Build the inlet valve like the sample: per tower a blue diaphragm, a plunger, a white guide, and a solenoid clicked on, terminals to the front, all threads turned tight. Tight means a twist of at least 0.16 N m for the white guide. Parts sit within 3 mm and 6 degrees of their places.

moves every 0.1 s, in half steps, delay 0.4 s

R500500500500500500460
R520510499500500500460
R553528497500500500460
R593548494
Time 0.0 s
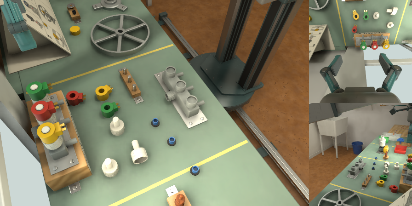C554 R443579344500600500544500410096e460528361

R623564492500500500460
R638572492500500500460
R645576491500500500465
R648578492
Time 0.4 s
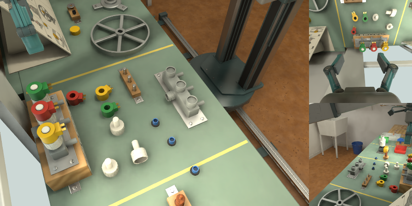C554 R447581343500600500544500410083e462529361

R648578492
R648580492
R648582492
R625588493
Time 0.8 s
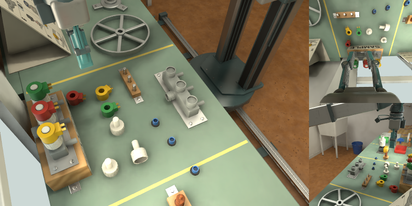C554 R469593342500600500544500410028e482540361

R595598495
R556592497
R528578499
R510552499
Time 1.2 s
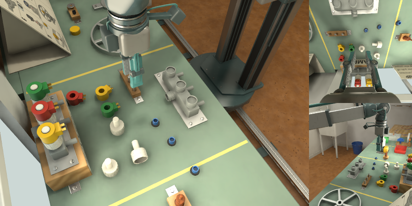C554 R491604341500600500544500410028e504551361

R503528500
hold
hold
hold
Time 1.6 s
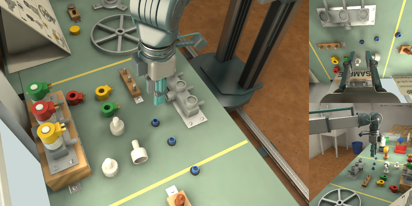C554 R503621340500600500543500410028e515564362

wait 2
R500528497
R499558496
R499584493
R496588493
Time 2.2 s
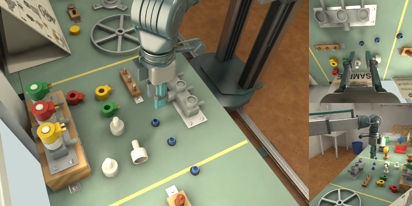C554 R503623340500600500544500410028e515567362

R498576494
R499556496
R500534497
hold
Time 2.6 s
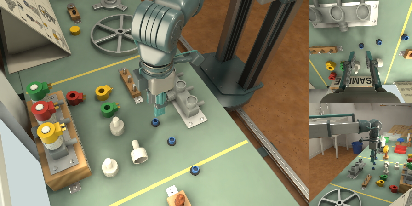C554 R503632339500600500544500410028e515574361

hold
hold
hold
hold
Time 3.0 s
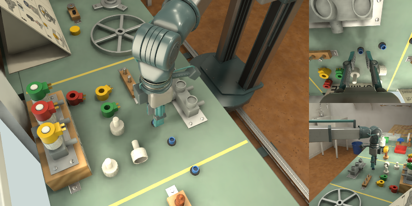C554 R503640339500600500544500410028e515583360

hold
R500508500
R500518500
R500522500
R500520500
R500512500
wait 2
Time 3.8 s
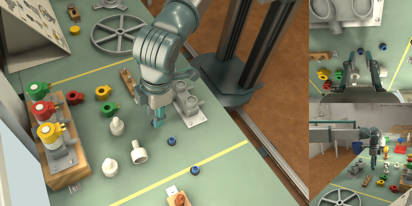C554 R503642339500600500544500410028e515584360

R500502500500500500483
hold
hold
hold
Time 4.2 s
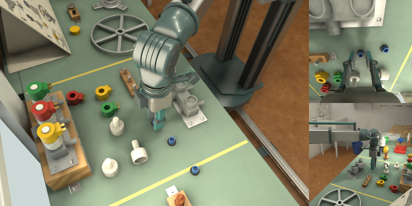C554 R503645338500600500544500410028e515586360

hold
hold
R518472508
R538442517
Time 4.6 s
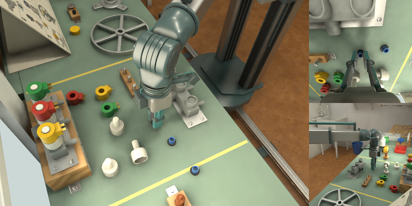C554 R503645338500600500544500410015e515587360

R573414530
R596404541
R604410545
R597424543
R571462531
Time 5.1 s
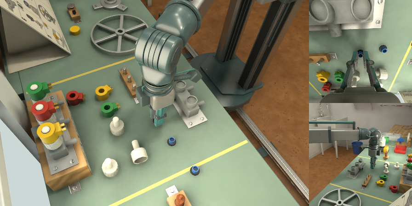C554 R504643339500600500544500410014e517584361

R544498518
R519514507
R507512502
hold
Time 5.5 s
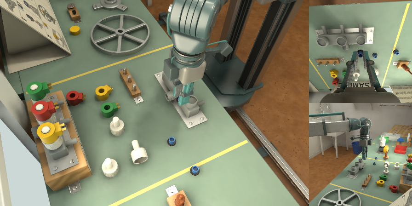C554 R521627346499600500544500410015e531571369

hold
hold
hold
hold
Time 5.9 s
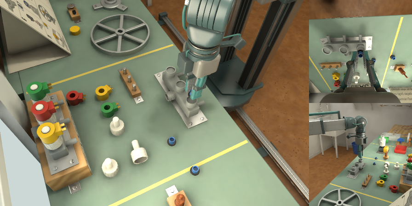C554 R526627348500600500544500410014e536571371

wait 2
R500512500
R500522497
R500526497
R499524498
R500520500
R500516500
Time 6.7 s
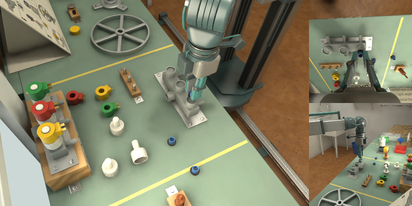C554 R526628348500600500544500410014e536571371

R500512500
hold
hold
hold
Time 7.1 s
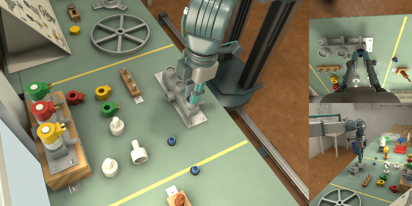C554 R526631348500600500544500410014e536575371

R500500500500498500510
R500500500500496500509
hold
R500496500
R497472497
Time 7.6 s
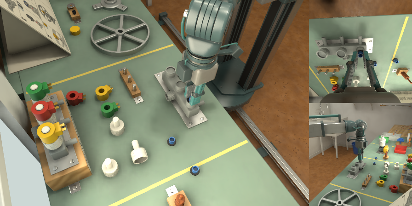C554 R526633348500600500544500410014e536576371

R492452488500500500505
R478460459
R462488428500502500500
R448524402
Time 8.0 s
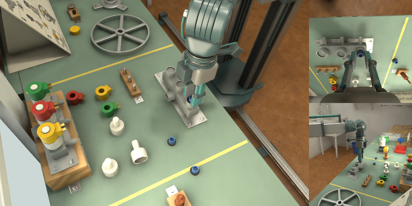C554 R526632348500600500545500411024e536576371

R446548396
R452556410
R462556428
R474550454
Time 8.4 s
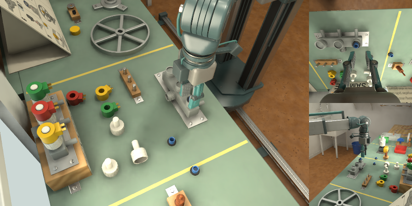C554 R522627341500600500545500411028e533571366

R488542476
R495528491
R499514498
hold
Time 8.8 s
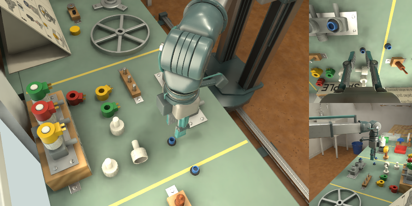C554 R515636327500600500544500410028e525578350

hold
hold
hold
hold
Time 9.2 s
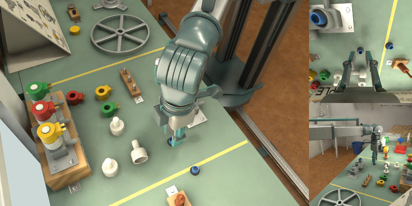C554 R514640325500600500544500410028e523582347

R500512500
R500522500
R500528500
R500524500
R500516500
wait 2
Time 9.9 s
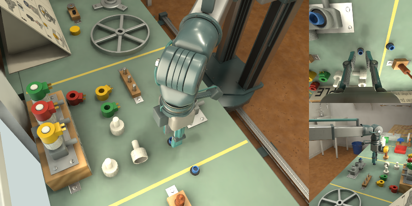C554 R513642325500600500544500410028e523584348

R500502500500500500483
R500500500
hold
hold
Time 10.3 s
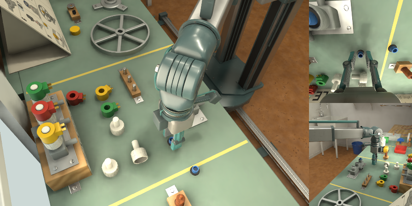C554 R513645325500600500544500410028e523587347

hold
hold
hold
R500500500500500500496
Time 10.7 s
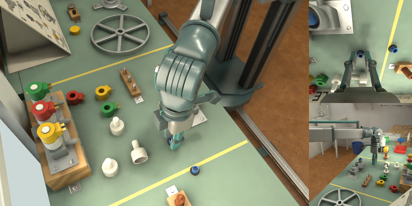C554 R513645325500600500544500410018e523587347

hold
hold
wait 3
R502468511
R505438527
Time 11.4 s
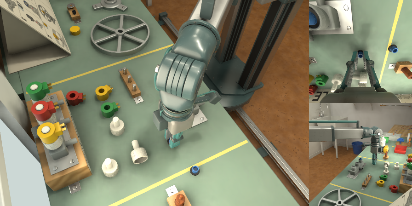C554 R513645325500600500544500410014e523587347

R510420567
R519422605
R522432634
R526438644
R524448635500502500500
R522460618
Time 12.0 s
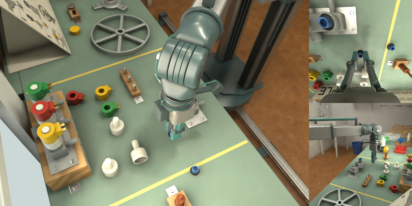C554 R514638329500600500544500410014e524580351

R515488582
R508510546
R503520519
hold
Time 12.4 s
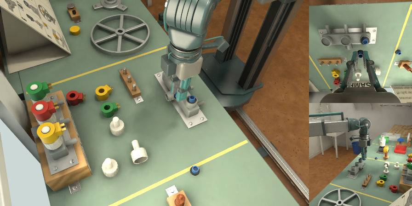C554 R518627350500600500544500410014e529571373

hold
hold
hold
hold
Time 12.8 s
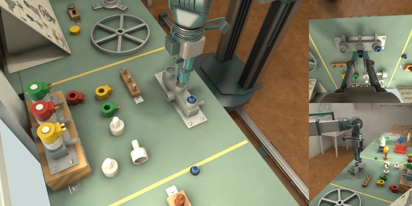C554 R520627361500600500544500410014e531571383

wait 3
R502510499
R503520500
R503526500
R502524499
R500520500
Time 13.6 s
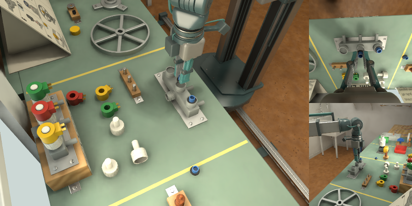C554 R520627361500600500544500410014e531571384

R500516500
hold
hold
hold
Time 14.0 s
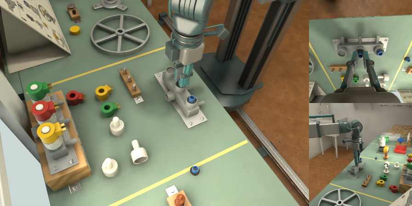C554 R520631361500600500544500410014e531574384

hold
R500500500500498500510
R500500500500496500509
hold
R500494497
R501466489
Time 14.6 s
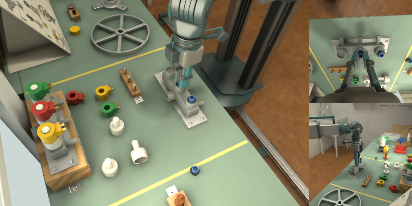C554 R520633361500600500544500410014e531576384

R504440470500500500505
R508448427
R515480382
R517514348500502500500
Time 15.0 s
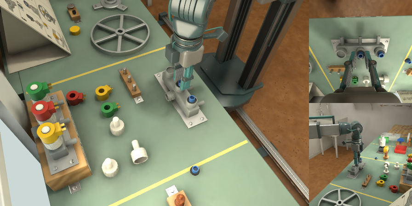C554 R520632361500600500545500411023e531576384

R520534333
R519540331
R520544333
R518544345
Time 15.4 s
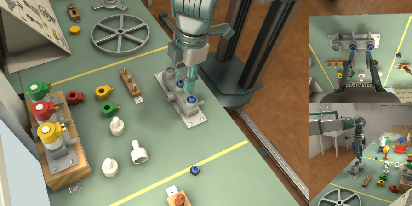C554 R521625352500600500545500411029e532570375

R518542364
R512544406
R508544445
R503532479
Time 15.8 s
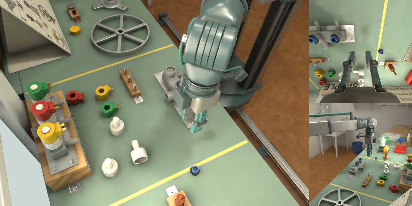C554 R524631325500600500544500410029e533574348

hold
hold
R500502500
hold
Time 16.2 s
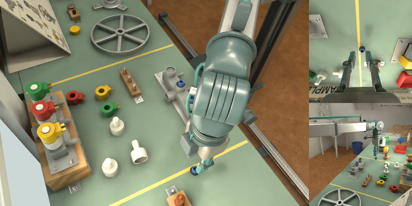C554 R526638307500600500544500410029e534581330

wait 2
R500512500
R498522501
R498528501
R500524500
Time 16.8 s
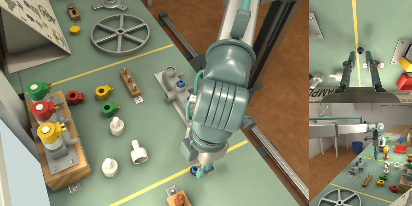C554 R527640306500600500544500410029e534583330

R500516500500502500500
hold
hold
R500500500500500500483
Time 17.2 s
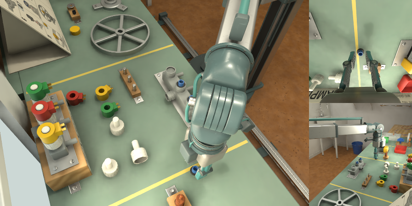C554 R526643306500600500544500410029e534585330

hold
hold
hold
hold
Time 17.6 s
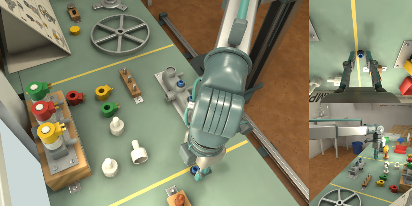C554 R526645306500600500544500410029e534587330

hold
R500500500500500500496
hold
hold
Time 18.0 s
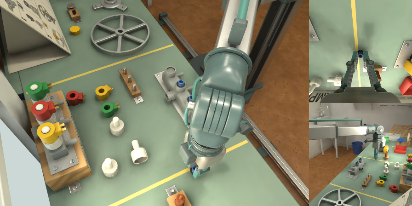C554 R527645306500600500544500410014e534587330

R495478525
R489456554
R481442598
R474440630
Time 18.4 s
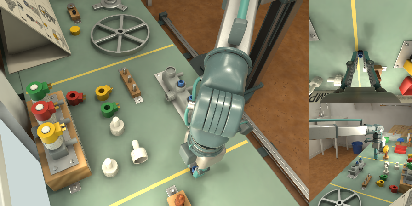C554 R527645306500600500544500410014e534587330

R471446651
R471446659
R470446662
R469448664
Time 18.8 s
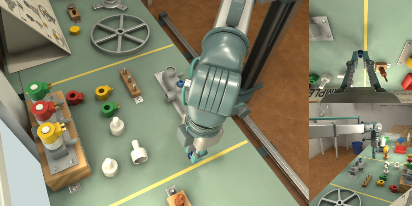C554 R525639315500600500544500410014e533582337

R470448662
R469452661
R473468644
R478490622
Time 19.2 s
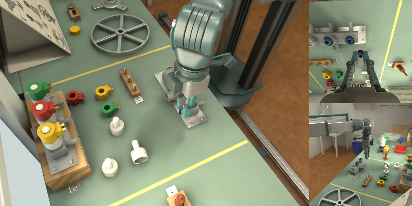C554 R520630341500600499544499410014e530574361

R485518581
R492534543
R497530515
hold
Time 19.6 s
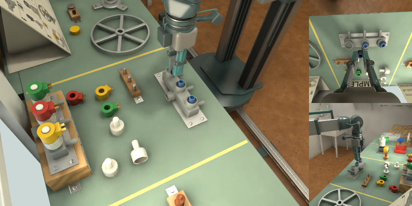C554 R515623366500600499544499410014e527568386

hold
R499502498
hold
hold
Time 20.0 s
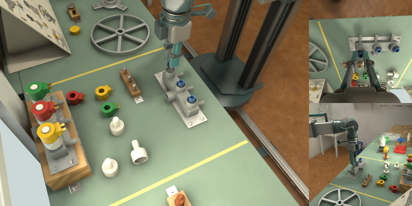C554 R514627374500600500544500410014e527571396

R500500500
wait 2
R500510500
R500520500
R500526500
R500524500
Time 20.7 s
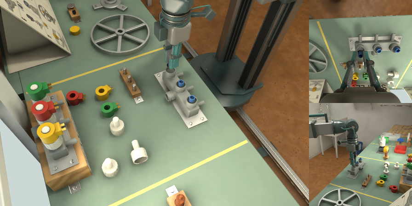C554 R514627374500600500544500410014e527571396

R501518502
R500516500
hold
hold
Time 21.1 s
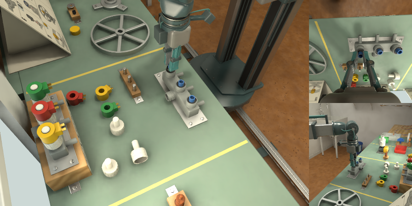C554 R514630374500600500544500410014e527573396

R500502500
hold
hold
R500502500500498500510
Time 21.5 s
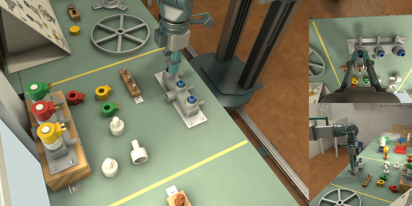C554 R514633374500600500544500410014e527576396

R500502500500498500509
hold
R499496498500498500500
R492476497500496500500
R479458491500488500500
R452462481500460500500
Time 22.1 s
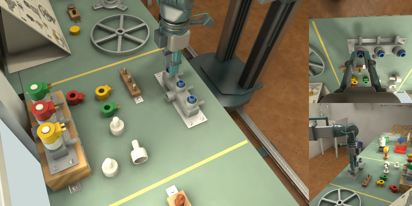C554 R514633374500600500545500410025e527576396

R423480469500430500500
R400504460500410500500
R393518455500404500500
R404526461500414500500
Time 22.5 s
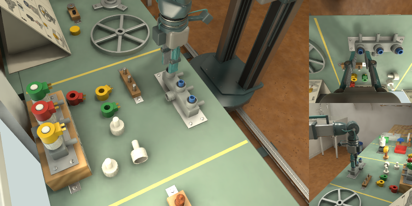C554 R512629373500600500548500412023e526574395

R423530469500428500500
R449532480500454500500
R472532489
R489524496
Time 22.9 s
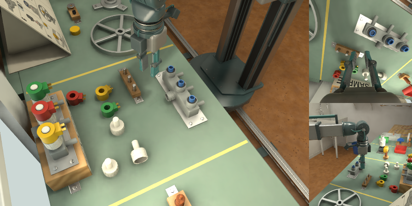C554 R497629367500600500583500444023e513572389

hold
hold
hold
hold
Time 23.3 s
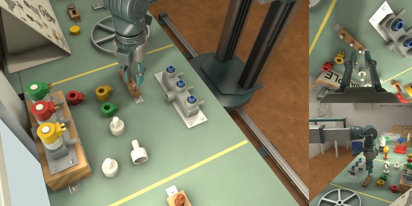C554 R488634364501600500594499467023e503576384

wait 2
R503514500
R503526500
R503534500
R502530499
R502520499
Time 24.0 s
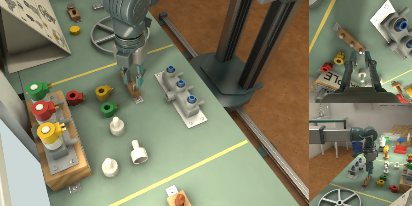C554 R488635364500600500594500467023e503578384

hold
R500504500
R500500500500500500484
hold
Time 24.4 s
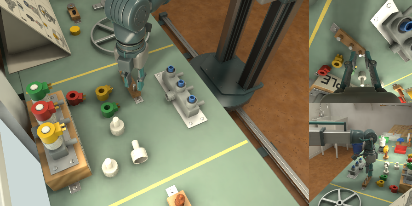C554 R489639364501600500594500467023e503582384

hold
hold
hold
hold
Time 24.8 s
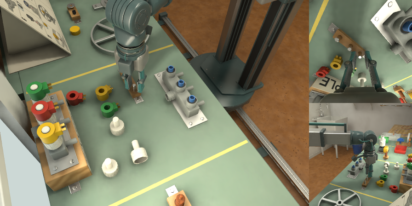C554 R489641364500600500594500467023e503583384

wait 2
R500468500
R504436502
R526406512
R554398523
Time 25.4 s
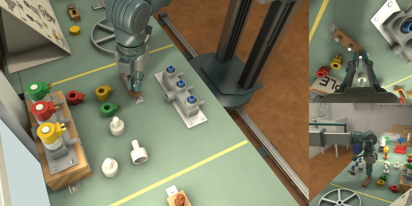C554 R489641364501600500594500467009e503583384

R587412536
R607430545
R611454547
R599474542
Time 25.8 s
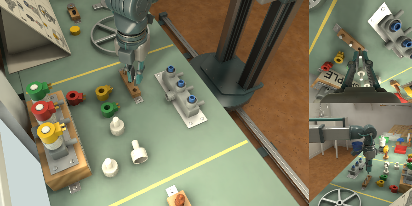C554 R491631365500600500594500467009e504576384

R569498528500500500500
R538516517
R515520505
hold
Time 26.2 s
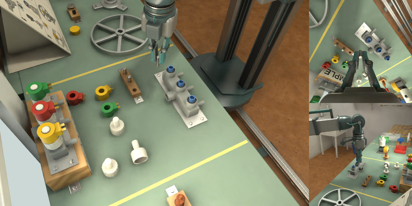C554 R507619371500600500594500467009e518565391

hold
hold
hold
hold
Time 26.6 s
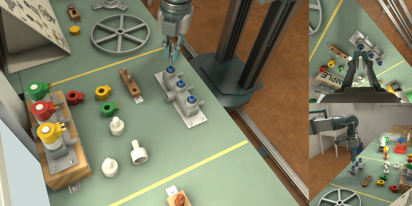C554 R514621374500600500594500467009e526566396

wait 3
R501512502
R501524502
R501528502
R500526500
R500522500
R500520500
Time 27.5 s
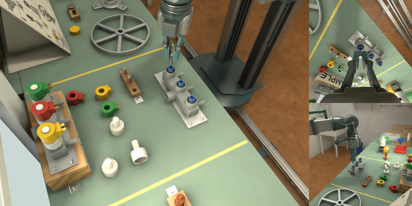C554 R514622374500600500594500467009e526567395

hold
hold
R500502500
hold
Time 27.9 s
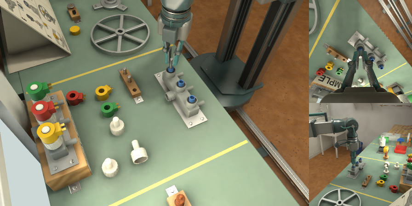C554 R514626374500600500594500467009e527570396

hold
R500502500500498500511
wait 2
R499496498
R494470500
R483448499
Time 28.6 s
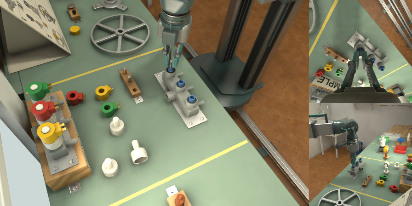C554 R514628374500600500595500467009e527572396

R449456496
R410486493
R382524488
R373546487500500500503
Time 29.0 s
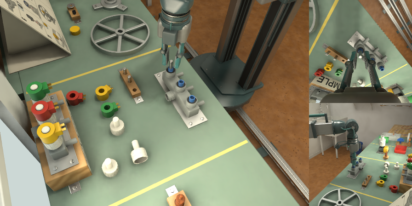C554 R514627374500600500595500468020e526571396

R386554490500500500503
R407554493501502502503
R439550497
R467544499
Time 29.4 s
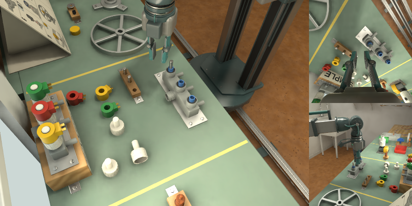C554 R502623373500600500595500468020e516567394

R487528500
hold
hold
hold
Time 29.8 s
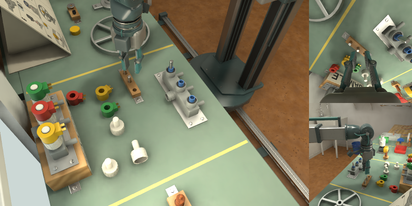C554 R486631372500600500595500467023e501575391

R502500499
hold
hold
hold
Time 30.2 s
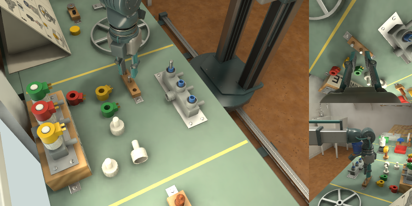C554 R484635372500600500594500467023e500578391

R502514499
R502528499
R502536499
R502532499
hold
R501510502
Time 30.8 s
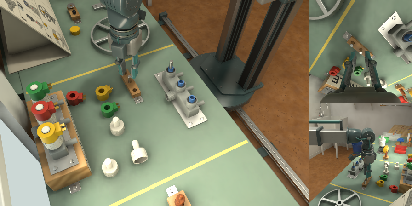C554 R484635372500600500594500467023e500578391

hold
R500502500500500500484
hold
hold
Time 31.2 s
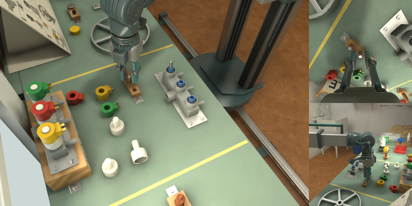C554 R485641371500600500594500467023e500583391

hold
hold
hold
hold
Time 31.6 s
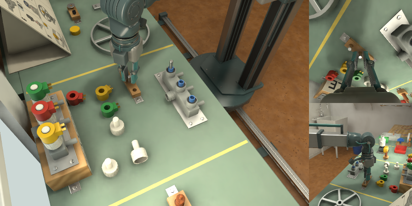C554 R485641372500600500594500467015e500583391

hold
R503460500
R510422497
R545398488
R584400475
R623420466
R645440460
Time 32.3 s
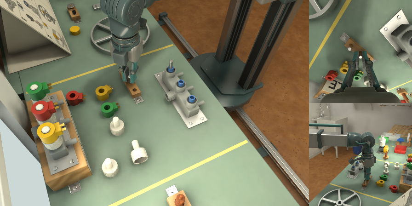C554 R485640371500600500594500467009e500582391

R646458459499500498500
R632472463
R594496472
R557516483
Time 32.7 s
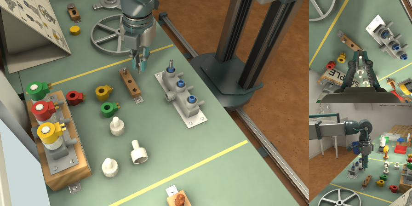C554 R495624368500600500594500467009e510569388

R525522492
R509516498
hold
hold
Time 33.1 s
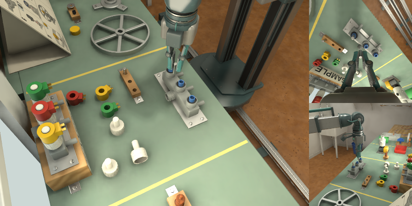C554 R517619362500600500594500467009e529564384

hold
hold
hold
hold
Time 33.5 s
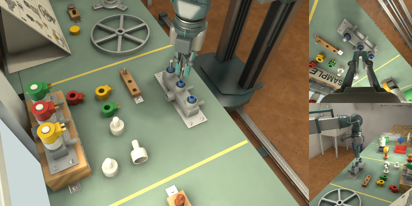C554 R520622361500600500594500467009e531567384

hold
R500512500
R502522499
R502528499
R502526499
R500522500
R500518500
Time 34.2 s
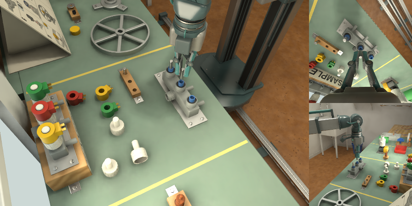C554 R520622361500600500594500467009e531567384

R500512500
hold
hold
hold
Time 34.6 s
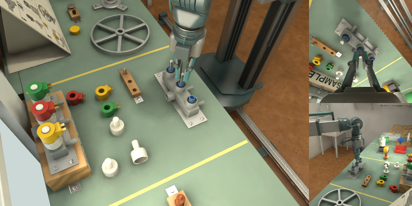C554 R520627361500600500594500467009e531570383

R500502500500498500511
hold
hold
R497496500
R494468502
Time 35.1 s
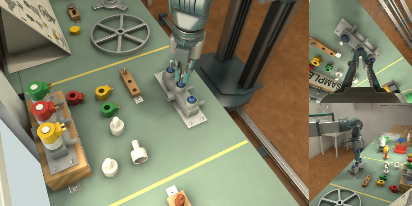C554 R520628361500600500594500467009e531572383

R482444507
R451450523
R413474540
R385508554500500500503
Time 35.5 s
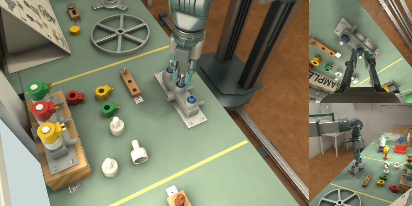C554 R520628361500600500595500468020e531572383

R372528560500500500503
R370540561501500502503
R374544558
R387544552
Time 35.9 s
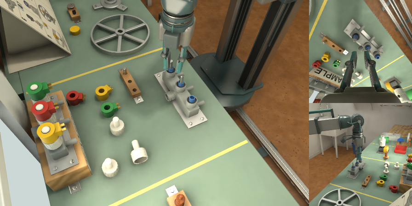C554 R514621364500600500595500468020e526566386

R406542544
R438542529
R466540516
R487528506
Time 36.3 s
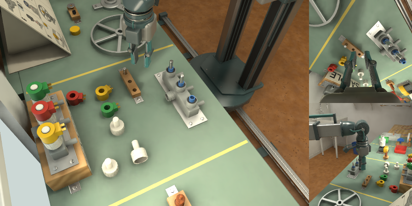C554 R491627375500600500595500468023e508570394

hold
hold
hold
hold
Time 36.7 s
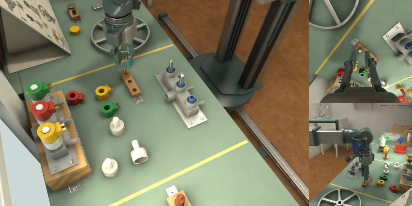C554 R481633379500600500595500468023e498576398

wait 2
R502514499
R503528500
R503536500
R502532499
hold
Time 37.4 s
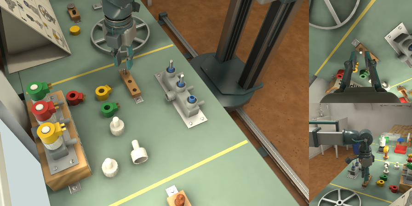C554 R480635380500600500595500468023e497578398

R500510500
hold
R500500500500500500484
R500500500
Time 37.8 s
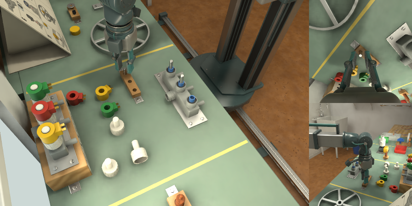C554 R481640380500600500595500468023e497582398

hold
hold
hold
hold
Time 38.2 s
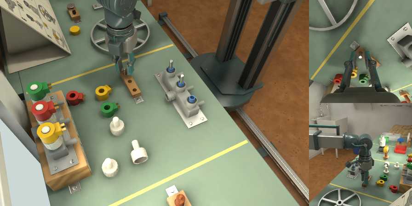C554 R481641380500600500595500468022e497583398

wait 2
R500468500
R505434496
R528408481
R558406461
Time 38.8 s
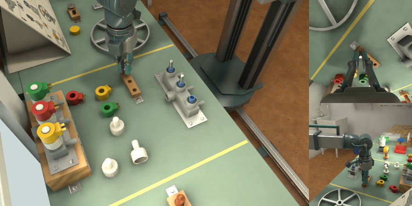C554 R481641380500600500595500468009e497583398

R590426439500502500500
R611448423
R623466416
R627474415
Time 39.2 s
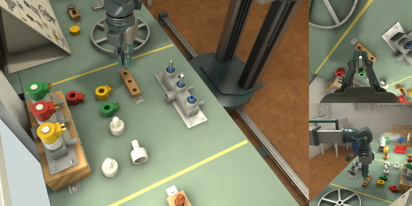C554 R483631378500600500595500468009e498576397

R629476414
R624476415499500498500
R614482424
R597490435
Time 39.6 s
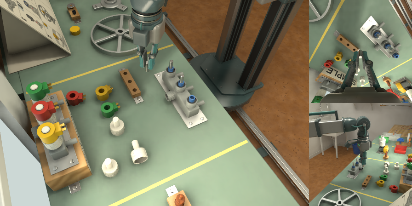C554 R500622366499600500594501467009e512567388

R567508456
R538522473
R515522490
hold
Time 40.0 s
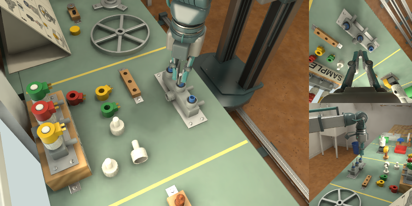C554 R520618352499600500594501467009e529564376

R500504500
hold
hold
hold
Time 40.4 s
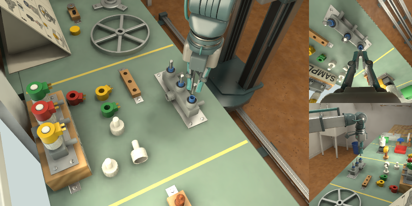C554 R526621348500600500594500467009e536566371

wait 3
R500512500
R500524500
R500530500
R500528500
R501522502
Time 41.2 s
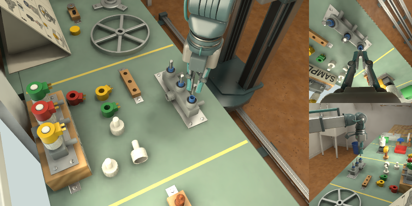C554 R526621348500600500594500467009e536566371

R500518500
R500512500
hold
hold
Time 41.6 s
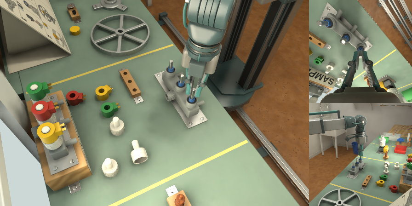C554 R526626348500600500594500467009e536570371

hold
R500502500500500500511
R500502500500498500500
hold
R499496498
R495466494
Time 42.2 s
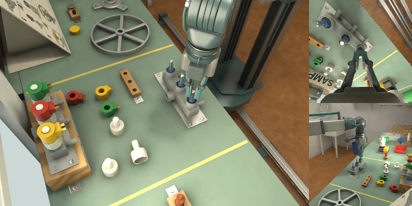C554 R526628348500600500594500467009e536572371

R484440485496496498530
R459446459479478494500
R434472435462460490500
R412506412447446490500
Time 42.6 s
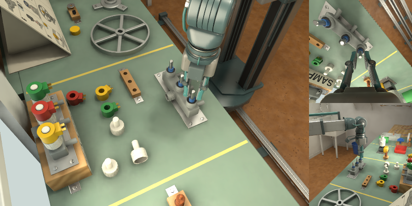C554 R526627348500600500595500468020e536572371

R399526400439442494500
R392536395435442498500
R390540394433444502500
R398540403436450505500
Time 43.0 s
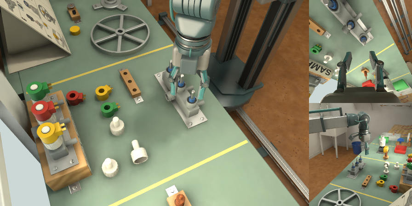C554 R521620343503600491597495477050e530566370

R413540417444458508500
R442542444461472507500
R466542469
R487532488
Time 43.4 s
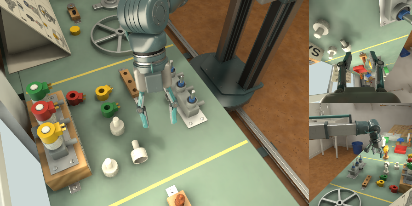C554 R505625326514591461599490513050e510574370

hold
hold
R500502500
hold
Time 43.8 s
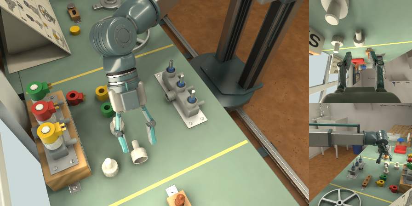C554 R493633315521579443594499533050e496585368

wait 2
R500520500
R502540499
R502552499
R502552499
R502544499
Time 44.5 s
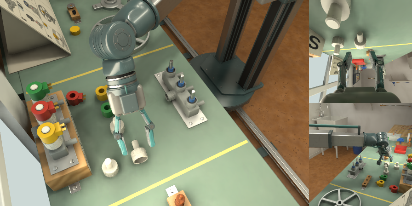C554 R493634315520579442594500533050e496587368

R500536500
R500522500
hold
hold
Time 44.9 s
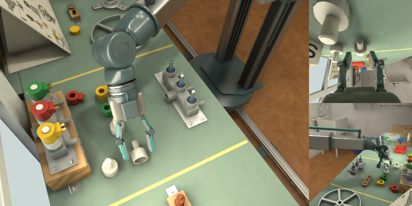C554 R493641315520579442594500533050e496593368

R500500500500502500474
hold
hold
hold
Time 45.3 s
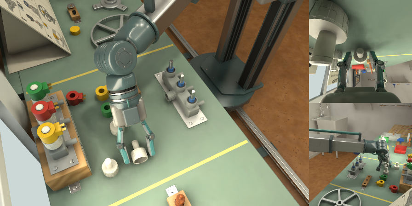C554 R493645315520579442594500533050e496597368

hold
hold
hold
hold
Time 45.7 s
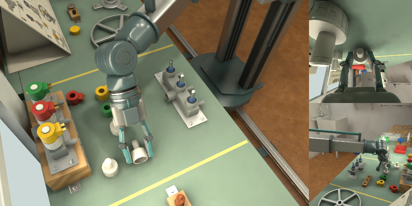C554 R493645315520579442595500532036e496597368

R507472505498496507500
R515446514499490517500
R529434528500476543500
R541442541502462567500
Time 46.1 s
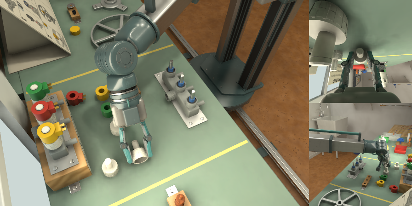C554 R493645315520579442595500532035e496597368

R551454551505450585500
R555460555510444594500
R558464558515442595500
R559466560521442595500
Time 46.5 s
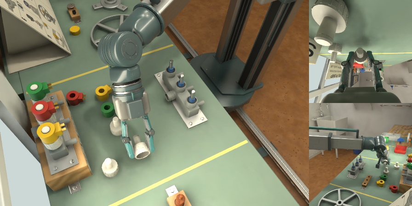C554 R495639317516580443593508537035e500591370

R561464559527442593500
R561464559533444590500
R559464560539446588500
R559464560543446587500
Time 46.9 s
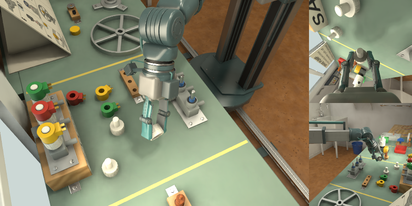C554 R504632325491585447564546562035e521583377

R559464560549448587500
R558464558552452585500
R553470552554458578500
R545478546549464566500
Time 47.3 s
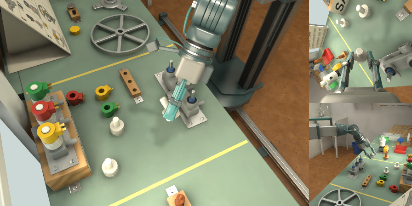C554 R514626335464581454513553584035e544580384

R532498531535476547500
R520516520
R509520508
R503516503503498503500
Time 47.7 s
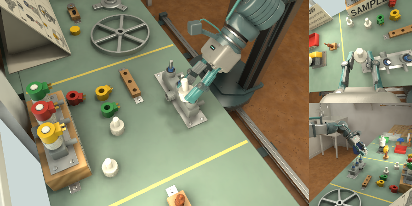C554 R523621344439569462468523592035e564580390

hold
hold
R500500500
hold
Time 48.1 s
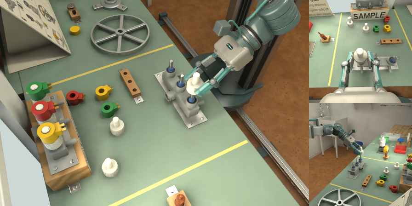C554 R527622348429562465456501590035e572585393

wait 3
R501520502
R501538502
R501548502
R501548502
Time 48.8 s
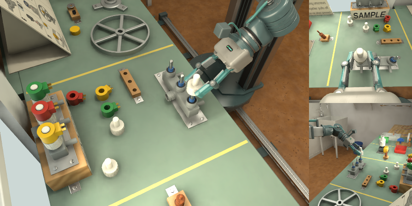C554 R527622349429561465456500590035e572585393

R501542502
R501538502
R500526500
hold
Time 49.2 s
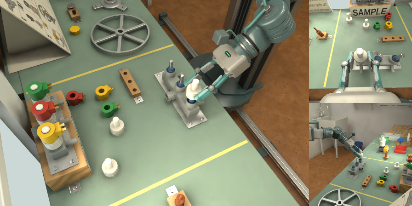C554 R528628349429561465456500590035e572589393

hold
hold
R501500502502500499510
hold
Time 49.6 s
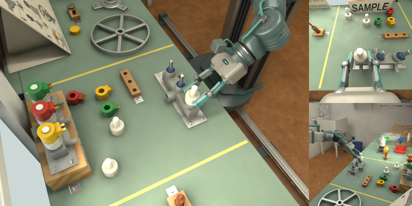C554 R528633349429561465456500590035e572594393

hold
R500500500500500497500
R497500500505502488500
R496500498512502474500
R496500498520500459500
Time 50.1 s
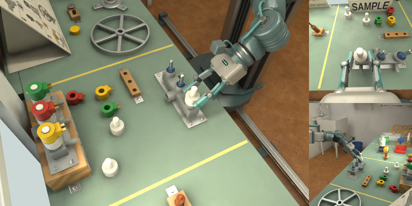C554 R528634349429562465456500590041e572595393

R497498497527500448500
R497498497529500441500
R497498497530498440500
R499496498529498438500
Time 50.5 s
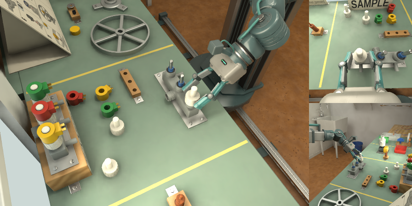C554 R527634349433566467457500590045e570592392

R499496498529498438500
R499494498527500443500
R500496497525500449500
R499496498520500462500
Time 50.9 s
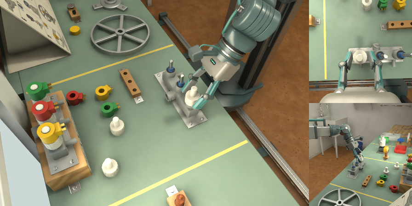C554 R527634349456587479457500590045e558583385

R499498498515500471479
R500498500508500482500
hold
hold
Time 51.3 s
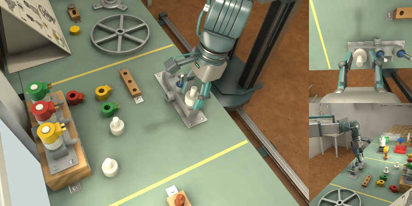C554 R527633348487599493456500590045e543577376

hold
hold
hold
hold
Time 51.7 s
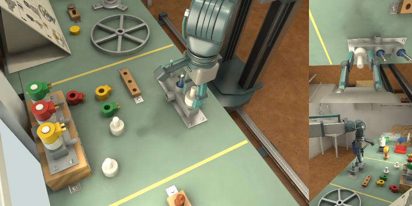C554 R527633348500600500456500590036e536576371

R500500500500530500500
R500500500500564500500
R500500500500604500500
R500500500500630500500
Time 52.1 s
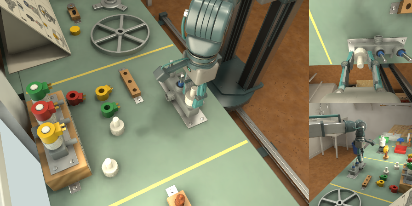C554 R527633348500600500456500590035e536576371

R500500500500646500500
R500502500500652500500
R500502500500654500500
R500502500500654500500
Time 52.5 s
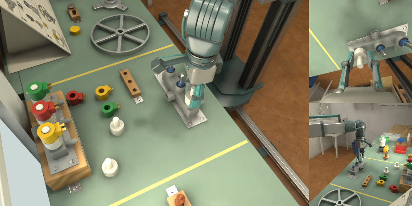C554 R527633348500600500492500600035e536576371

R500502500500654500500
R500502500500654500500
R501502502499654498500
R501502502499654498500
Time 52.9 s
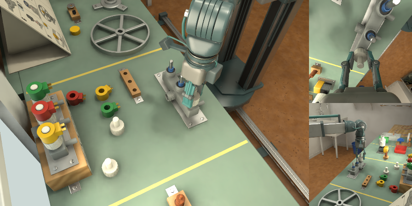C554 R527633348500600500569500573035e536576371

R501502502499654498500
R501502502502654499500
R501502502500654497500
R501502502500654497500
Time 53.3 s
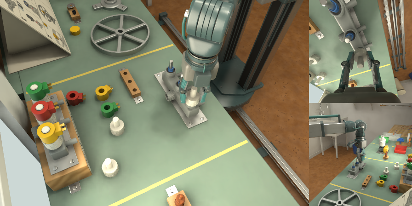C554 R527633348500600500600500495035e536576371

R501502502499654498500
R501502502499654498500
R501502502499654498500
R501502502499654498500
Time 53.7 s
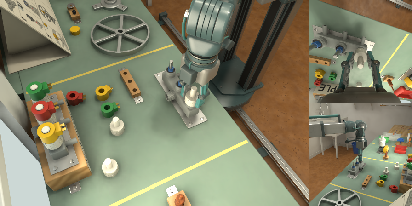C554 R527633348500600500562500421035e536576371

R501502502499654498500
R501502502499654498500
R500502500499654498500
R500502500500652500500
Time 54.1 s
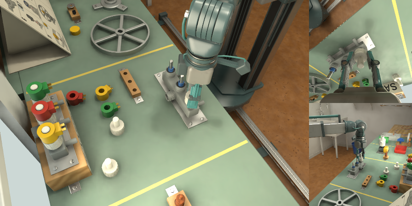C554 R527633348500600500481500402035e536576371

R500502500500638500500
R500502500500616500500
R500502500500578500500
R500502500500540500510
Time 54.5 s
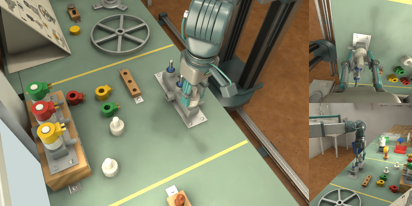C554 R527633348500600500413500451035e536576371

R500500500500510500509
R500500500500490500500
R500500500500460500500
R500500500500430500500
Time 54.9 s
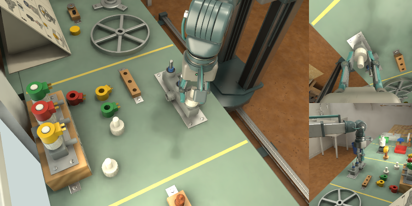C554 R527633348500600500400500509035e536576371

R500500500500396500500
R500500500500370500500
R500500500500356500500
R500500500500350500500
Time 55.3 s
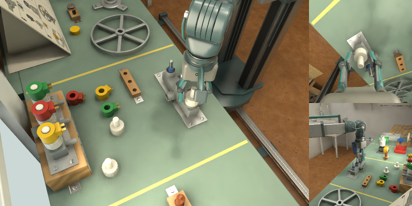C554 R527633348500600500400500500044e536576371

R500500500500348500500
R500500500500346500500
R500500500500346500500
R500500500500346500500
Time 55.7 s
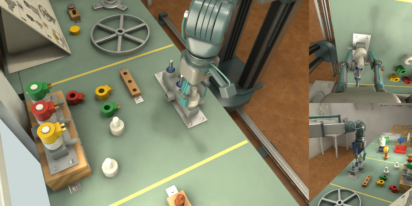C554 R527633348500600500424500436044e536576371

R500500500500346500500
R500500500500346500500
R500500500500346500500
R500500500500346500500
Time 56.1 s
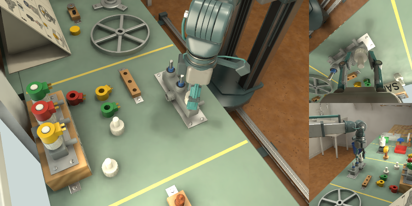C554 R527633348500600500488500401044e536576371

R500500500500346500500
R500500500500348500500
R500500500500362500500
R500500500500384500480
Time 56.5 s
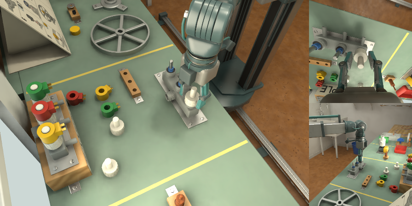C554 R527633348500600500575500434044e536576371

R500500500500422500500
hold
hold
hold
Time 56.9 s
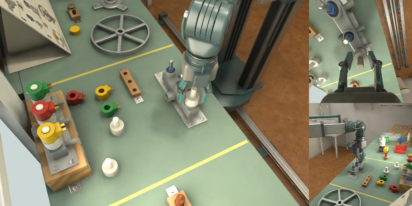C554 R527633348500600500600500510044e536576371

hold
hold
hold
R500502500500530500500
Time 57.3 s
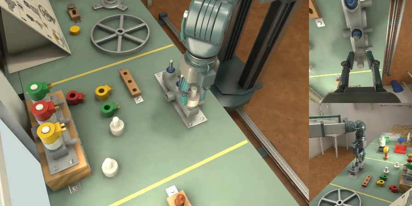C554 R526633348500600500594500534035e536576371

R500502500500566500500
R500502500500606500500
R500502500500632500500
R500502500500646500500
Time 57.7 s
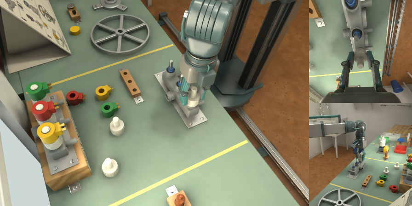C554 R526633348500600500594500534035e536576371

R500502500500652500500
R500502500500656500500
R500502500500656500500
R500502500500656500500
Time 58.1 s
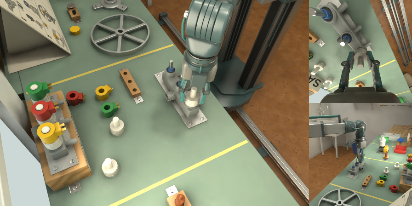C554 R527633348500600500597500478035e536576371

R500502500500656500500
R500502500500656500500
R498502501500656500500
R498502501500656500500
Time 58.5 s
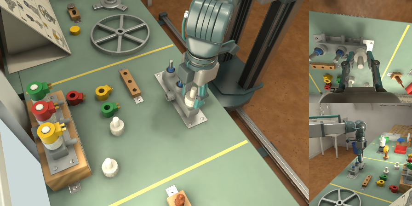C554 R527633348500600500556500417035e536576371

R498502501500658500500
R498502501500658500500
R498502501500654500500
R500502503500640500500
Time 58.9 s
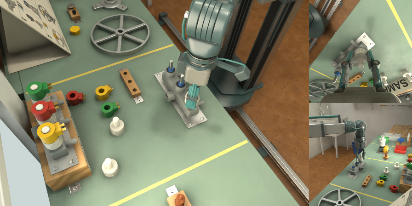C554 R527633348500600500462500407035e536576371

R500502503500618500500
R500502503500578500500
R500502503500540500510
R500502503500510500509
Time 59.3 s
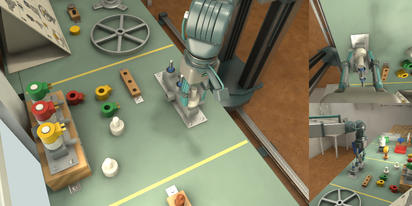C554 R527634348500600500405500469035e536577371

R500502503500490500500
R500500500500462500500
R502500499500434500500
R502500499500402500500
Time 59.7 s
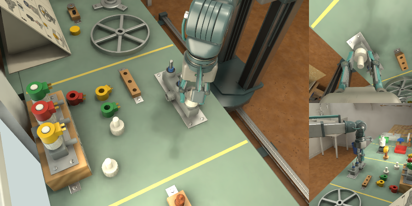C554 R527634348500600500401500511035e536577371

R500500500500380500500
R500500500500364500500
R500500500500358500500
R500500500500356500500
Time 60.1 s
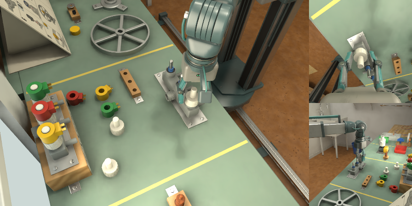C554 R527634348500600500401500489044e536577371

R500500500500356500500
R500500500500356500500
R500500500500356500500
R500500500500356500500
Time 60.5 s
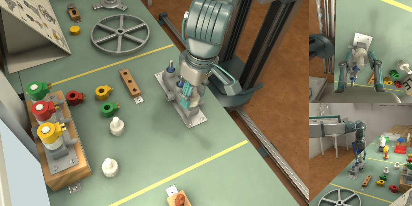C554 R527634348500600500434500425044e536577371

R500500500500356500500
R500500500500356500500
R500500500500356500500
R500500500500356500500
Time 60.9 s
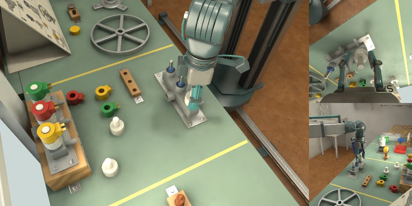C554 R527634348500600500509500400044e536577371

R500500500500356500500
R500500500498356501500
R500500500498356501500
R500500500498356501500
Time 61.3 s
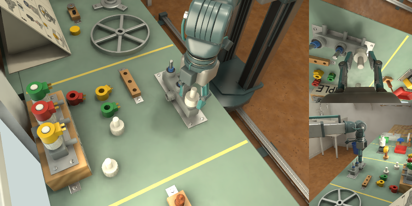C554 R527634348500600500571500430044e536577371

R500500500500356500500
R500500500500356500500
R500500500500358500500
R500500500500372500500
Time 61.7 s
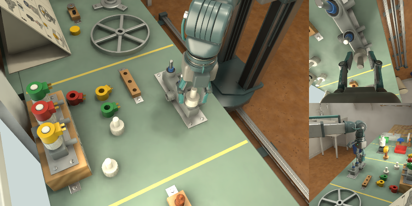C554 R527634348500600499599500513044e536577372

R500500500500392500480
R500500500498428501500
hold
hold
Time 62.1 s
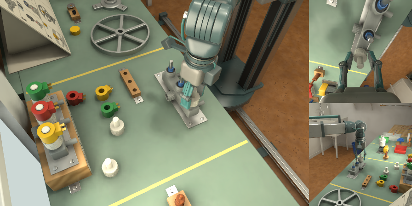C554 R527634348501600500560500580044e536577372

R500500500500496500500
hold
hold
hold
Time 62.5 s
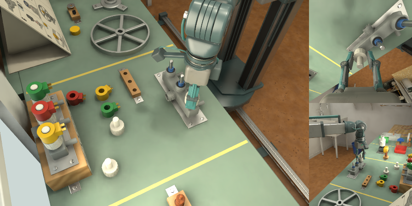C554 R527634348500600499524501597036e536577372

hold
hold
R500500500500548500500
R500500500502594499500
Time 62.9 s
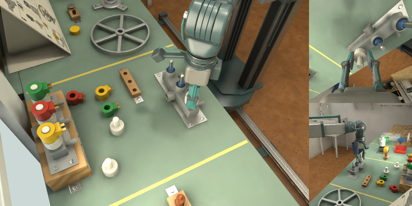C554 R527634348500600499523501597035e536577372

R500500500502634499500
R500500500502646499500
R500500500502652499500
R500500500502652499500
R500500500502654499500
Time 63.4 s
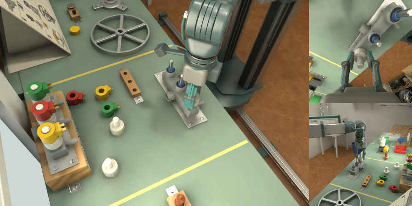C554 R527634348500600499550500586035e536577372

R500500500502654499500
R501500502500654497500
R501500502500654497500
R501500502499654498500
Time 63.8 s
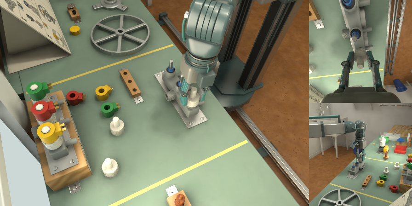C554 R527634348500600499595501530035e536577372

R501500502499654498500
R501500502499652498500
R501500502499650498500
R501500502499638498500
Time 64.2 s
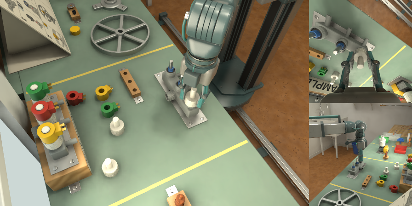C554 R527634348499600500579501439035e536577371

R501500502499624498500
R501500502499602498500
R501500502499582498500
R501500502499560498500
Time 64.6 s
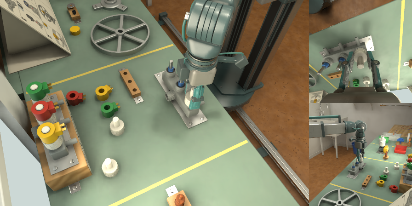C554 R527634348499600500507501400035e536577371

R501500502497544500500
R501500502497536500500
R501500502498530501500
R500500500500524500500
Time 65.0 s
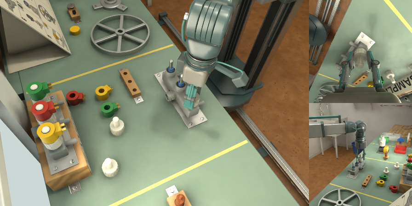C554 R526634348500600501452501412035e536577371

R500500500500500500500
hold
hold
R500500500500494500500
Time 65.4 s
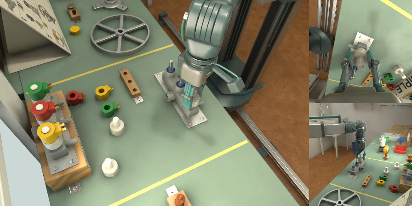C554 R527634348500600500436500423035e536577371

hold
R500500500500496500510
hold
R500500500500496500500
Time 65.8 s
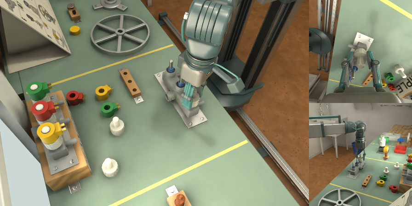C554 R527634348500600500436500423035e536577371

hold
R500498500
R500476500
R500446500
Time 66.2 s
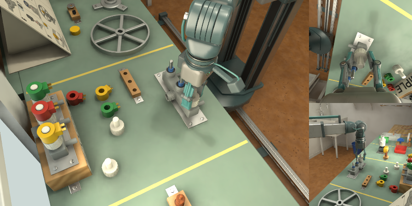C554 R527634348500600500438500422045e536577371

R483416496500494500500
R461402488500486500505
R425426477500474500500
R395468466500462500500
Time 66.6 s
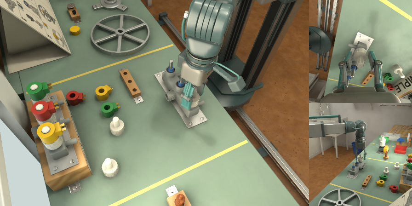C554 R527632348500600500438500421045e536576371

R371506460500454500500
R360526457500450500500
R357532456500450500500
R359534458500450500500
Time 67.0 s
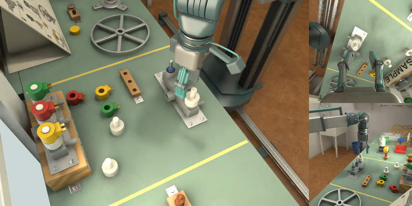C554 R520619346500600500445500416050e532565369

R371536460500454500500
R388536467498460501500
R420536477498470501500
R454538487
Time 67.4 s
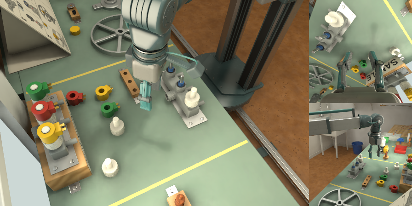C554 R497622339501600500470500404050e512566362

R480530496
R496518498
hold
hold
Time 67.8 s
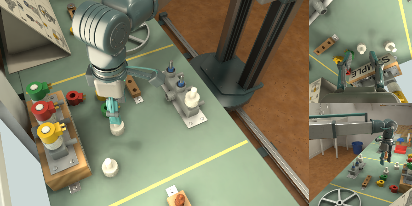C554 R480628334501600500492500400050e494571355

hold
hold
R500500500
hold
hold
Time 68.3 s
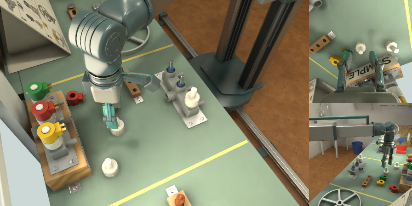C554 R479631334500600500493500400050e492575355

R500524500
R499546498
R499562498
R499562498
R500552500
R500544500
R500528500
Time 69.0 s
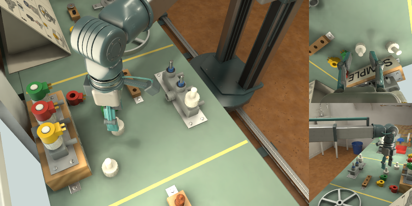C554 R479635334500600499493500400050e492577355

R500514500
hold
R500502500500500500474
R500500500
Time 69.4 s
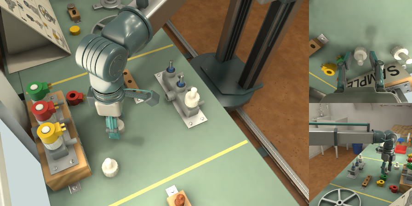C554 R478644334500600500493500400050e492585355

hold
hold
hold
hold
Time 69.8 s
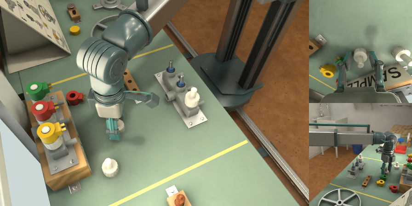C554 R478645334500600500493500400045e492587355

hold
hold
R511470507500494500500
R526438518500484500500
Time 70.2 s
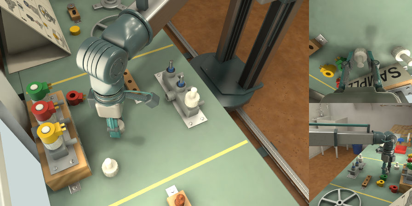C554 R478645334500600500493500400034e492587354

R559418539500460500500
R590418559501436502500
R613428577501418502500
R623432585500410500500
R627436586500408500500
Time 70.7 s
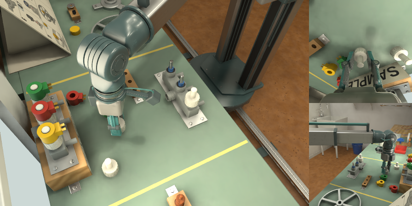C554 R480641334500600500496500400034e493583355

R624438583502408499500
R615446576502414499500
R600456567502424499500
R569484546500448500500
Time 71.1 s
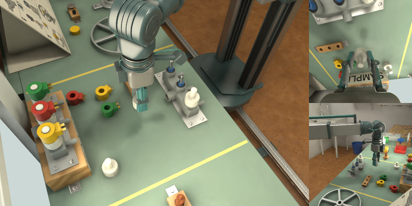C554 R496629345500600500535500406034e509572366

R540510529500472500500
R518520511
hold
hold
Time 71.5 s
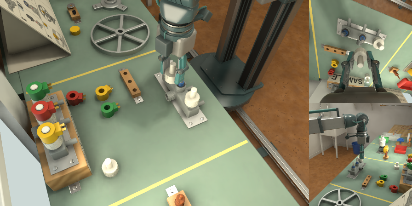C554 R513620356500600500572500430034e527565380

hold
hold
hold
hold
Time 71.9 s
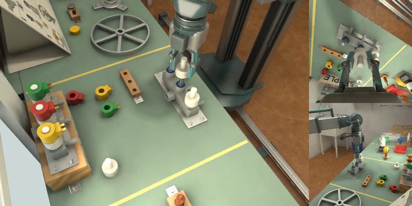C554 R520621361500600500583500444034e531566384

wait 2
R499520498
R499538498
R499550498
R499548498
R500542500
R500538500500498500500
R500526500
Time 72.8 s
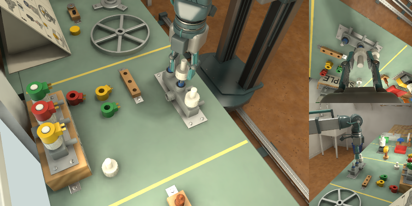C554 R520623361500600500583500444034e531568383

R500514500
R500504500500500500500
hold
hold
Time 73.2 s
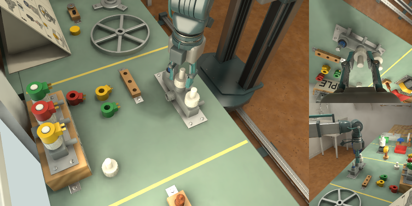C554 R520631361500600500583500444034e531574383

R499502498500532500500
R499502498500566500500
R500502500500606500500
R500502500500632500500
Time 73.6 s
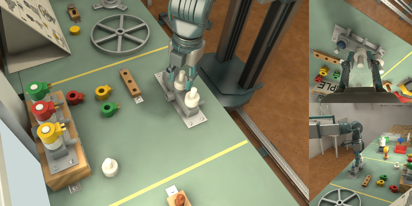C554 R520632361500600500583500444034e531576383

R500502500500648500500
R500502500500654500500
R500502500498654501500
R500502500498656501500
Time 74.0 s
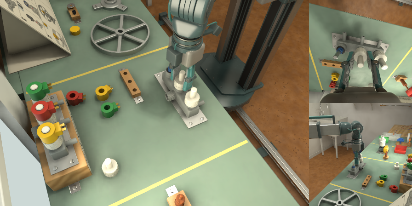C554 R520632361500600500564500423034e531576383

R500502500498656501500
R500502500500656500500
R500502500500656500500
R500502500500654500500
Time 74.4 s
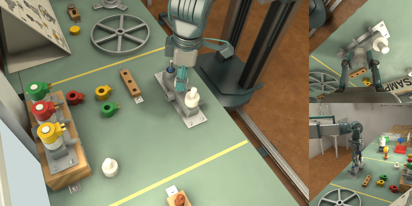C554 R520632361500600500476500403034e531576383

R500502500500640500500
R499502498500618500500
R499502498500578500500
R499502498500542500510
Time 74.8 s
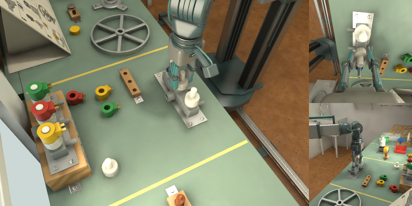C554 R520632361500600500410500456034e531576383

R499502498500510500500
R499502498500490500500
R500502500500460500500
R500500500500428500500
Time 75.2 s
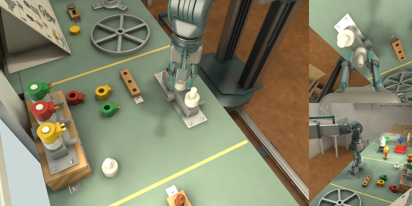C554 R520632361500600500401500516034e531576384

R500500500500394500500
R500500500500368500500
R500500500500352500500
R500500500500346500500
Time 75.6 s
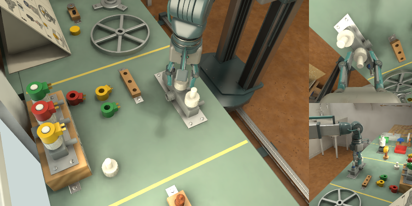C554 R520633361500600500400500508044e531576383

R500500500500344500500
R500500500500344500500
R500500500500342500500
R500500500500342500500
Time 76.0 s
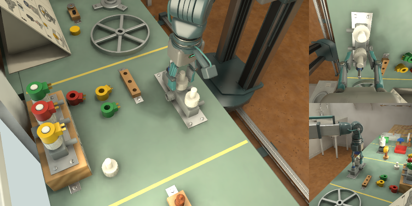C554 R520633361500600500420500440044e531576383

R500500500500342500500
R500500500500342500500
R500500497500344500500
R500500497500344500500
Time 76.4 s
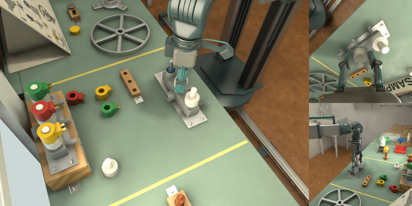C554 R520633361500600500495500400044e531576383

R502500499500344500500
R500500500500342500500
R500500500500342500500
R500500500500342500500
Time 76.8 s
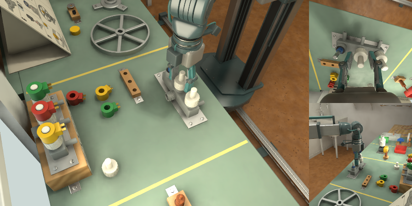C554 R520633361500600500574500433044e531576383

R500500500500342500500
R501500502500344500500
R501500502500344500500
R501500502500346500500
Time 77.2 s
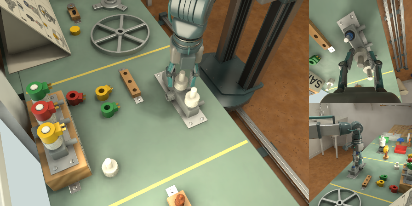C554 R520633361500600500599500514044e531576383

R500500500500360500500
R500500500500382500480
R500500500500420500500
hold
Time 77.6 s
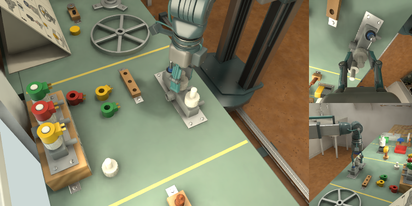C554 R520633361500600500553500585044e531576383

hold
hold
hold
hold
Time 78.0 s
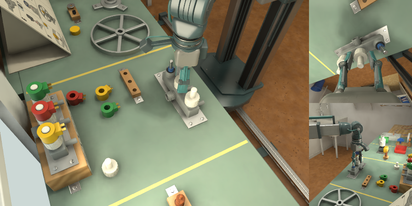C554 R520633361500600500497500600044e531576383

hold
hold
hold
R499500498500530500500
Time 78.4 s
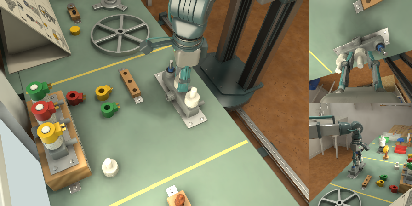C554 R520633361500600500490500599035e531576383

R499500498500562500500
R499500498500598500500
R499500498500622500500
R499500498500638500500
R499500498500644500500
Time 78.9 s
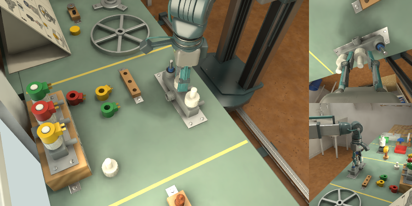C554 R520633361500600500497500600035e531576383

R499500498500646500500
R499500498500646500500
R499500498500646500500
R499502498500648500500
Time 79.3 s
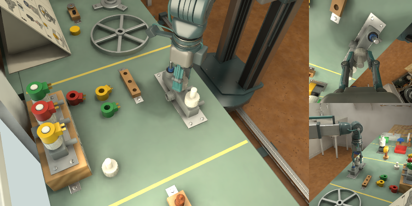C554 R520633361500600500550500586035e531576383

R499502498500648500500
R499502498500648500500
R499502498500646500500
R499502498500646500500
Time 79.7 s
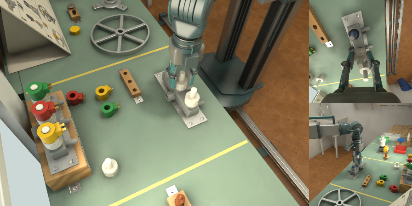C554 R520633361500600500599500513035e531576383

R499502498500646500500
R497502500500646500500
R497502500500648500500
R497502500500648500500
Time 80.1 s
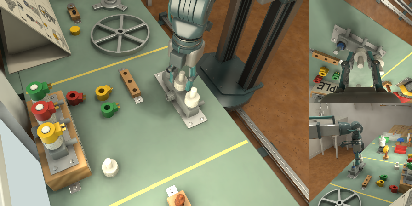C554 R520633361500600500577500436035e531576383

R497502500500648500500
R499502498500646500500
R499502498500646500500
R500502500500646500500
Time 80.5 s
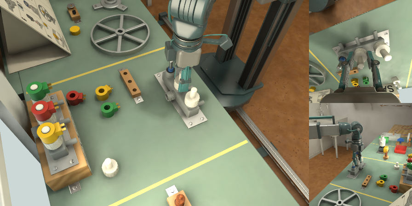C554 R520633361500600500507500400035e531576383

R500502500500646500500
R500502500500644500500
R500502500500630500500
R500502500500610500500
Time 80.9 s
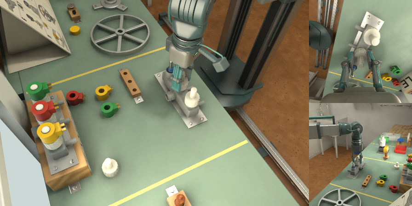C554 R520633361500600500432500427035e531576383

R500502500500574500500
R500502500500540500510
R500502500500510500509
R500502500500490500500
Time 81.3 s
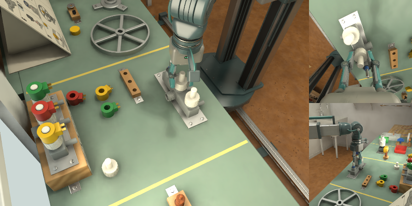C554 R520633361500600500400500495035e531576383

R500502500500460500500
R500500500500430500500
R500498500500396500500
R500498500500370500500
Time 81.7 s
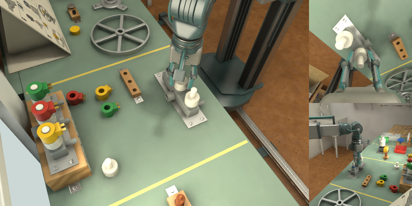C554 R520633361500600500402500518037e531576383

R498500501500356500500
R497500500500350500500
R499500498500348500500
R499500498500346500500
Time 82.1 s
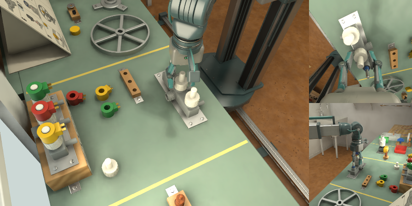C554 R520633361500600500401500487044e531577383

R500500500500346500500
R500500500500346500500
R500500500500346500500
R502500499500346500500
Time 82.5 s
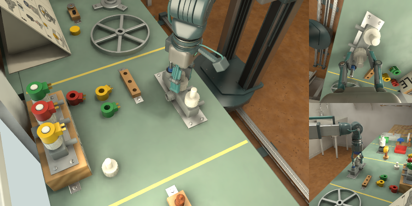C554 R520633361500600500451500413044e531576383

R502500499500346500500
R500500500500346500500
R500500500500346500500
R500500500500348500500
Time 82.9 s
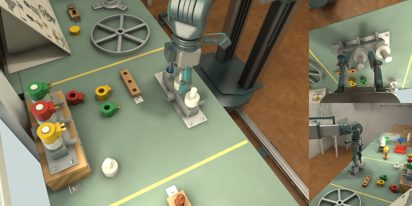C554 R520633361500600500534500406044e531576384

R500500500500348500500
R500500500501346502500
R500500500501346502500
R502500499500346500500
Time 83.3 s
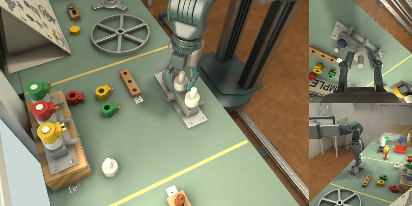C554 R520633361500600500593500464044e531576383

R502500499500346500500
R500500500500346500500
R501500502500346500500
R501500502500348500500
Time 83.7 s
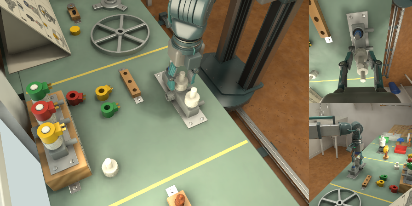C554 R520633361500600500588500547044e531576383

R500500500500348500500
R500500500500350500500
R500500500500362500500
R498500501500384500480
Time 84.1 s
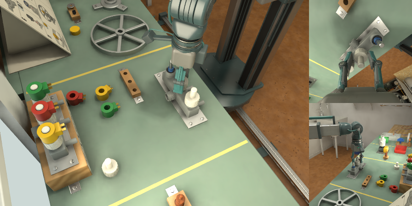C554 R520633361500600500532500595044e531576383

R500500500500422500500
hold
R500500500
hold
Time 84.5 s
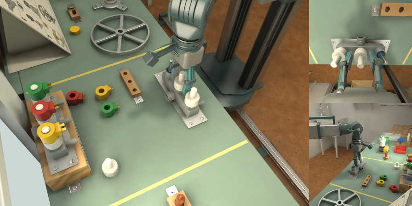C554 R520633361500600500444500583044e531576383

hold
hold
hold
R500500500500546500500
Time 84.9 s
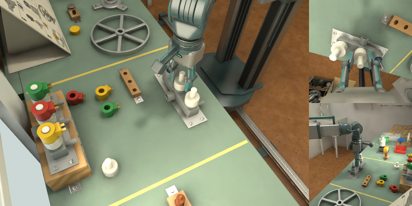C554 R520633361500600500425500566035e531576383

R500502500500592500500
R500502500500630500500
R500502500500642500500
R502502499500646500500
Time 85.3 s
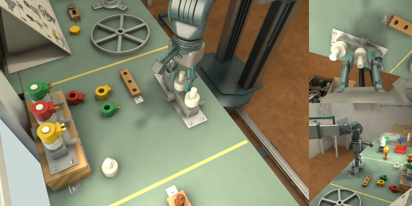C554 R520633361500600500425500567035e531576383

R502502499500648500500
R500502497500648500500
R500502497500650500500
R500502497500648500500
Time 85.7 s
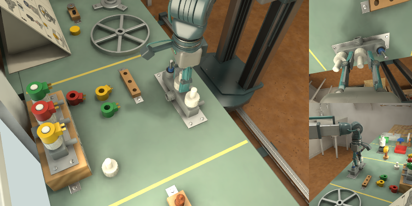C554 R520633361500600500484500599035e531576383

R500502497500648500500
R500502497500648500500
R499502498500650500500
R497502497500650500500
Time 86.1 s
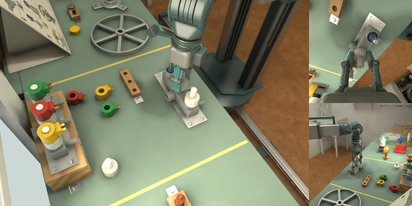C554 R520633361500600500562500578035e531577383

R497502497500650500500
R497502497500648500500
R497502497500648500500
R497502497498648501500
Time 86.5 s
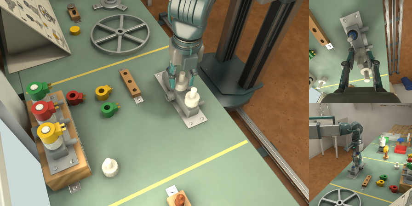C554 R520633361500600500600500507035e531577383

R497502497498648501500
R497502497500648500500
R497502500500648500500
R497502500501636502500
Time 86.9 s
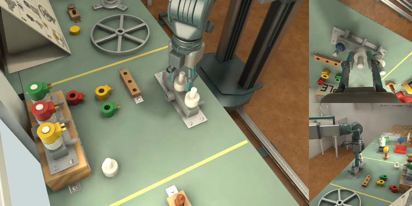C554 R520634361500600500573500431035e531577383

R497502500501622502500
R497502500501600502500
R497502500500582500500
R497502500501560502500
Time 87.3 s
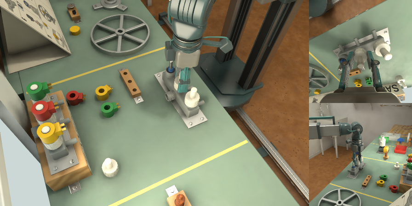C554 R520634361501600500499500400035e531577383

R497502500501546502500
R497502500501536502500
R497502500500530500500
R497502500500524500500
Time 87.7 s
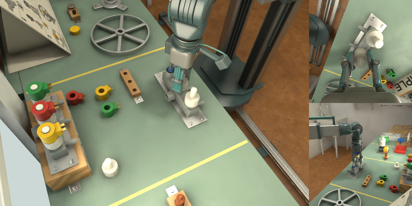C554 R520634361500600500446500416035e531577384

R497502500500518500500
R500500500500494500500
hold
hold
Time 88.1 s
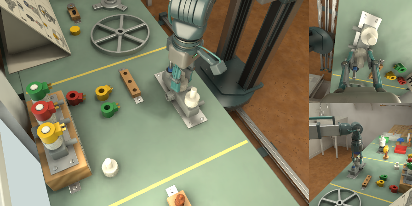C554 R520634361500600500431500428035e531577383

hold
hold
R500500500500496500510
R500500500500496500509
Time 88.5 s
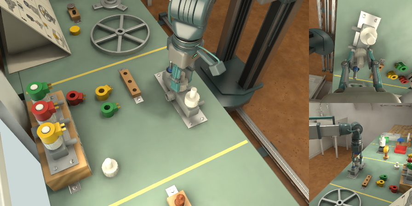C554 R520634361500600500429500429035e531577384

hold
R500494500
R500466500
R496432495500496500500
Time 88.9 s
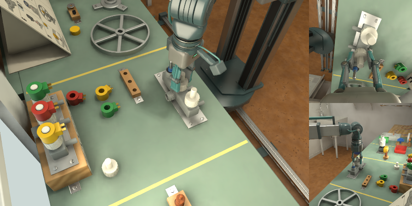C554 R520634361500600500431500428039e531577384

R480406477500484500500
R461404452500470500506
R437438420500450500500
R417478394500434500500
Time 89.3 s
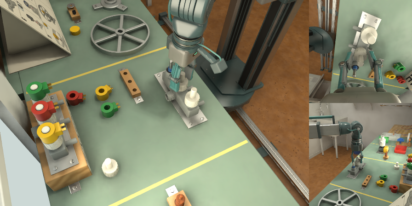C554 R520631361500600500432500427044e531576384

R404510379500426500500
R399524373500422500500
R399528373500420500500
R401526372498420501500
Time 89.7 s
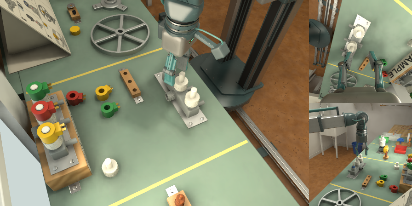C554 R514618353500600500447500416050e527564377

R401528372498420501500
R400528375498422501500
R408528387500426500500
R422528403500436500500
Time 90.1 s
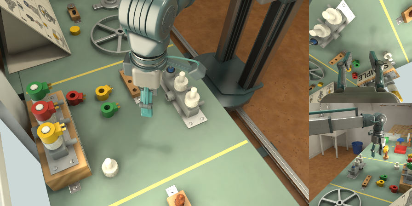C554 R500621335501600500482500402050e511565357

R448534434498456501500
R472538464
R488530486
hold
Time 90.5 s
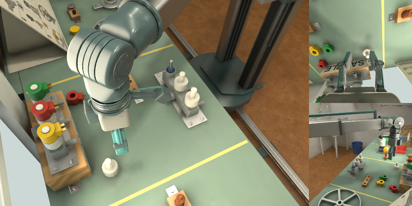C554 R482626313501600500530500405050e496569337

hold
hold
hold
hold
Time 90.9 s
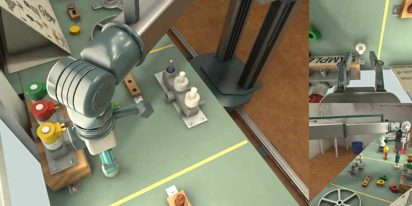C554 R477631307500600500544500410050e489574328

hold
R502524499
R503546497
R503562497
R502562499
R500552500
R500542500
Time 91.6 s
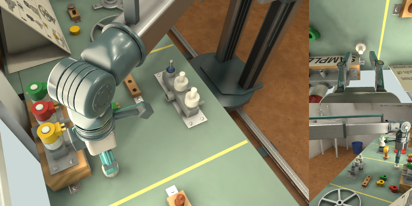C554 R477632306500600499544499410050e489575328

R500528500
R500514500
hold
R500502500500500500474
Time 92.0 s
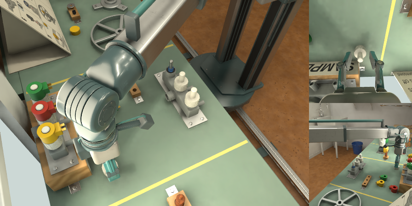C554 R477641306500600499544499410050e489584328

R500500500
hold
hold
hold
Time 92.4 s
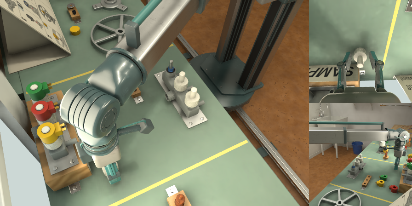C554 R477645306500600499544500410050e489587328

hold
hold
hold
R511478519500490500500
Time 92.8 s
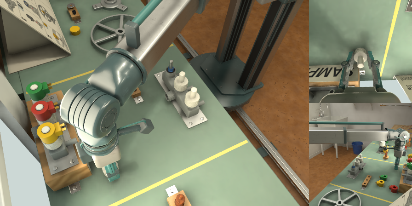C554 R477645306500600500544500410035e489587328

R522458541500480500500
R541444578500466500500
R557444607500454500500
R568450626501446502500
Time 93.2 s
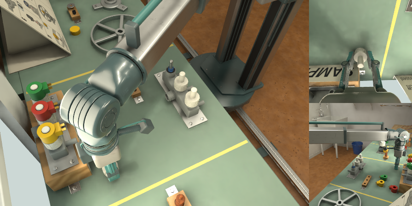C554 R477645306500600500544500410035e489587328

R572450633501442502500
R573450635503440500500
R572452636502440499500
R570452635502440499500
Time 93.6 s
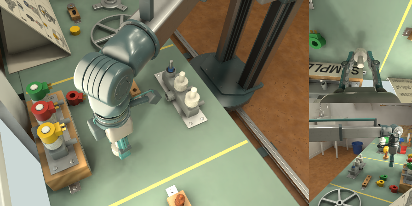C554 R484637319500600499560499420035e495580338

R572450636502440499500
R573452635502440499500
R571452632500442500500
R564460621500446500500
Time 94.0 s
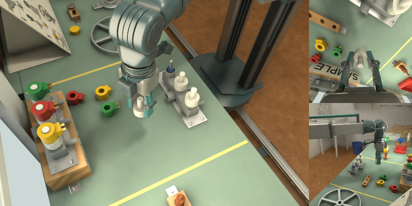C554 R495629340500600500583500445035e507573359

R556470605500452500500
R538494572502466499500
R522516541
R509522516
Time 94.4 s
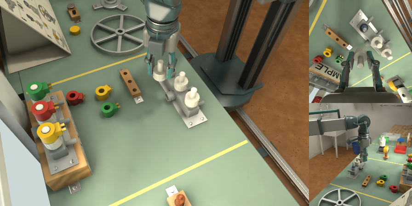C554 R506622360500600500596500471035e519566381

hold
hold
hold
hold
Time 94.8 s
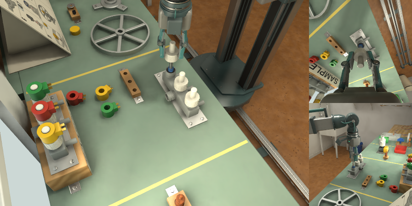C554 R514620374500600500600500493035e526564395

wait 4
R500520500
R500538500
R500550500
R500548500
R500544500
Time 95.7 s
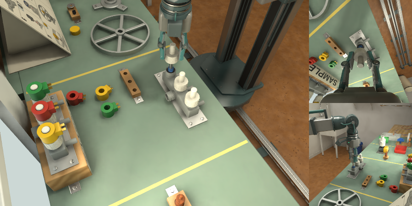C554 R514621374500600500600500493035e526566395

R500538500
R500526500
hold
R500504500500500503500
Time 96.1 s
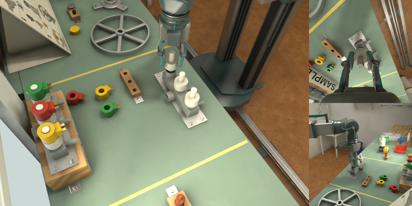C554 R514628374500600500600500493035e526572395

hold
hold
hold
R499502498500528503500
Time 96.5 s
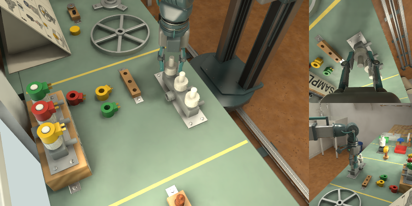C554 R514632374501600500600499493035e526576395

R499502498501560502500
R499502498501598502500
R499502498501622502500
R500502500500636503500
R500502500500642503500
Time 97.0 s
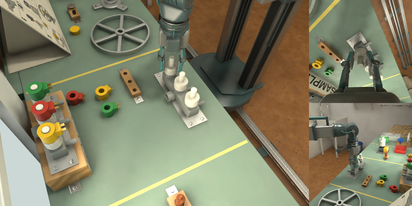C554 R514632374501600500599500487035e526576395

R500502500501644502500
R499502498501646502500
R499502498501646502500
R499502498501646502500
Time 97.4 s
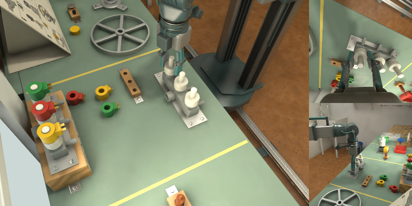C554 R514632374500600500570500429035e526576395

R499502498500644500500
R499502498500644500500
R499502498500644500500
R499502498500644500500
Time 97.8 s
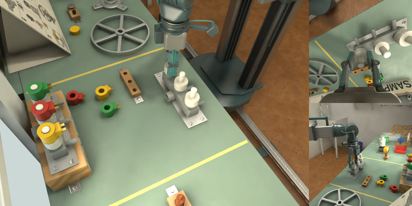C554 R514632374500600500497500400035e527576396

R499502498500644500500
R499502498500642500500
R499502498500630500500
R499502498500610500500
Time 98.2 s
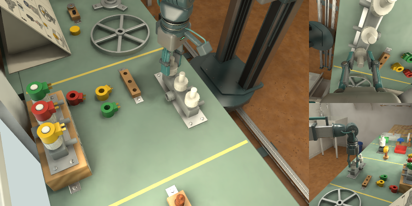C554 R514633374500600500426500433035e527576396

R499502498500572500500
R499502498500538500510
R499502498500510500509
R499502498500490500500
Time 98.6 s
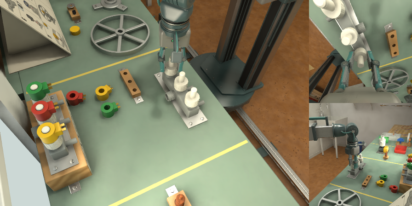C554 R514633374500600500400500504035e527576396

R500500500500462500500
R500500500500434500500
R500500500500402500500
R500500500500378500500
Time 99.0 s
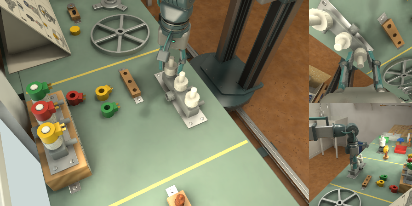C554 R514633374500600500403500526043e527576395

R500500500500364500500
R500500500500360500500
R500500500502358499500
R500500500502356499500
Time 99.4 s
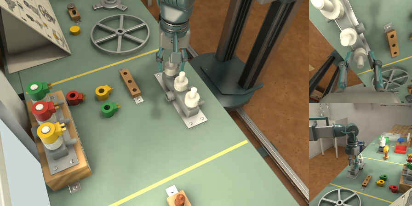C554 R514633374500600500401500488044e527576395

R500500500502356499500
R500500500500356500500
R500500500500356500500
R500500500500356500500
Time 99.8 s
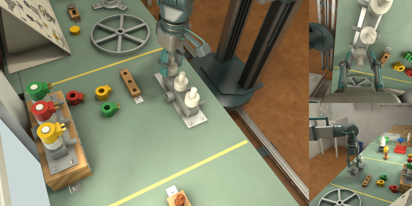C554 R514633374500600500438500422044e527576395

R500500500500356500500
R500500500500356500500
R500500500500356500500
R500500500500358500500
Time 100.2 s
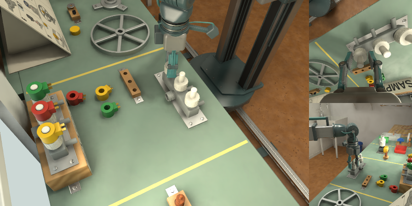C554 R514633374500600500514500401044e527576395

R500500500500358500500
R500500500500356500500
R500500500500356500500
R500500500500356500500
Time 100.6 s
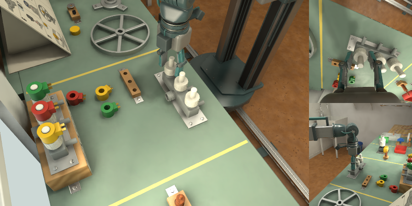C554 R514633374500600500581500441044e527576395

R500500500500356500500
R500500500500360500500
R500500500500372500500
R500500500500392500480
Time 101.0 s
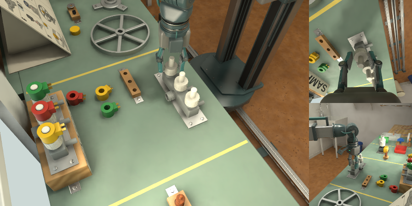C554 R514633374500600500600500507044e527576396

R500500500500428500500
hold
R500500500501486502500
hold
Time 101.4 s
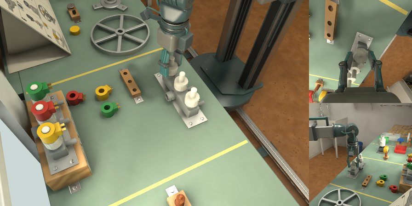C554 R514633374500600500566500575044e526576396

hold
R499500498500500500500
hold
hold
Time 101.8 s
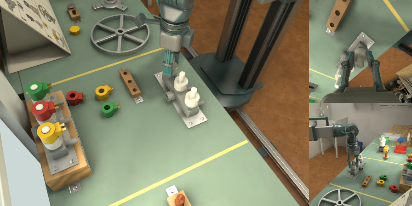C554 R514633374500600500539500592035e527576396

R499500498500528500500
R499500498500560500500
R499502498500598500500
R499502498500624500500
R499502498500638500500
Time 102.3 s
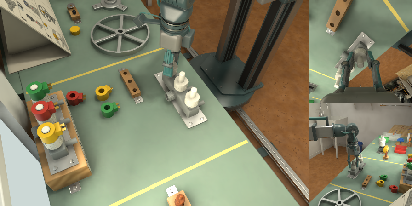C554 R514633374500600500539500592035e527576395

R499502498500644500500
R499502498500646500500
R499502498500648500500
R499502498500648500500
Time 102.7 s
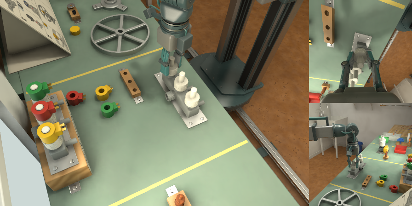C554 R514633374500600500580500560035e527576395

R499502498500648500500
R499502498500646500500
R499502498500646500500
R499502498500646500500
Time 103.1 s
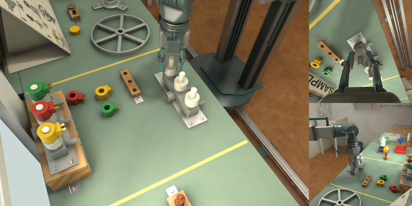C554 R514633374500600500599500484035e527576395

R499502498500648500500
R499502498500648500500
R499502498500648500500
R499502498501646502500
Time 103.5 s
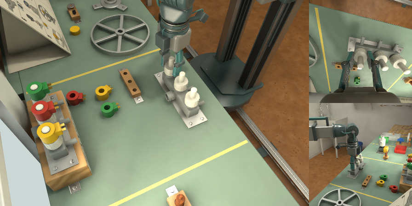C554 R514633374500600500556500417035e526576395

R499502498501646502500
R499502498500646500500
R499502498500648500500
R499502498500648500500
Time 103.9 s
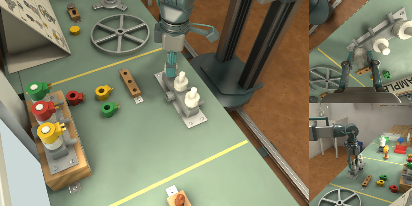C554 R514633374500600500479500402035e526576396

R499502498500646500500
R499502498500632500500
R499502498500610500500
R499502498500574500500
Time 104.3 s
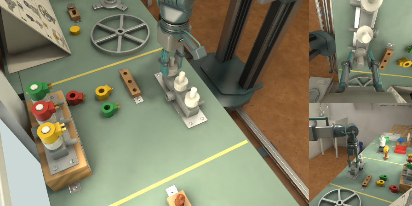C554 R514633374500600500420500440035e527576396

R499502498500540500510
R499502498500512500500
R499502498500490500500
R500500500500462500500
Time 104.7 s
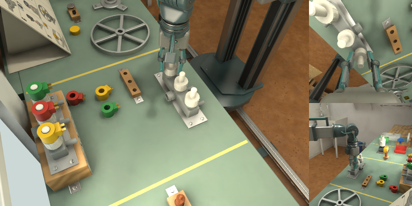C554 R514633374500600500401500516035e527576396

R501500502500432500500
R501500502500400500500
R500500500500376500500
R500500500500362500500
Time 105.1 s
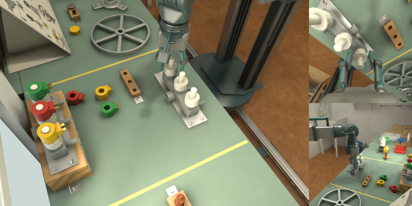C554 R514634374500600500403500522045e526577395

R500500500500354500500
R500500500500352500500
R500500500500352500500
R500500500500352500500
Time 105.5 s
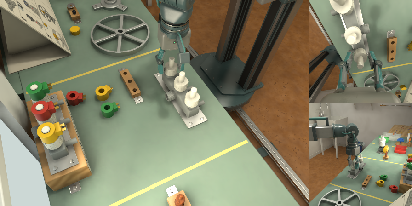C554 R514633374500600500405500468045e527577396

R500500500500352500500
R500500500500352500500
R500500500500352500500
R500500500500352500500
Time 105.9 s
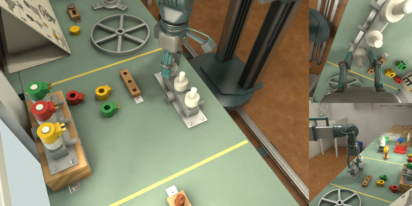C554 R514633374500600500459500409045e527577396

R500500500500352500500
R500500500501350502500
R500500500501350502500
R500500500500352500500
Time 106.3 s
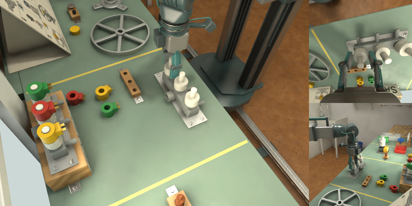C554 R514633374500600500540500408045e527577396

R500500500500352500500
R500500500500352500500
R500500500500352500500
R500500500500352500500
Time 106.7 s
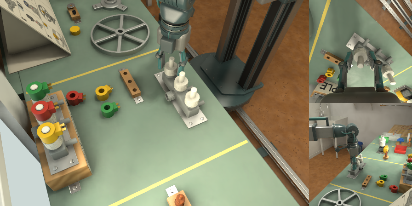C554 R514633374500600500595500468045e527577395

R500500500500352500500
R500500500500352500500
R500500500500350500500
R500500500500350500500
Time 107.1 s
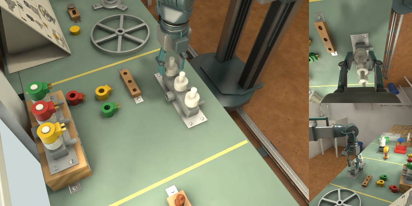C554 R514633374500600500588500548045e527576395

R500500500500354500500
R500500500500368500500
R500500500500388500479
R500500500500426500500
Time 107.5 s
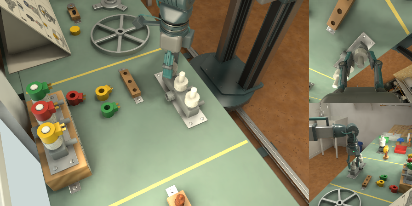C554 R514633374500600500524500597045e526576395

R500500500500460500500
hold
hold
hold
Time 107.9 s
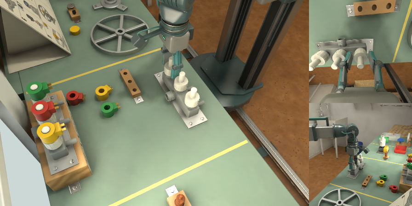C554 R514633374500600500454500589045e526576395

hold
hold
hold
hold
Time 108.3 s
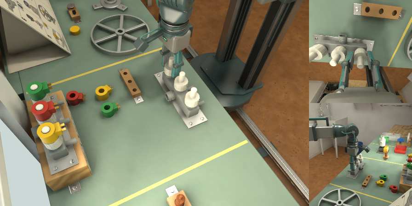C554 R514633374500600500444500583035e526576395

R500500500500544500500
R500500500500588500500
R500500500500624500500
R500500500500636500500
R500502500500640500500
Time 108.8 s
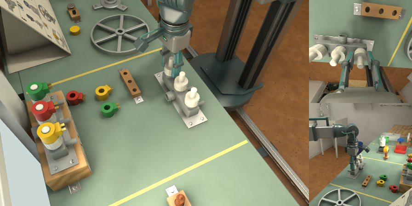C554 R514633374500600500445500583035e526576395

R502502499500642500500
R502502499500642500500
R500502497500642500500
R500502497500642500500
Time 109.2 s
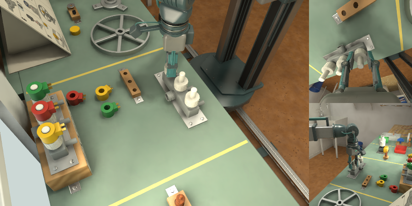C554 R514633374500600500507500600035e526577395

R500502497500642500500
R500502497500642500500
R500502497500642500500
R500502497500642500500
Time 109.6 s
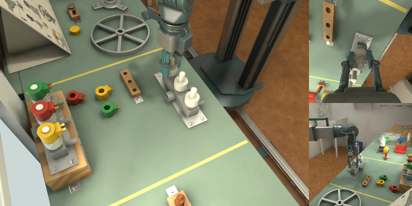C554 R514634374500600500576500565035e526577396

R500502497500642500500
R499502498500642500500
R499502498500642500500
R497502497500642500500
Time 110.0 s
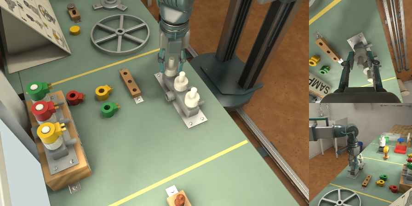C554 R514634374500600500600500492035e527577396

R497502497500642500500
R497502497500642500500
R499502498500640500500
R499502498500632500500
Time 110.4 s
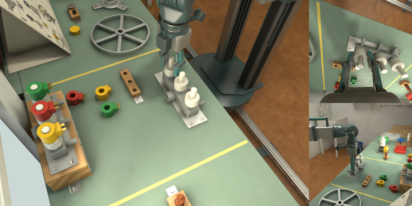C554 R514634374500600500564500423035e527577396

R499502498500618500500
R499502498500600500500
R497502500500580500500
R497502500500560500500
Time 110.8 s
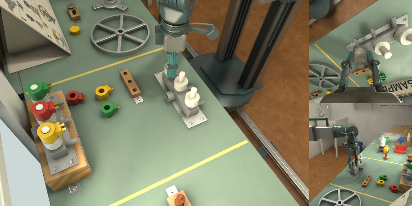C554 R514634374500600500491500400035e527577396

R497502500500544500500
R497502500500536500500
R499502498500530500500
R499502498500524500500
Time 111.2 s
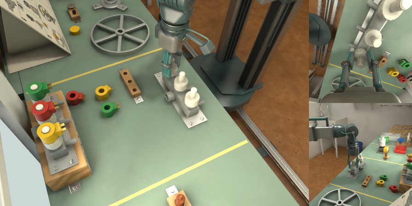C554 R514634374500600500440500420035e527577396

R497502500500518500500
R500500500500498500500
hold
hold
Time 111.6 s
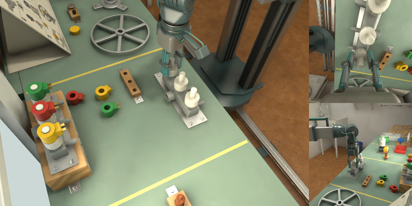C554 R514634374500600500427500432035e527577396

hold
hold
R500500500500496500510
hold
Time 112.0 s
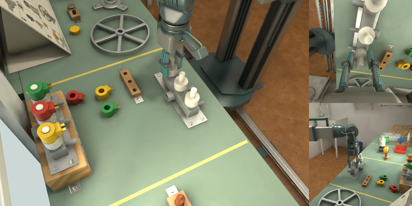C554 R514634374500600500424500435035e527577396

R500500500500496500500
R500494500
R500466500
R496434498500496500500
R481412487500484500500
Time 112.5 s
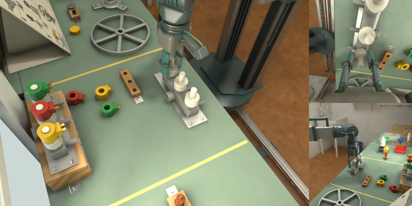C554 R514634374500600500425500434035e527577396

R459412474500464500500
R426452453500436500500
R399498437500410500500
R381534426500392500500
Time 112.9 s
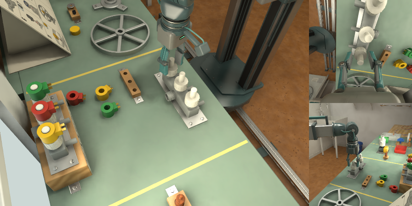C554 R514630374500600500426500433045e527573396

R374550421500386500500
R373552419500384500500
R374554421500386500500
R386552429500396500500
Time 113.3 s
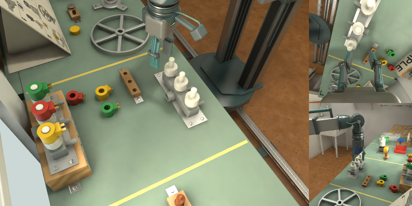C554 R504620368500600500448500414045e518565389

R404552440500410500500
R435548461500440503500
R465544477
R488530492498488501500
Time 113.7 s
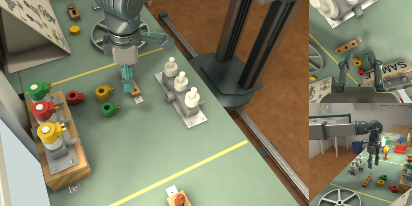C554 R484628355501600500510500400045e498572375

hold
R500504500
R500502500
hold
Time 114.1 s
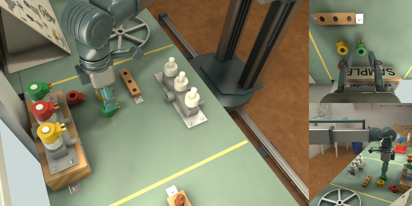C554 R471636347500600500548500412045e486579367

hold
hold
R502516499
R503532497501502502500
R503540497
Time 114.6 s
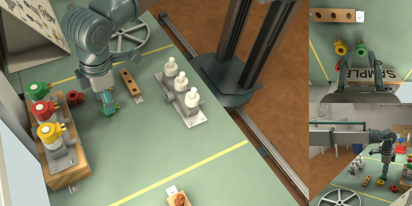C554 R471638347500600500549500413045e486581367

R502536499
R500524500
R500512500
hold
R500502500500500500477
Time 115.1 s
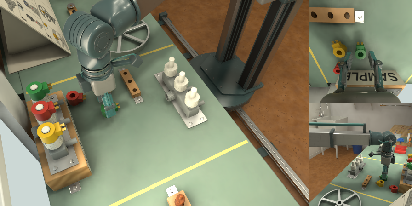C554 R471642347500600500549500413045e486584366

R500500500
hold
hold
hold
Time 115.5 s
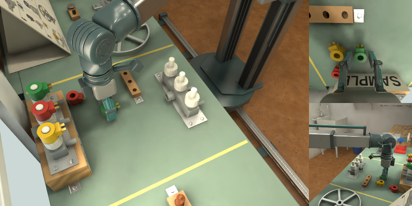C554 R471645347500600500548500412045e486587366

hold
hold
hold
R518474511
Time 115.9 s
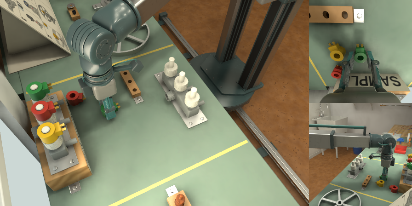C554 R471645347500600500548500412034e486587366

R539448524500502500500
R572426547
R597418561500504500500
R613418574
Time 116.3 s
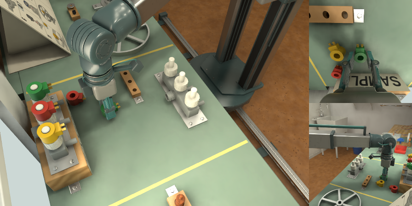C554 R471645347500600500548500412033e486587366

R620418579499504498500
R623418579500504497500
R622420577500504497500
R611428571502504499500
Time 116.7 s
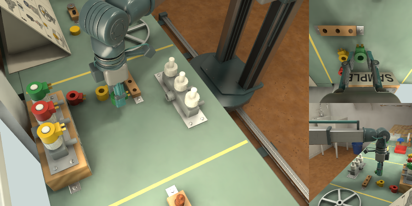C554 R480635352499600500547500412033e495578372

R599444563500504500500
R567474545
R541504526
R518516511
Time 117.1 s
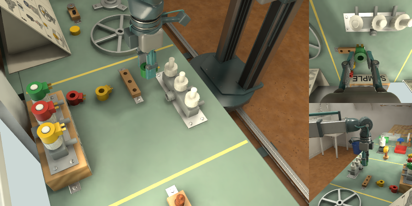C554 R500622365500600500545500411033e514567386

hold
hold
hold
hold
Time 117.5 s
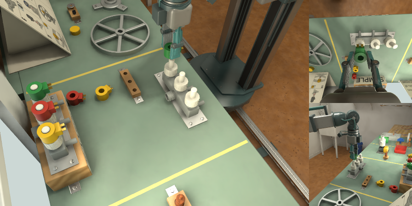C554 R513616374500600500544500410033e526562395

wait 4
R498512501
R498524501500502500500
R498532501
R500534500
R500532500
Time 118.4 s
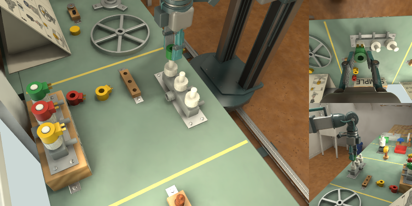C554 R514617374500600500544500410033e527563395

R500532500
R500530500
R500530500
R500530500
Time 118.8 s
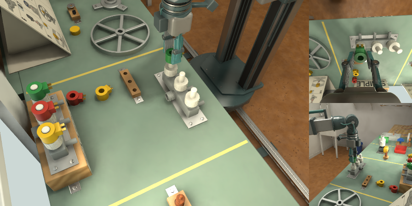C554 R514622374500600500543500410033e526567395

R500526500
R499524498
hold
hold
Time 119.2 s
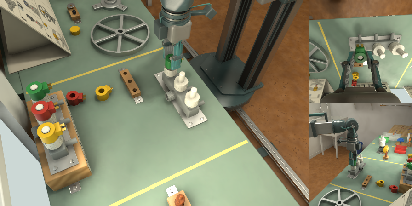C554 R514626374500600500543500410033e527571396

hold
hold
R499512498
R499506498
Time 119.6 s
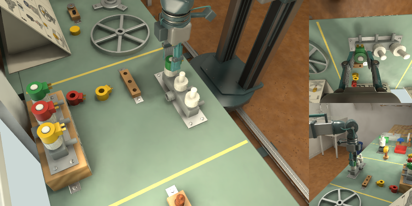C554 R514628374500600500543500410033e527572396

R499500498
R499496498
R499494498
hold
hold
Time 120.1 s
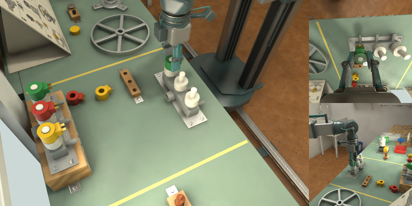C554 R514628374500600500543500410033e527572396

R499496498500500500510
R499498498
hold
R497494500
R490468498
R476444494500496500503
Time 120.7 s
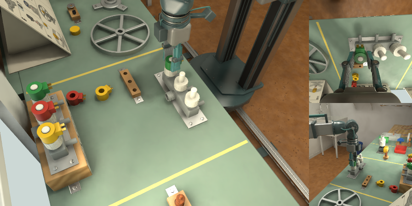C554 R514628374500600500543500410033e527572396

R438452482500486500500
R397484472502476499500
R365520463502468499500
R351542459500466500500
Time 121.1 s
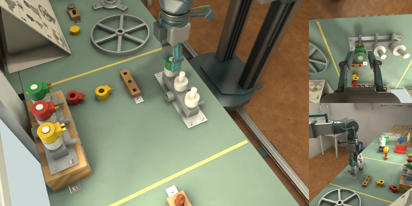C554 R513627374500600500543500410043e526571395

R349550458500466500500
R351554459498468501500
R364552464501470502500
R385550470500474503500
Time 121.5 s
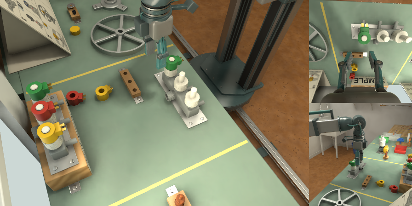C554 R500622370501600500552500415046e514567391

R422548480501482502500
R456544488
R483532496
R496516498
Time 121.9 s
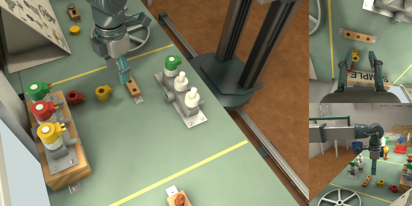C554 R476630364501600500567499426046e491574383

R500504500498500501500
hold
hold
hold
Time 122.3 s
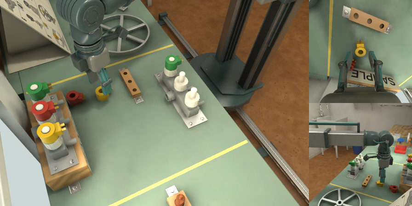C554 R466638361501600501573500431046e482580379

hold
R500518500500502500500
R502534499
R502542499
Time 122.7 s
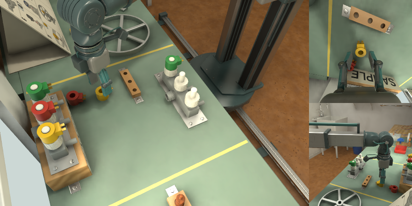C554 R466638361500600500573500431046e482581380

R502538499500502500500
R500524500
R500512500
hold
R500502500500500500476
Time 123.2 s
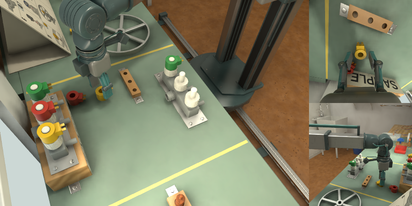C554 R466642361500600500572500431046e482584380

hold
R500500500
hold
hold
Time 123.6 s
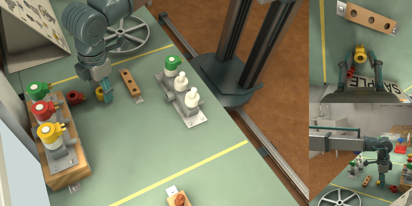C554 R466645361500600500572500430046e482587379

hold
hold
hold
hold
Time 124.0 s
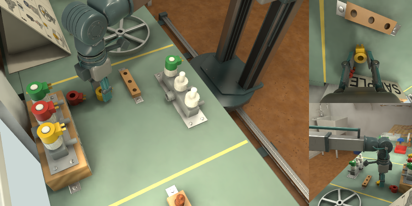C554 R466645361500600500572500430033e482587379

hold
R520476496500504500500
R545452491500508500500
R582434482500514500500
R612430477500518500500
R633432473500520500500
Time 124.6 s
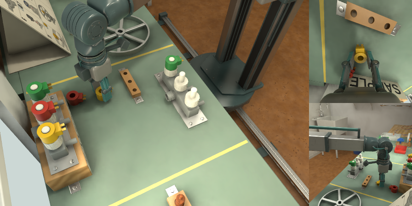C554 R466645361500600500572500430033e482587379

R641434471500522500500
R643434470500524497500
R643434470500524497500
R643434470500524497500
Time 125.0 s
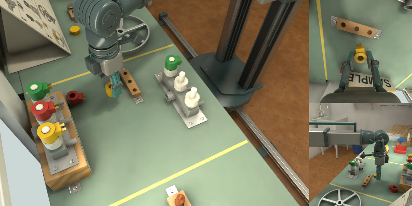C554 R476637359500600500567500426033e492579378

R641434471500522500500
R630442473500522500500
R612456477500520500500
R578484483
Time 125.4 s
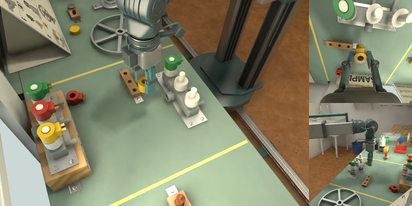C554 R499626354500600500557500418033e512570375

R545510491
R517518496
hold
hold
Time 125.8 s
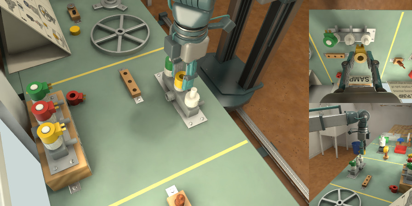C554 R521616349499600500546501411033e531562371

hold
R500500500
hold
hold
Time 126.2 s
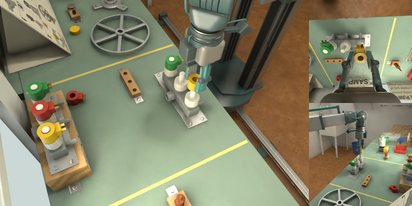C554 R526617348500600500544500410033e536563371

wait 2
R501512502500502500500
R501524502
R501532502
R501534502500502500500
R500532500
R500532500
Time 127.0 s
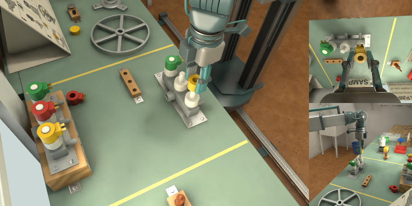C554 R526618348500600500544500410033e536563371

R500530500
R500530500
R500528500
R500526500
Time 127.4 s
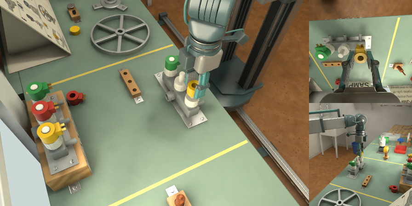C554 R526624348500600500543500410033e536568371

R500524500
hold
hold
hold
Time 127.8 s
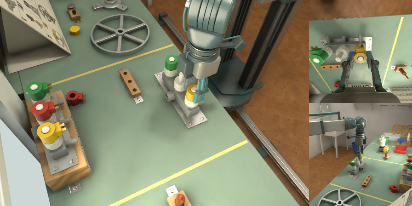C554 R527628348500600500543500409033e536572371

hold
R500514500
R500506500
R500500500
R500496500
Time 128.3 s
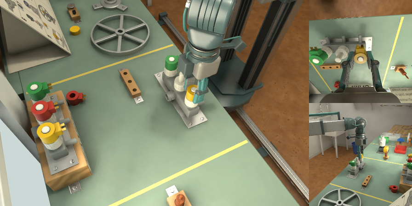C554 R527628348500600500543500409033e536572371

R500494500
hold
hold
R500496500500500500510
R500498500
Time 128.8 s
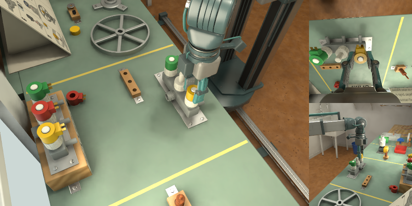C554 R527628348500600500542500409033e536572371

hold
R500492500
R497462500
R487432500500500500503
R447426506498498504500
R400448512497498508500
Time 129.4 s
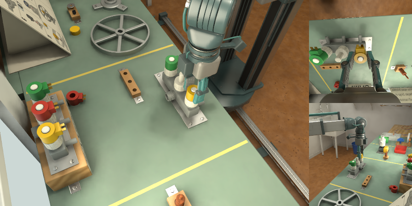C554 R527628348500600500542500409039e536572371

R361488516493498511500
R340518519493498514500
R333536520493498514500
R330542519493498516500
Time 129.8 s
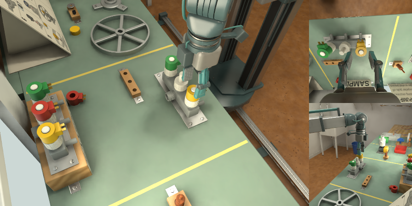C554 R524620348499600500543500410046e534565371

R328542518493498516500
R330542519493498516500
R330544519492498515500
R333542520492498515500
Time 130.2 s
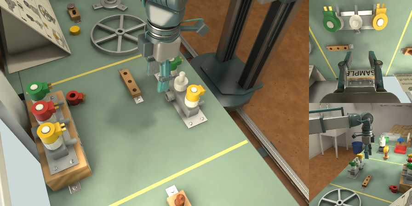C554 R501620351493600496544500410046e517565375

R344542518493498514500
R364542516495498512500
R404544511496498511500
R446544507
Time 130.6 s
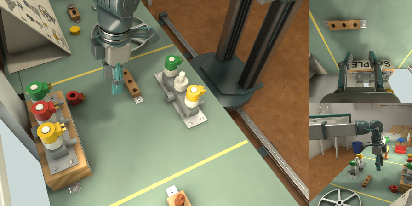C554 R473626354485599492545500411046e496571378

R479532503
hold
hold
R500502500
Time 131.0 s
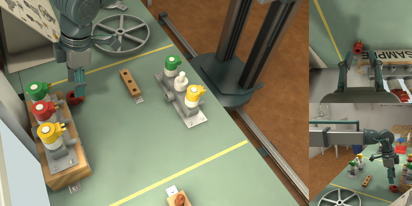C554 R450633357479597488546499411046e479578382

hold
hold
hold
R502516499500502500500
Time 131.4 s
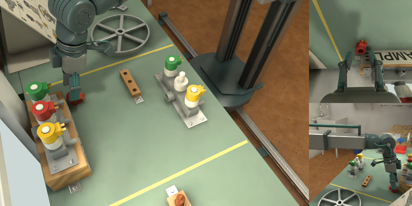C554 R447637357477597488546500411046e477582382

R500532497
R500540497
R500536500
R500524500
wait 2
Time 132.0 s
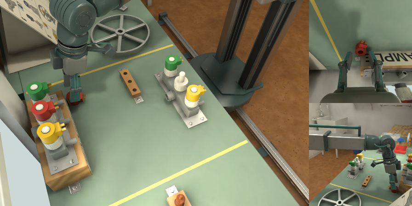C554 R447639357477597488546500411046e477584382

R500502500500500500476
hold
hold
hold
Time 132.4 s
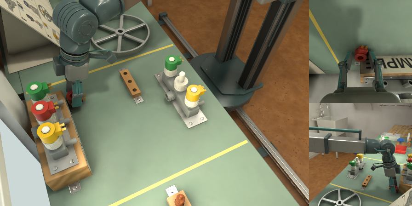C554 R447644357477597488546500411046e477588382

hold
hold
hold
hold
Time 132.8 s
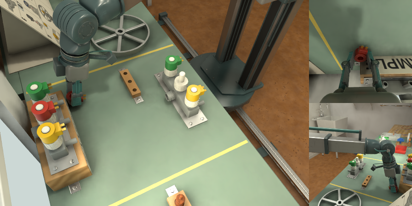C554 R447644357477597488546500411033e477588382

R520478502500498500500
R545456503500494500500
R583440505500490500500
R614438507500484500500
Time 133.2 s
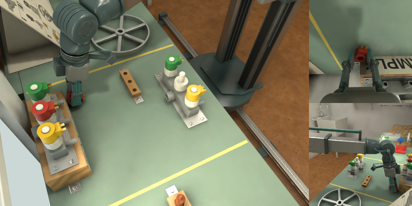C554 R447644357477597488546500411032e477588382

R637440509502482499500
R645442510500480497500
R647442511500480497500
R645444510499480498500
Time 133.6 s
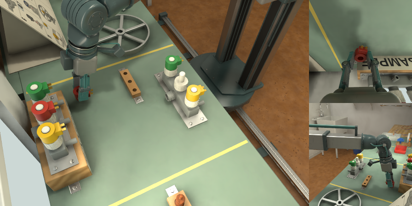C554 R455638357477597487549500413032e483583383

R645446510500480500500
R645444510500480500500
R645444510500480500500
R643446510500480500500
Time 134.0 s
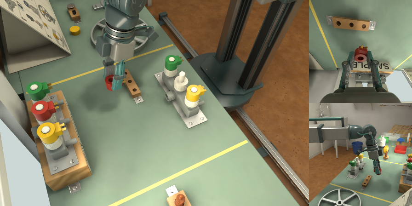C554 R478628359479597485558500418032e502575387

R630454510500482500500
R613466509499484498500
R576492506
R544512502499494498500
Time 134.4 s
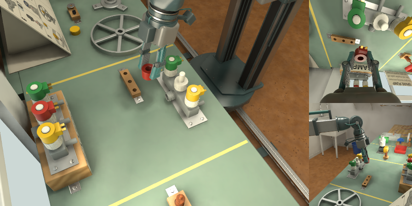C554 R502619360481597483567500425032e523567391

R517520501
hold
hold
hold
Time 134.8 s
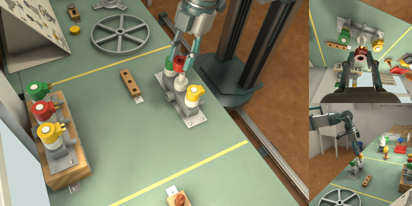C554 R519615362482597481572500431032e539562395

hold
hold
hold
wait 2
R503512500500504500500
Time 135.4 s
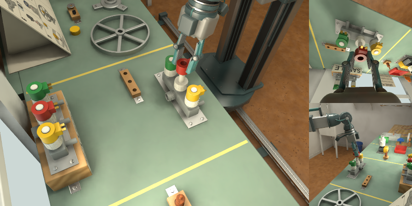C554 R521617362483597481573500432032e541564395

R503522500500508500500
R503530500
R501532502
R500530500
R500530500500502500500
R500528500
R500526500
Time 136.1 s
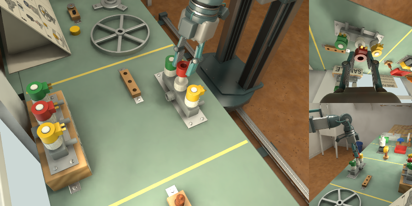C554 R521620362482597481571500429032e541567395

R500518500
hold
hold
hold
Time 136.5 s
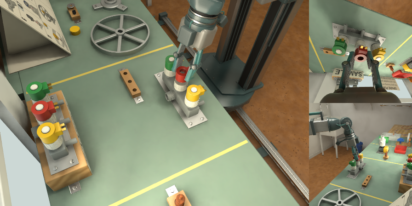C554 R521625362482597482570500429032e542571395

hold
R500502500500500500512
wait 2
R500502500502500499500
R499500498509500489500
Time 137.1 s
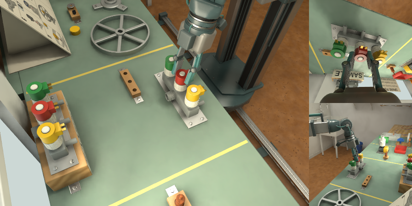C554 R521627362481597482570500429032e542573395

R497502497517500483500
R496502495525500476500
R497502497526500475500
R497500497523500478500
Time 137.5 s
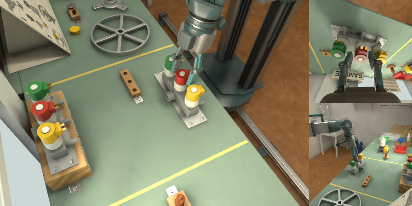C554 R521627362482597482570500428045e542573395

R497500500517500483500
hold
hold
hold
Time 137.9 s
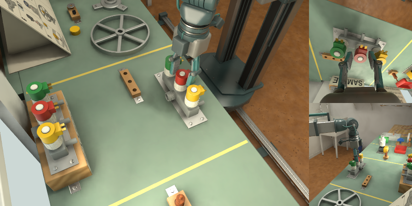C554 R520627361494600494570500428045e536572388

R502500499502500499478
hold
hold
hold
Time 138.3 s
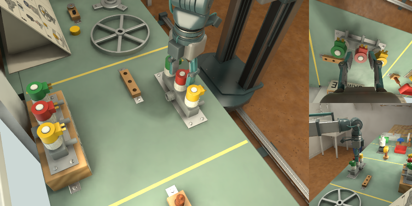C554 R520627361500600500570500428045e531571384

hold
hold
hold
hold
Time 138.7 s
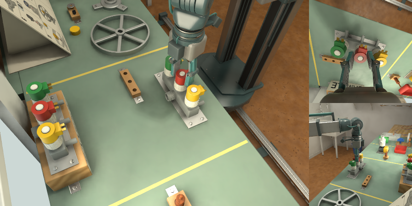C554 R520627361500600500570500428033e531571383

hold
hold
R500500500500500500511
R500498500
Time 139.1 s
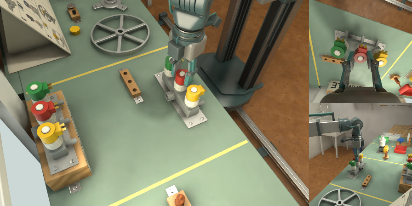C554 R520627361500600500570500428032e531571383

hold
R500494500
R498478501
R497460500
R497460500
R500474500500500500479
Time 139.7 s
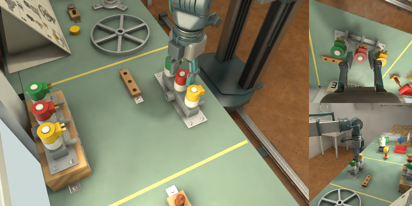C554 R520627361500600500570500428043e531571383

R500492500
R500502500
R500508500
R500512500
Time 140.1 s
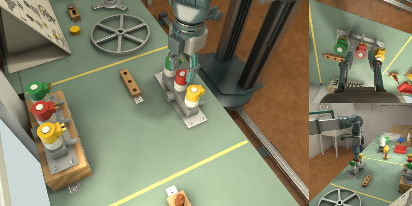C554 R520622361500600500570500428043e531567383

R500516500
R500520500
R500522500
R500526500
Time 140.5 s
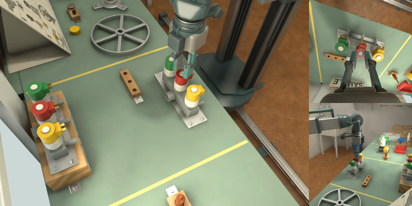C554 R520622361500600500570500428022e531567383

R500526500
hold
hold
R502514499
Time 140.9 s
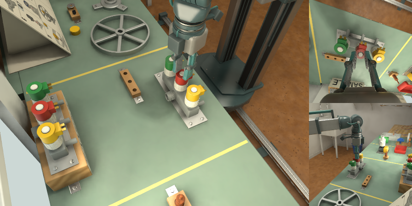C554 R520623361500600500570500428023e531568383

R502502499
R500500500
R500498500500500500520
R500496500
hold
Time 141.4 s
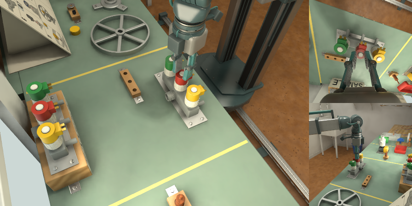C554 R520623361500600500570500428023e531568383

R500496500
R500500500
R500514500
R500528500
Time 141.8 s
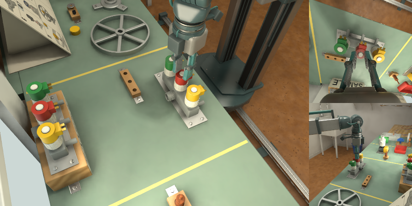C554 R520623361500600500570500428023e531568383

R500528500
hold
hold
hold
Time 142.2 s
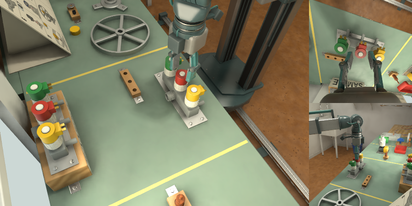C554 R520623361500600500570500428043e531568383

R500500500500500500479
hold
hold
hold
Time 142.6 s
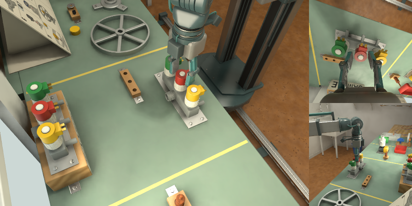C554 R520626361500600500570500428043e531571383

hold
hold
hold
R500496500
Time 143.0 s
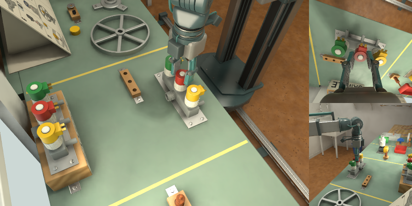C554 R520626361500600500570500428033e531571383

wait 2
R500496500500500500511
R500498500
hold
R500494500
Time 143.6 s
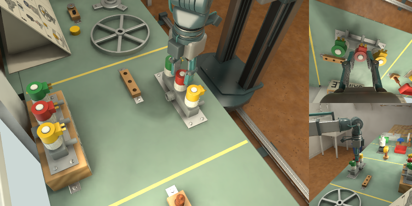C554 R520626361500600500570500428032e531571383

R500466500
R500430500500500500527
R500400500
R500390500
R500406500
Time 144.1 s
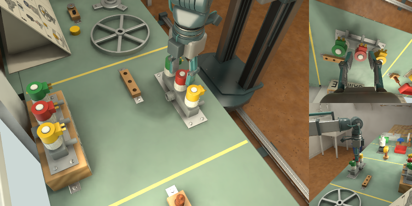C554 R520626361500600500570500428043e531570383

R500428500
R500458500
R500480500
hold
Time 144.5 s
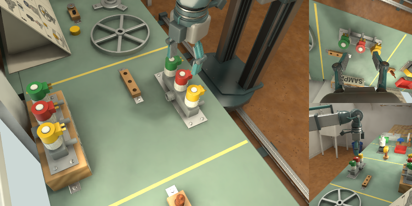C554 R520613361500600500570500428071e531559383

hold
hold
hold
hold
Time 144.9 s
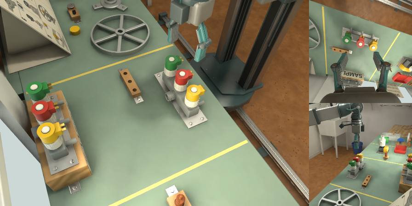C554 R520603361500600500570500428070e531551383

hold
hold
hold
hold
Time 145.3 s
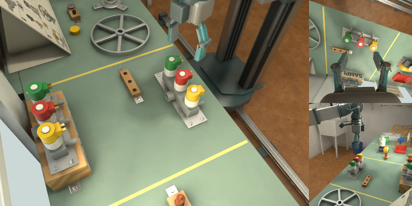C554 R520603361500600500570500428070e531551383

hold
hold
hold
hold
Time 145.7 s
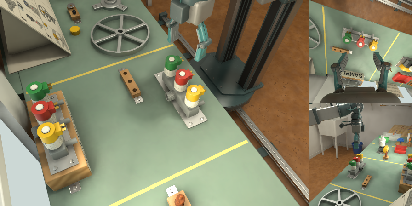C554 R520603361500600500570500428070e531551383

done
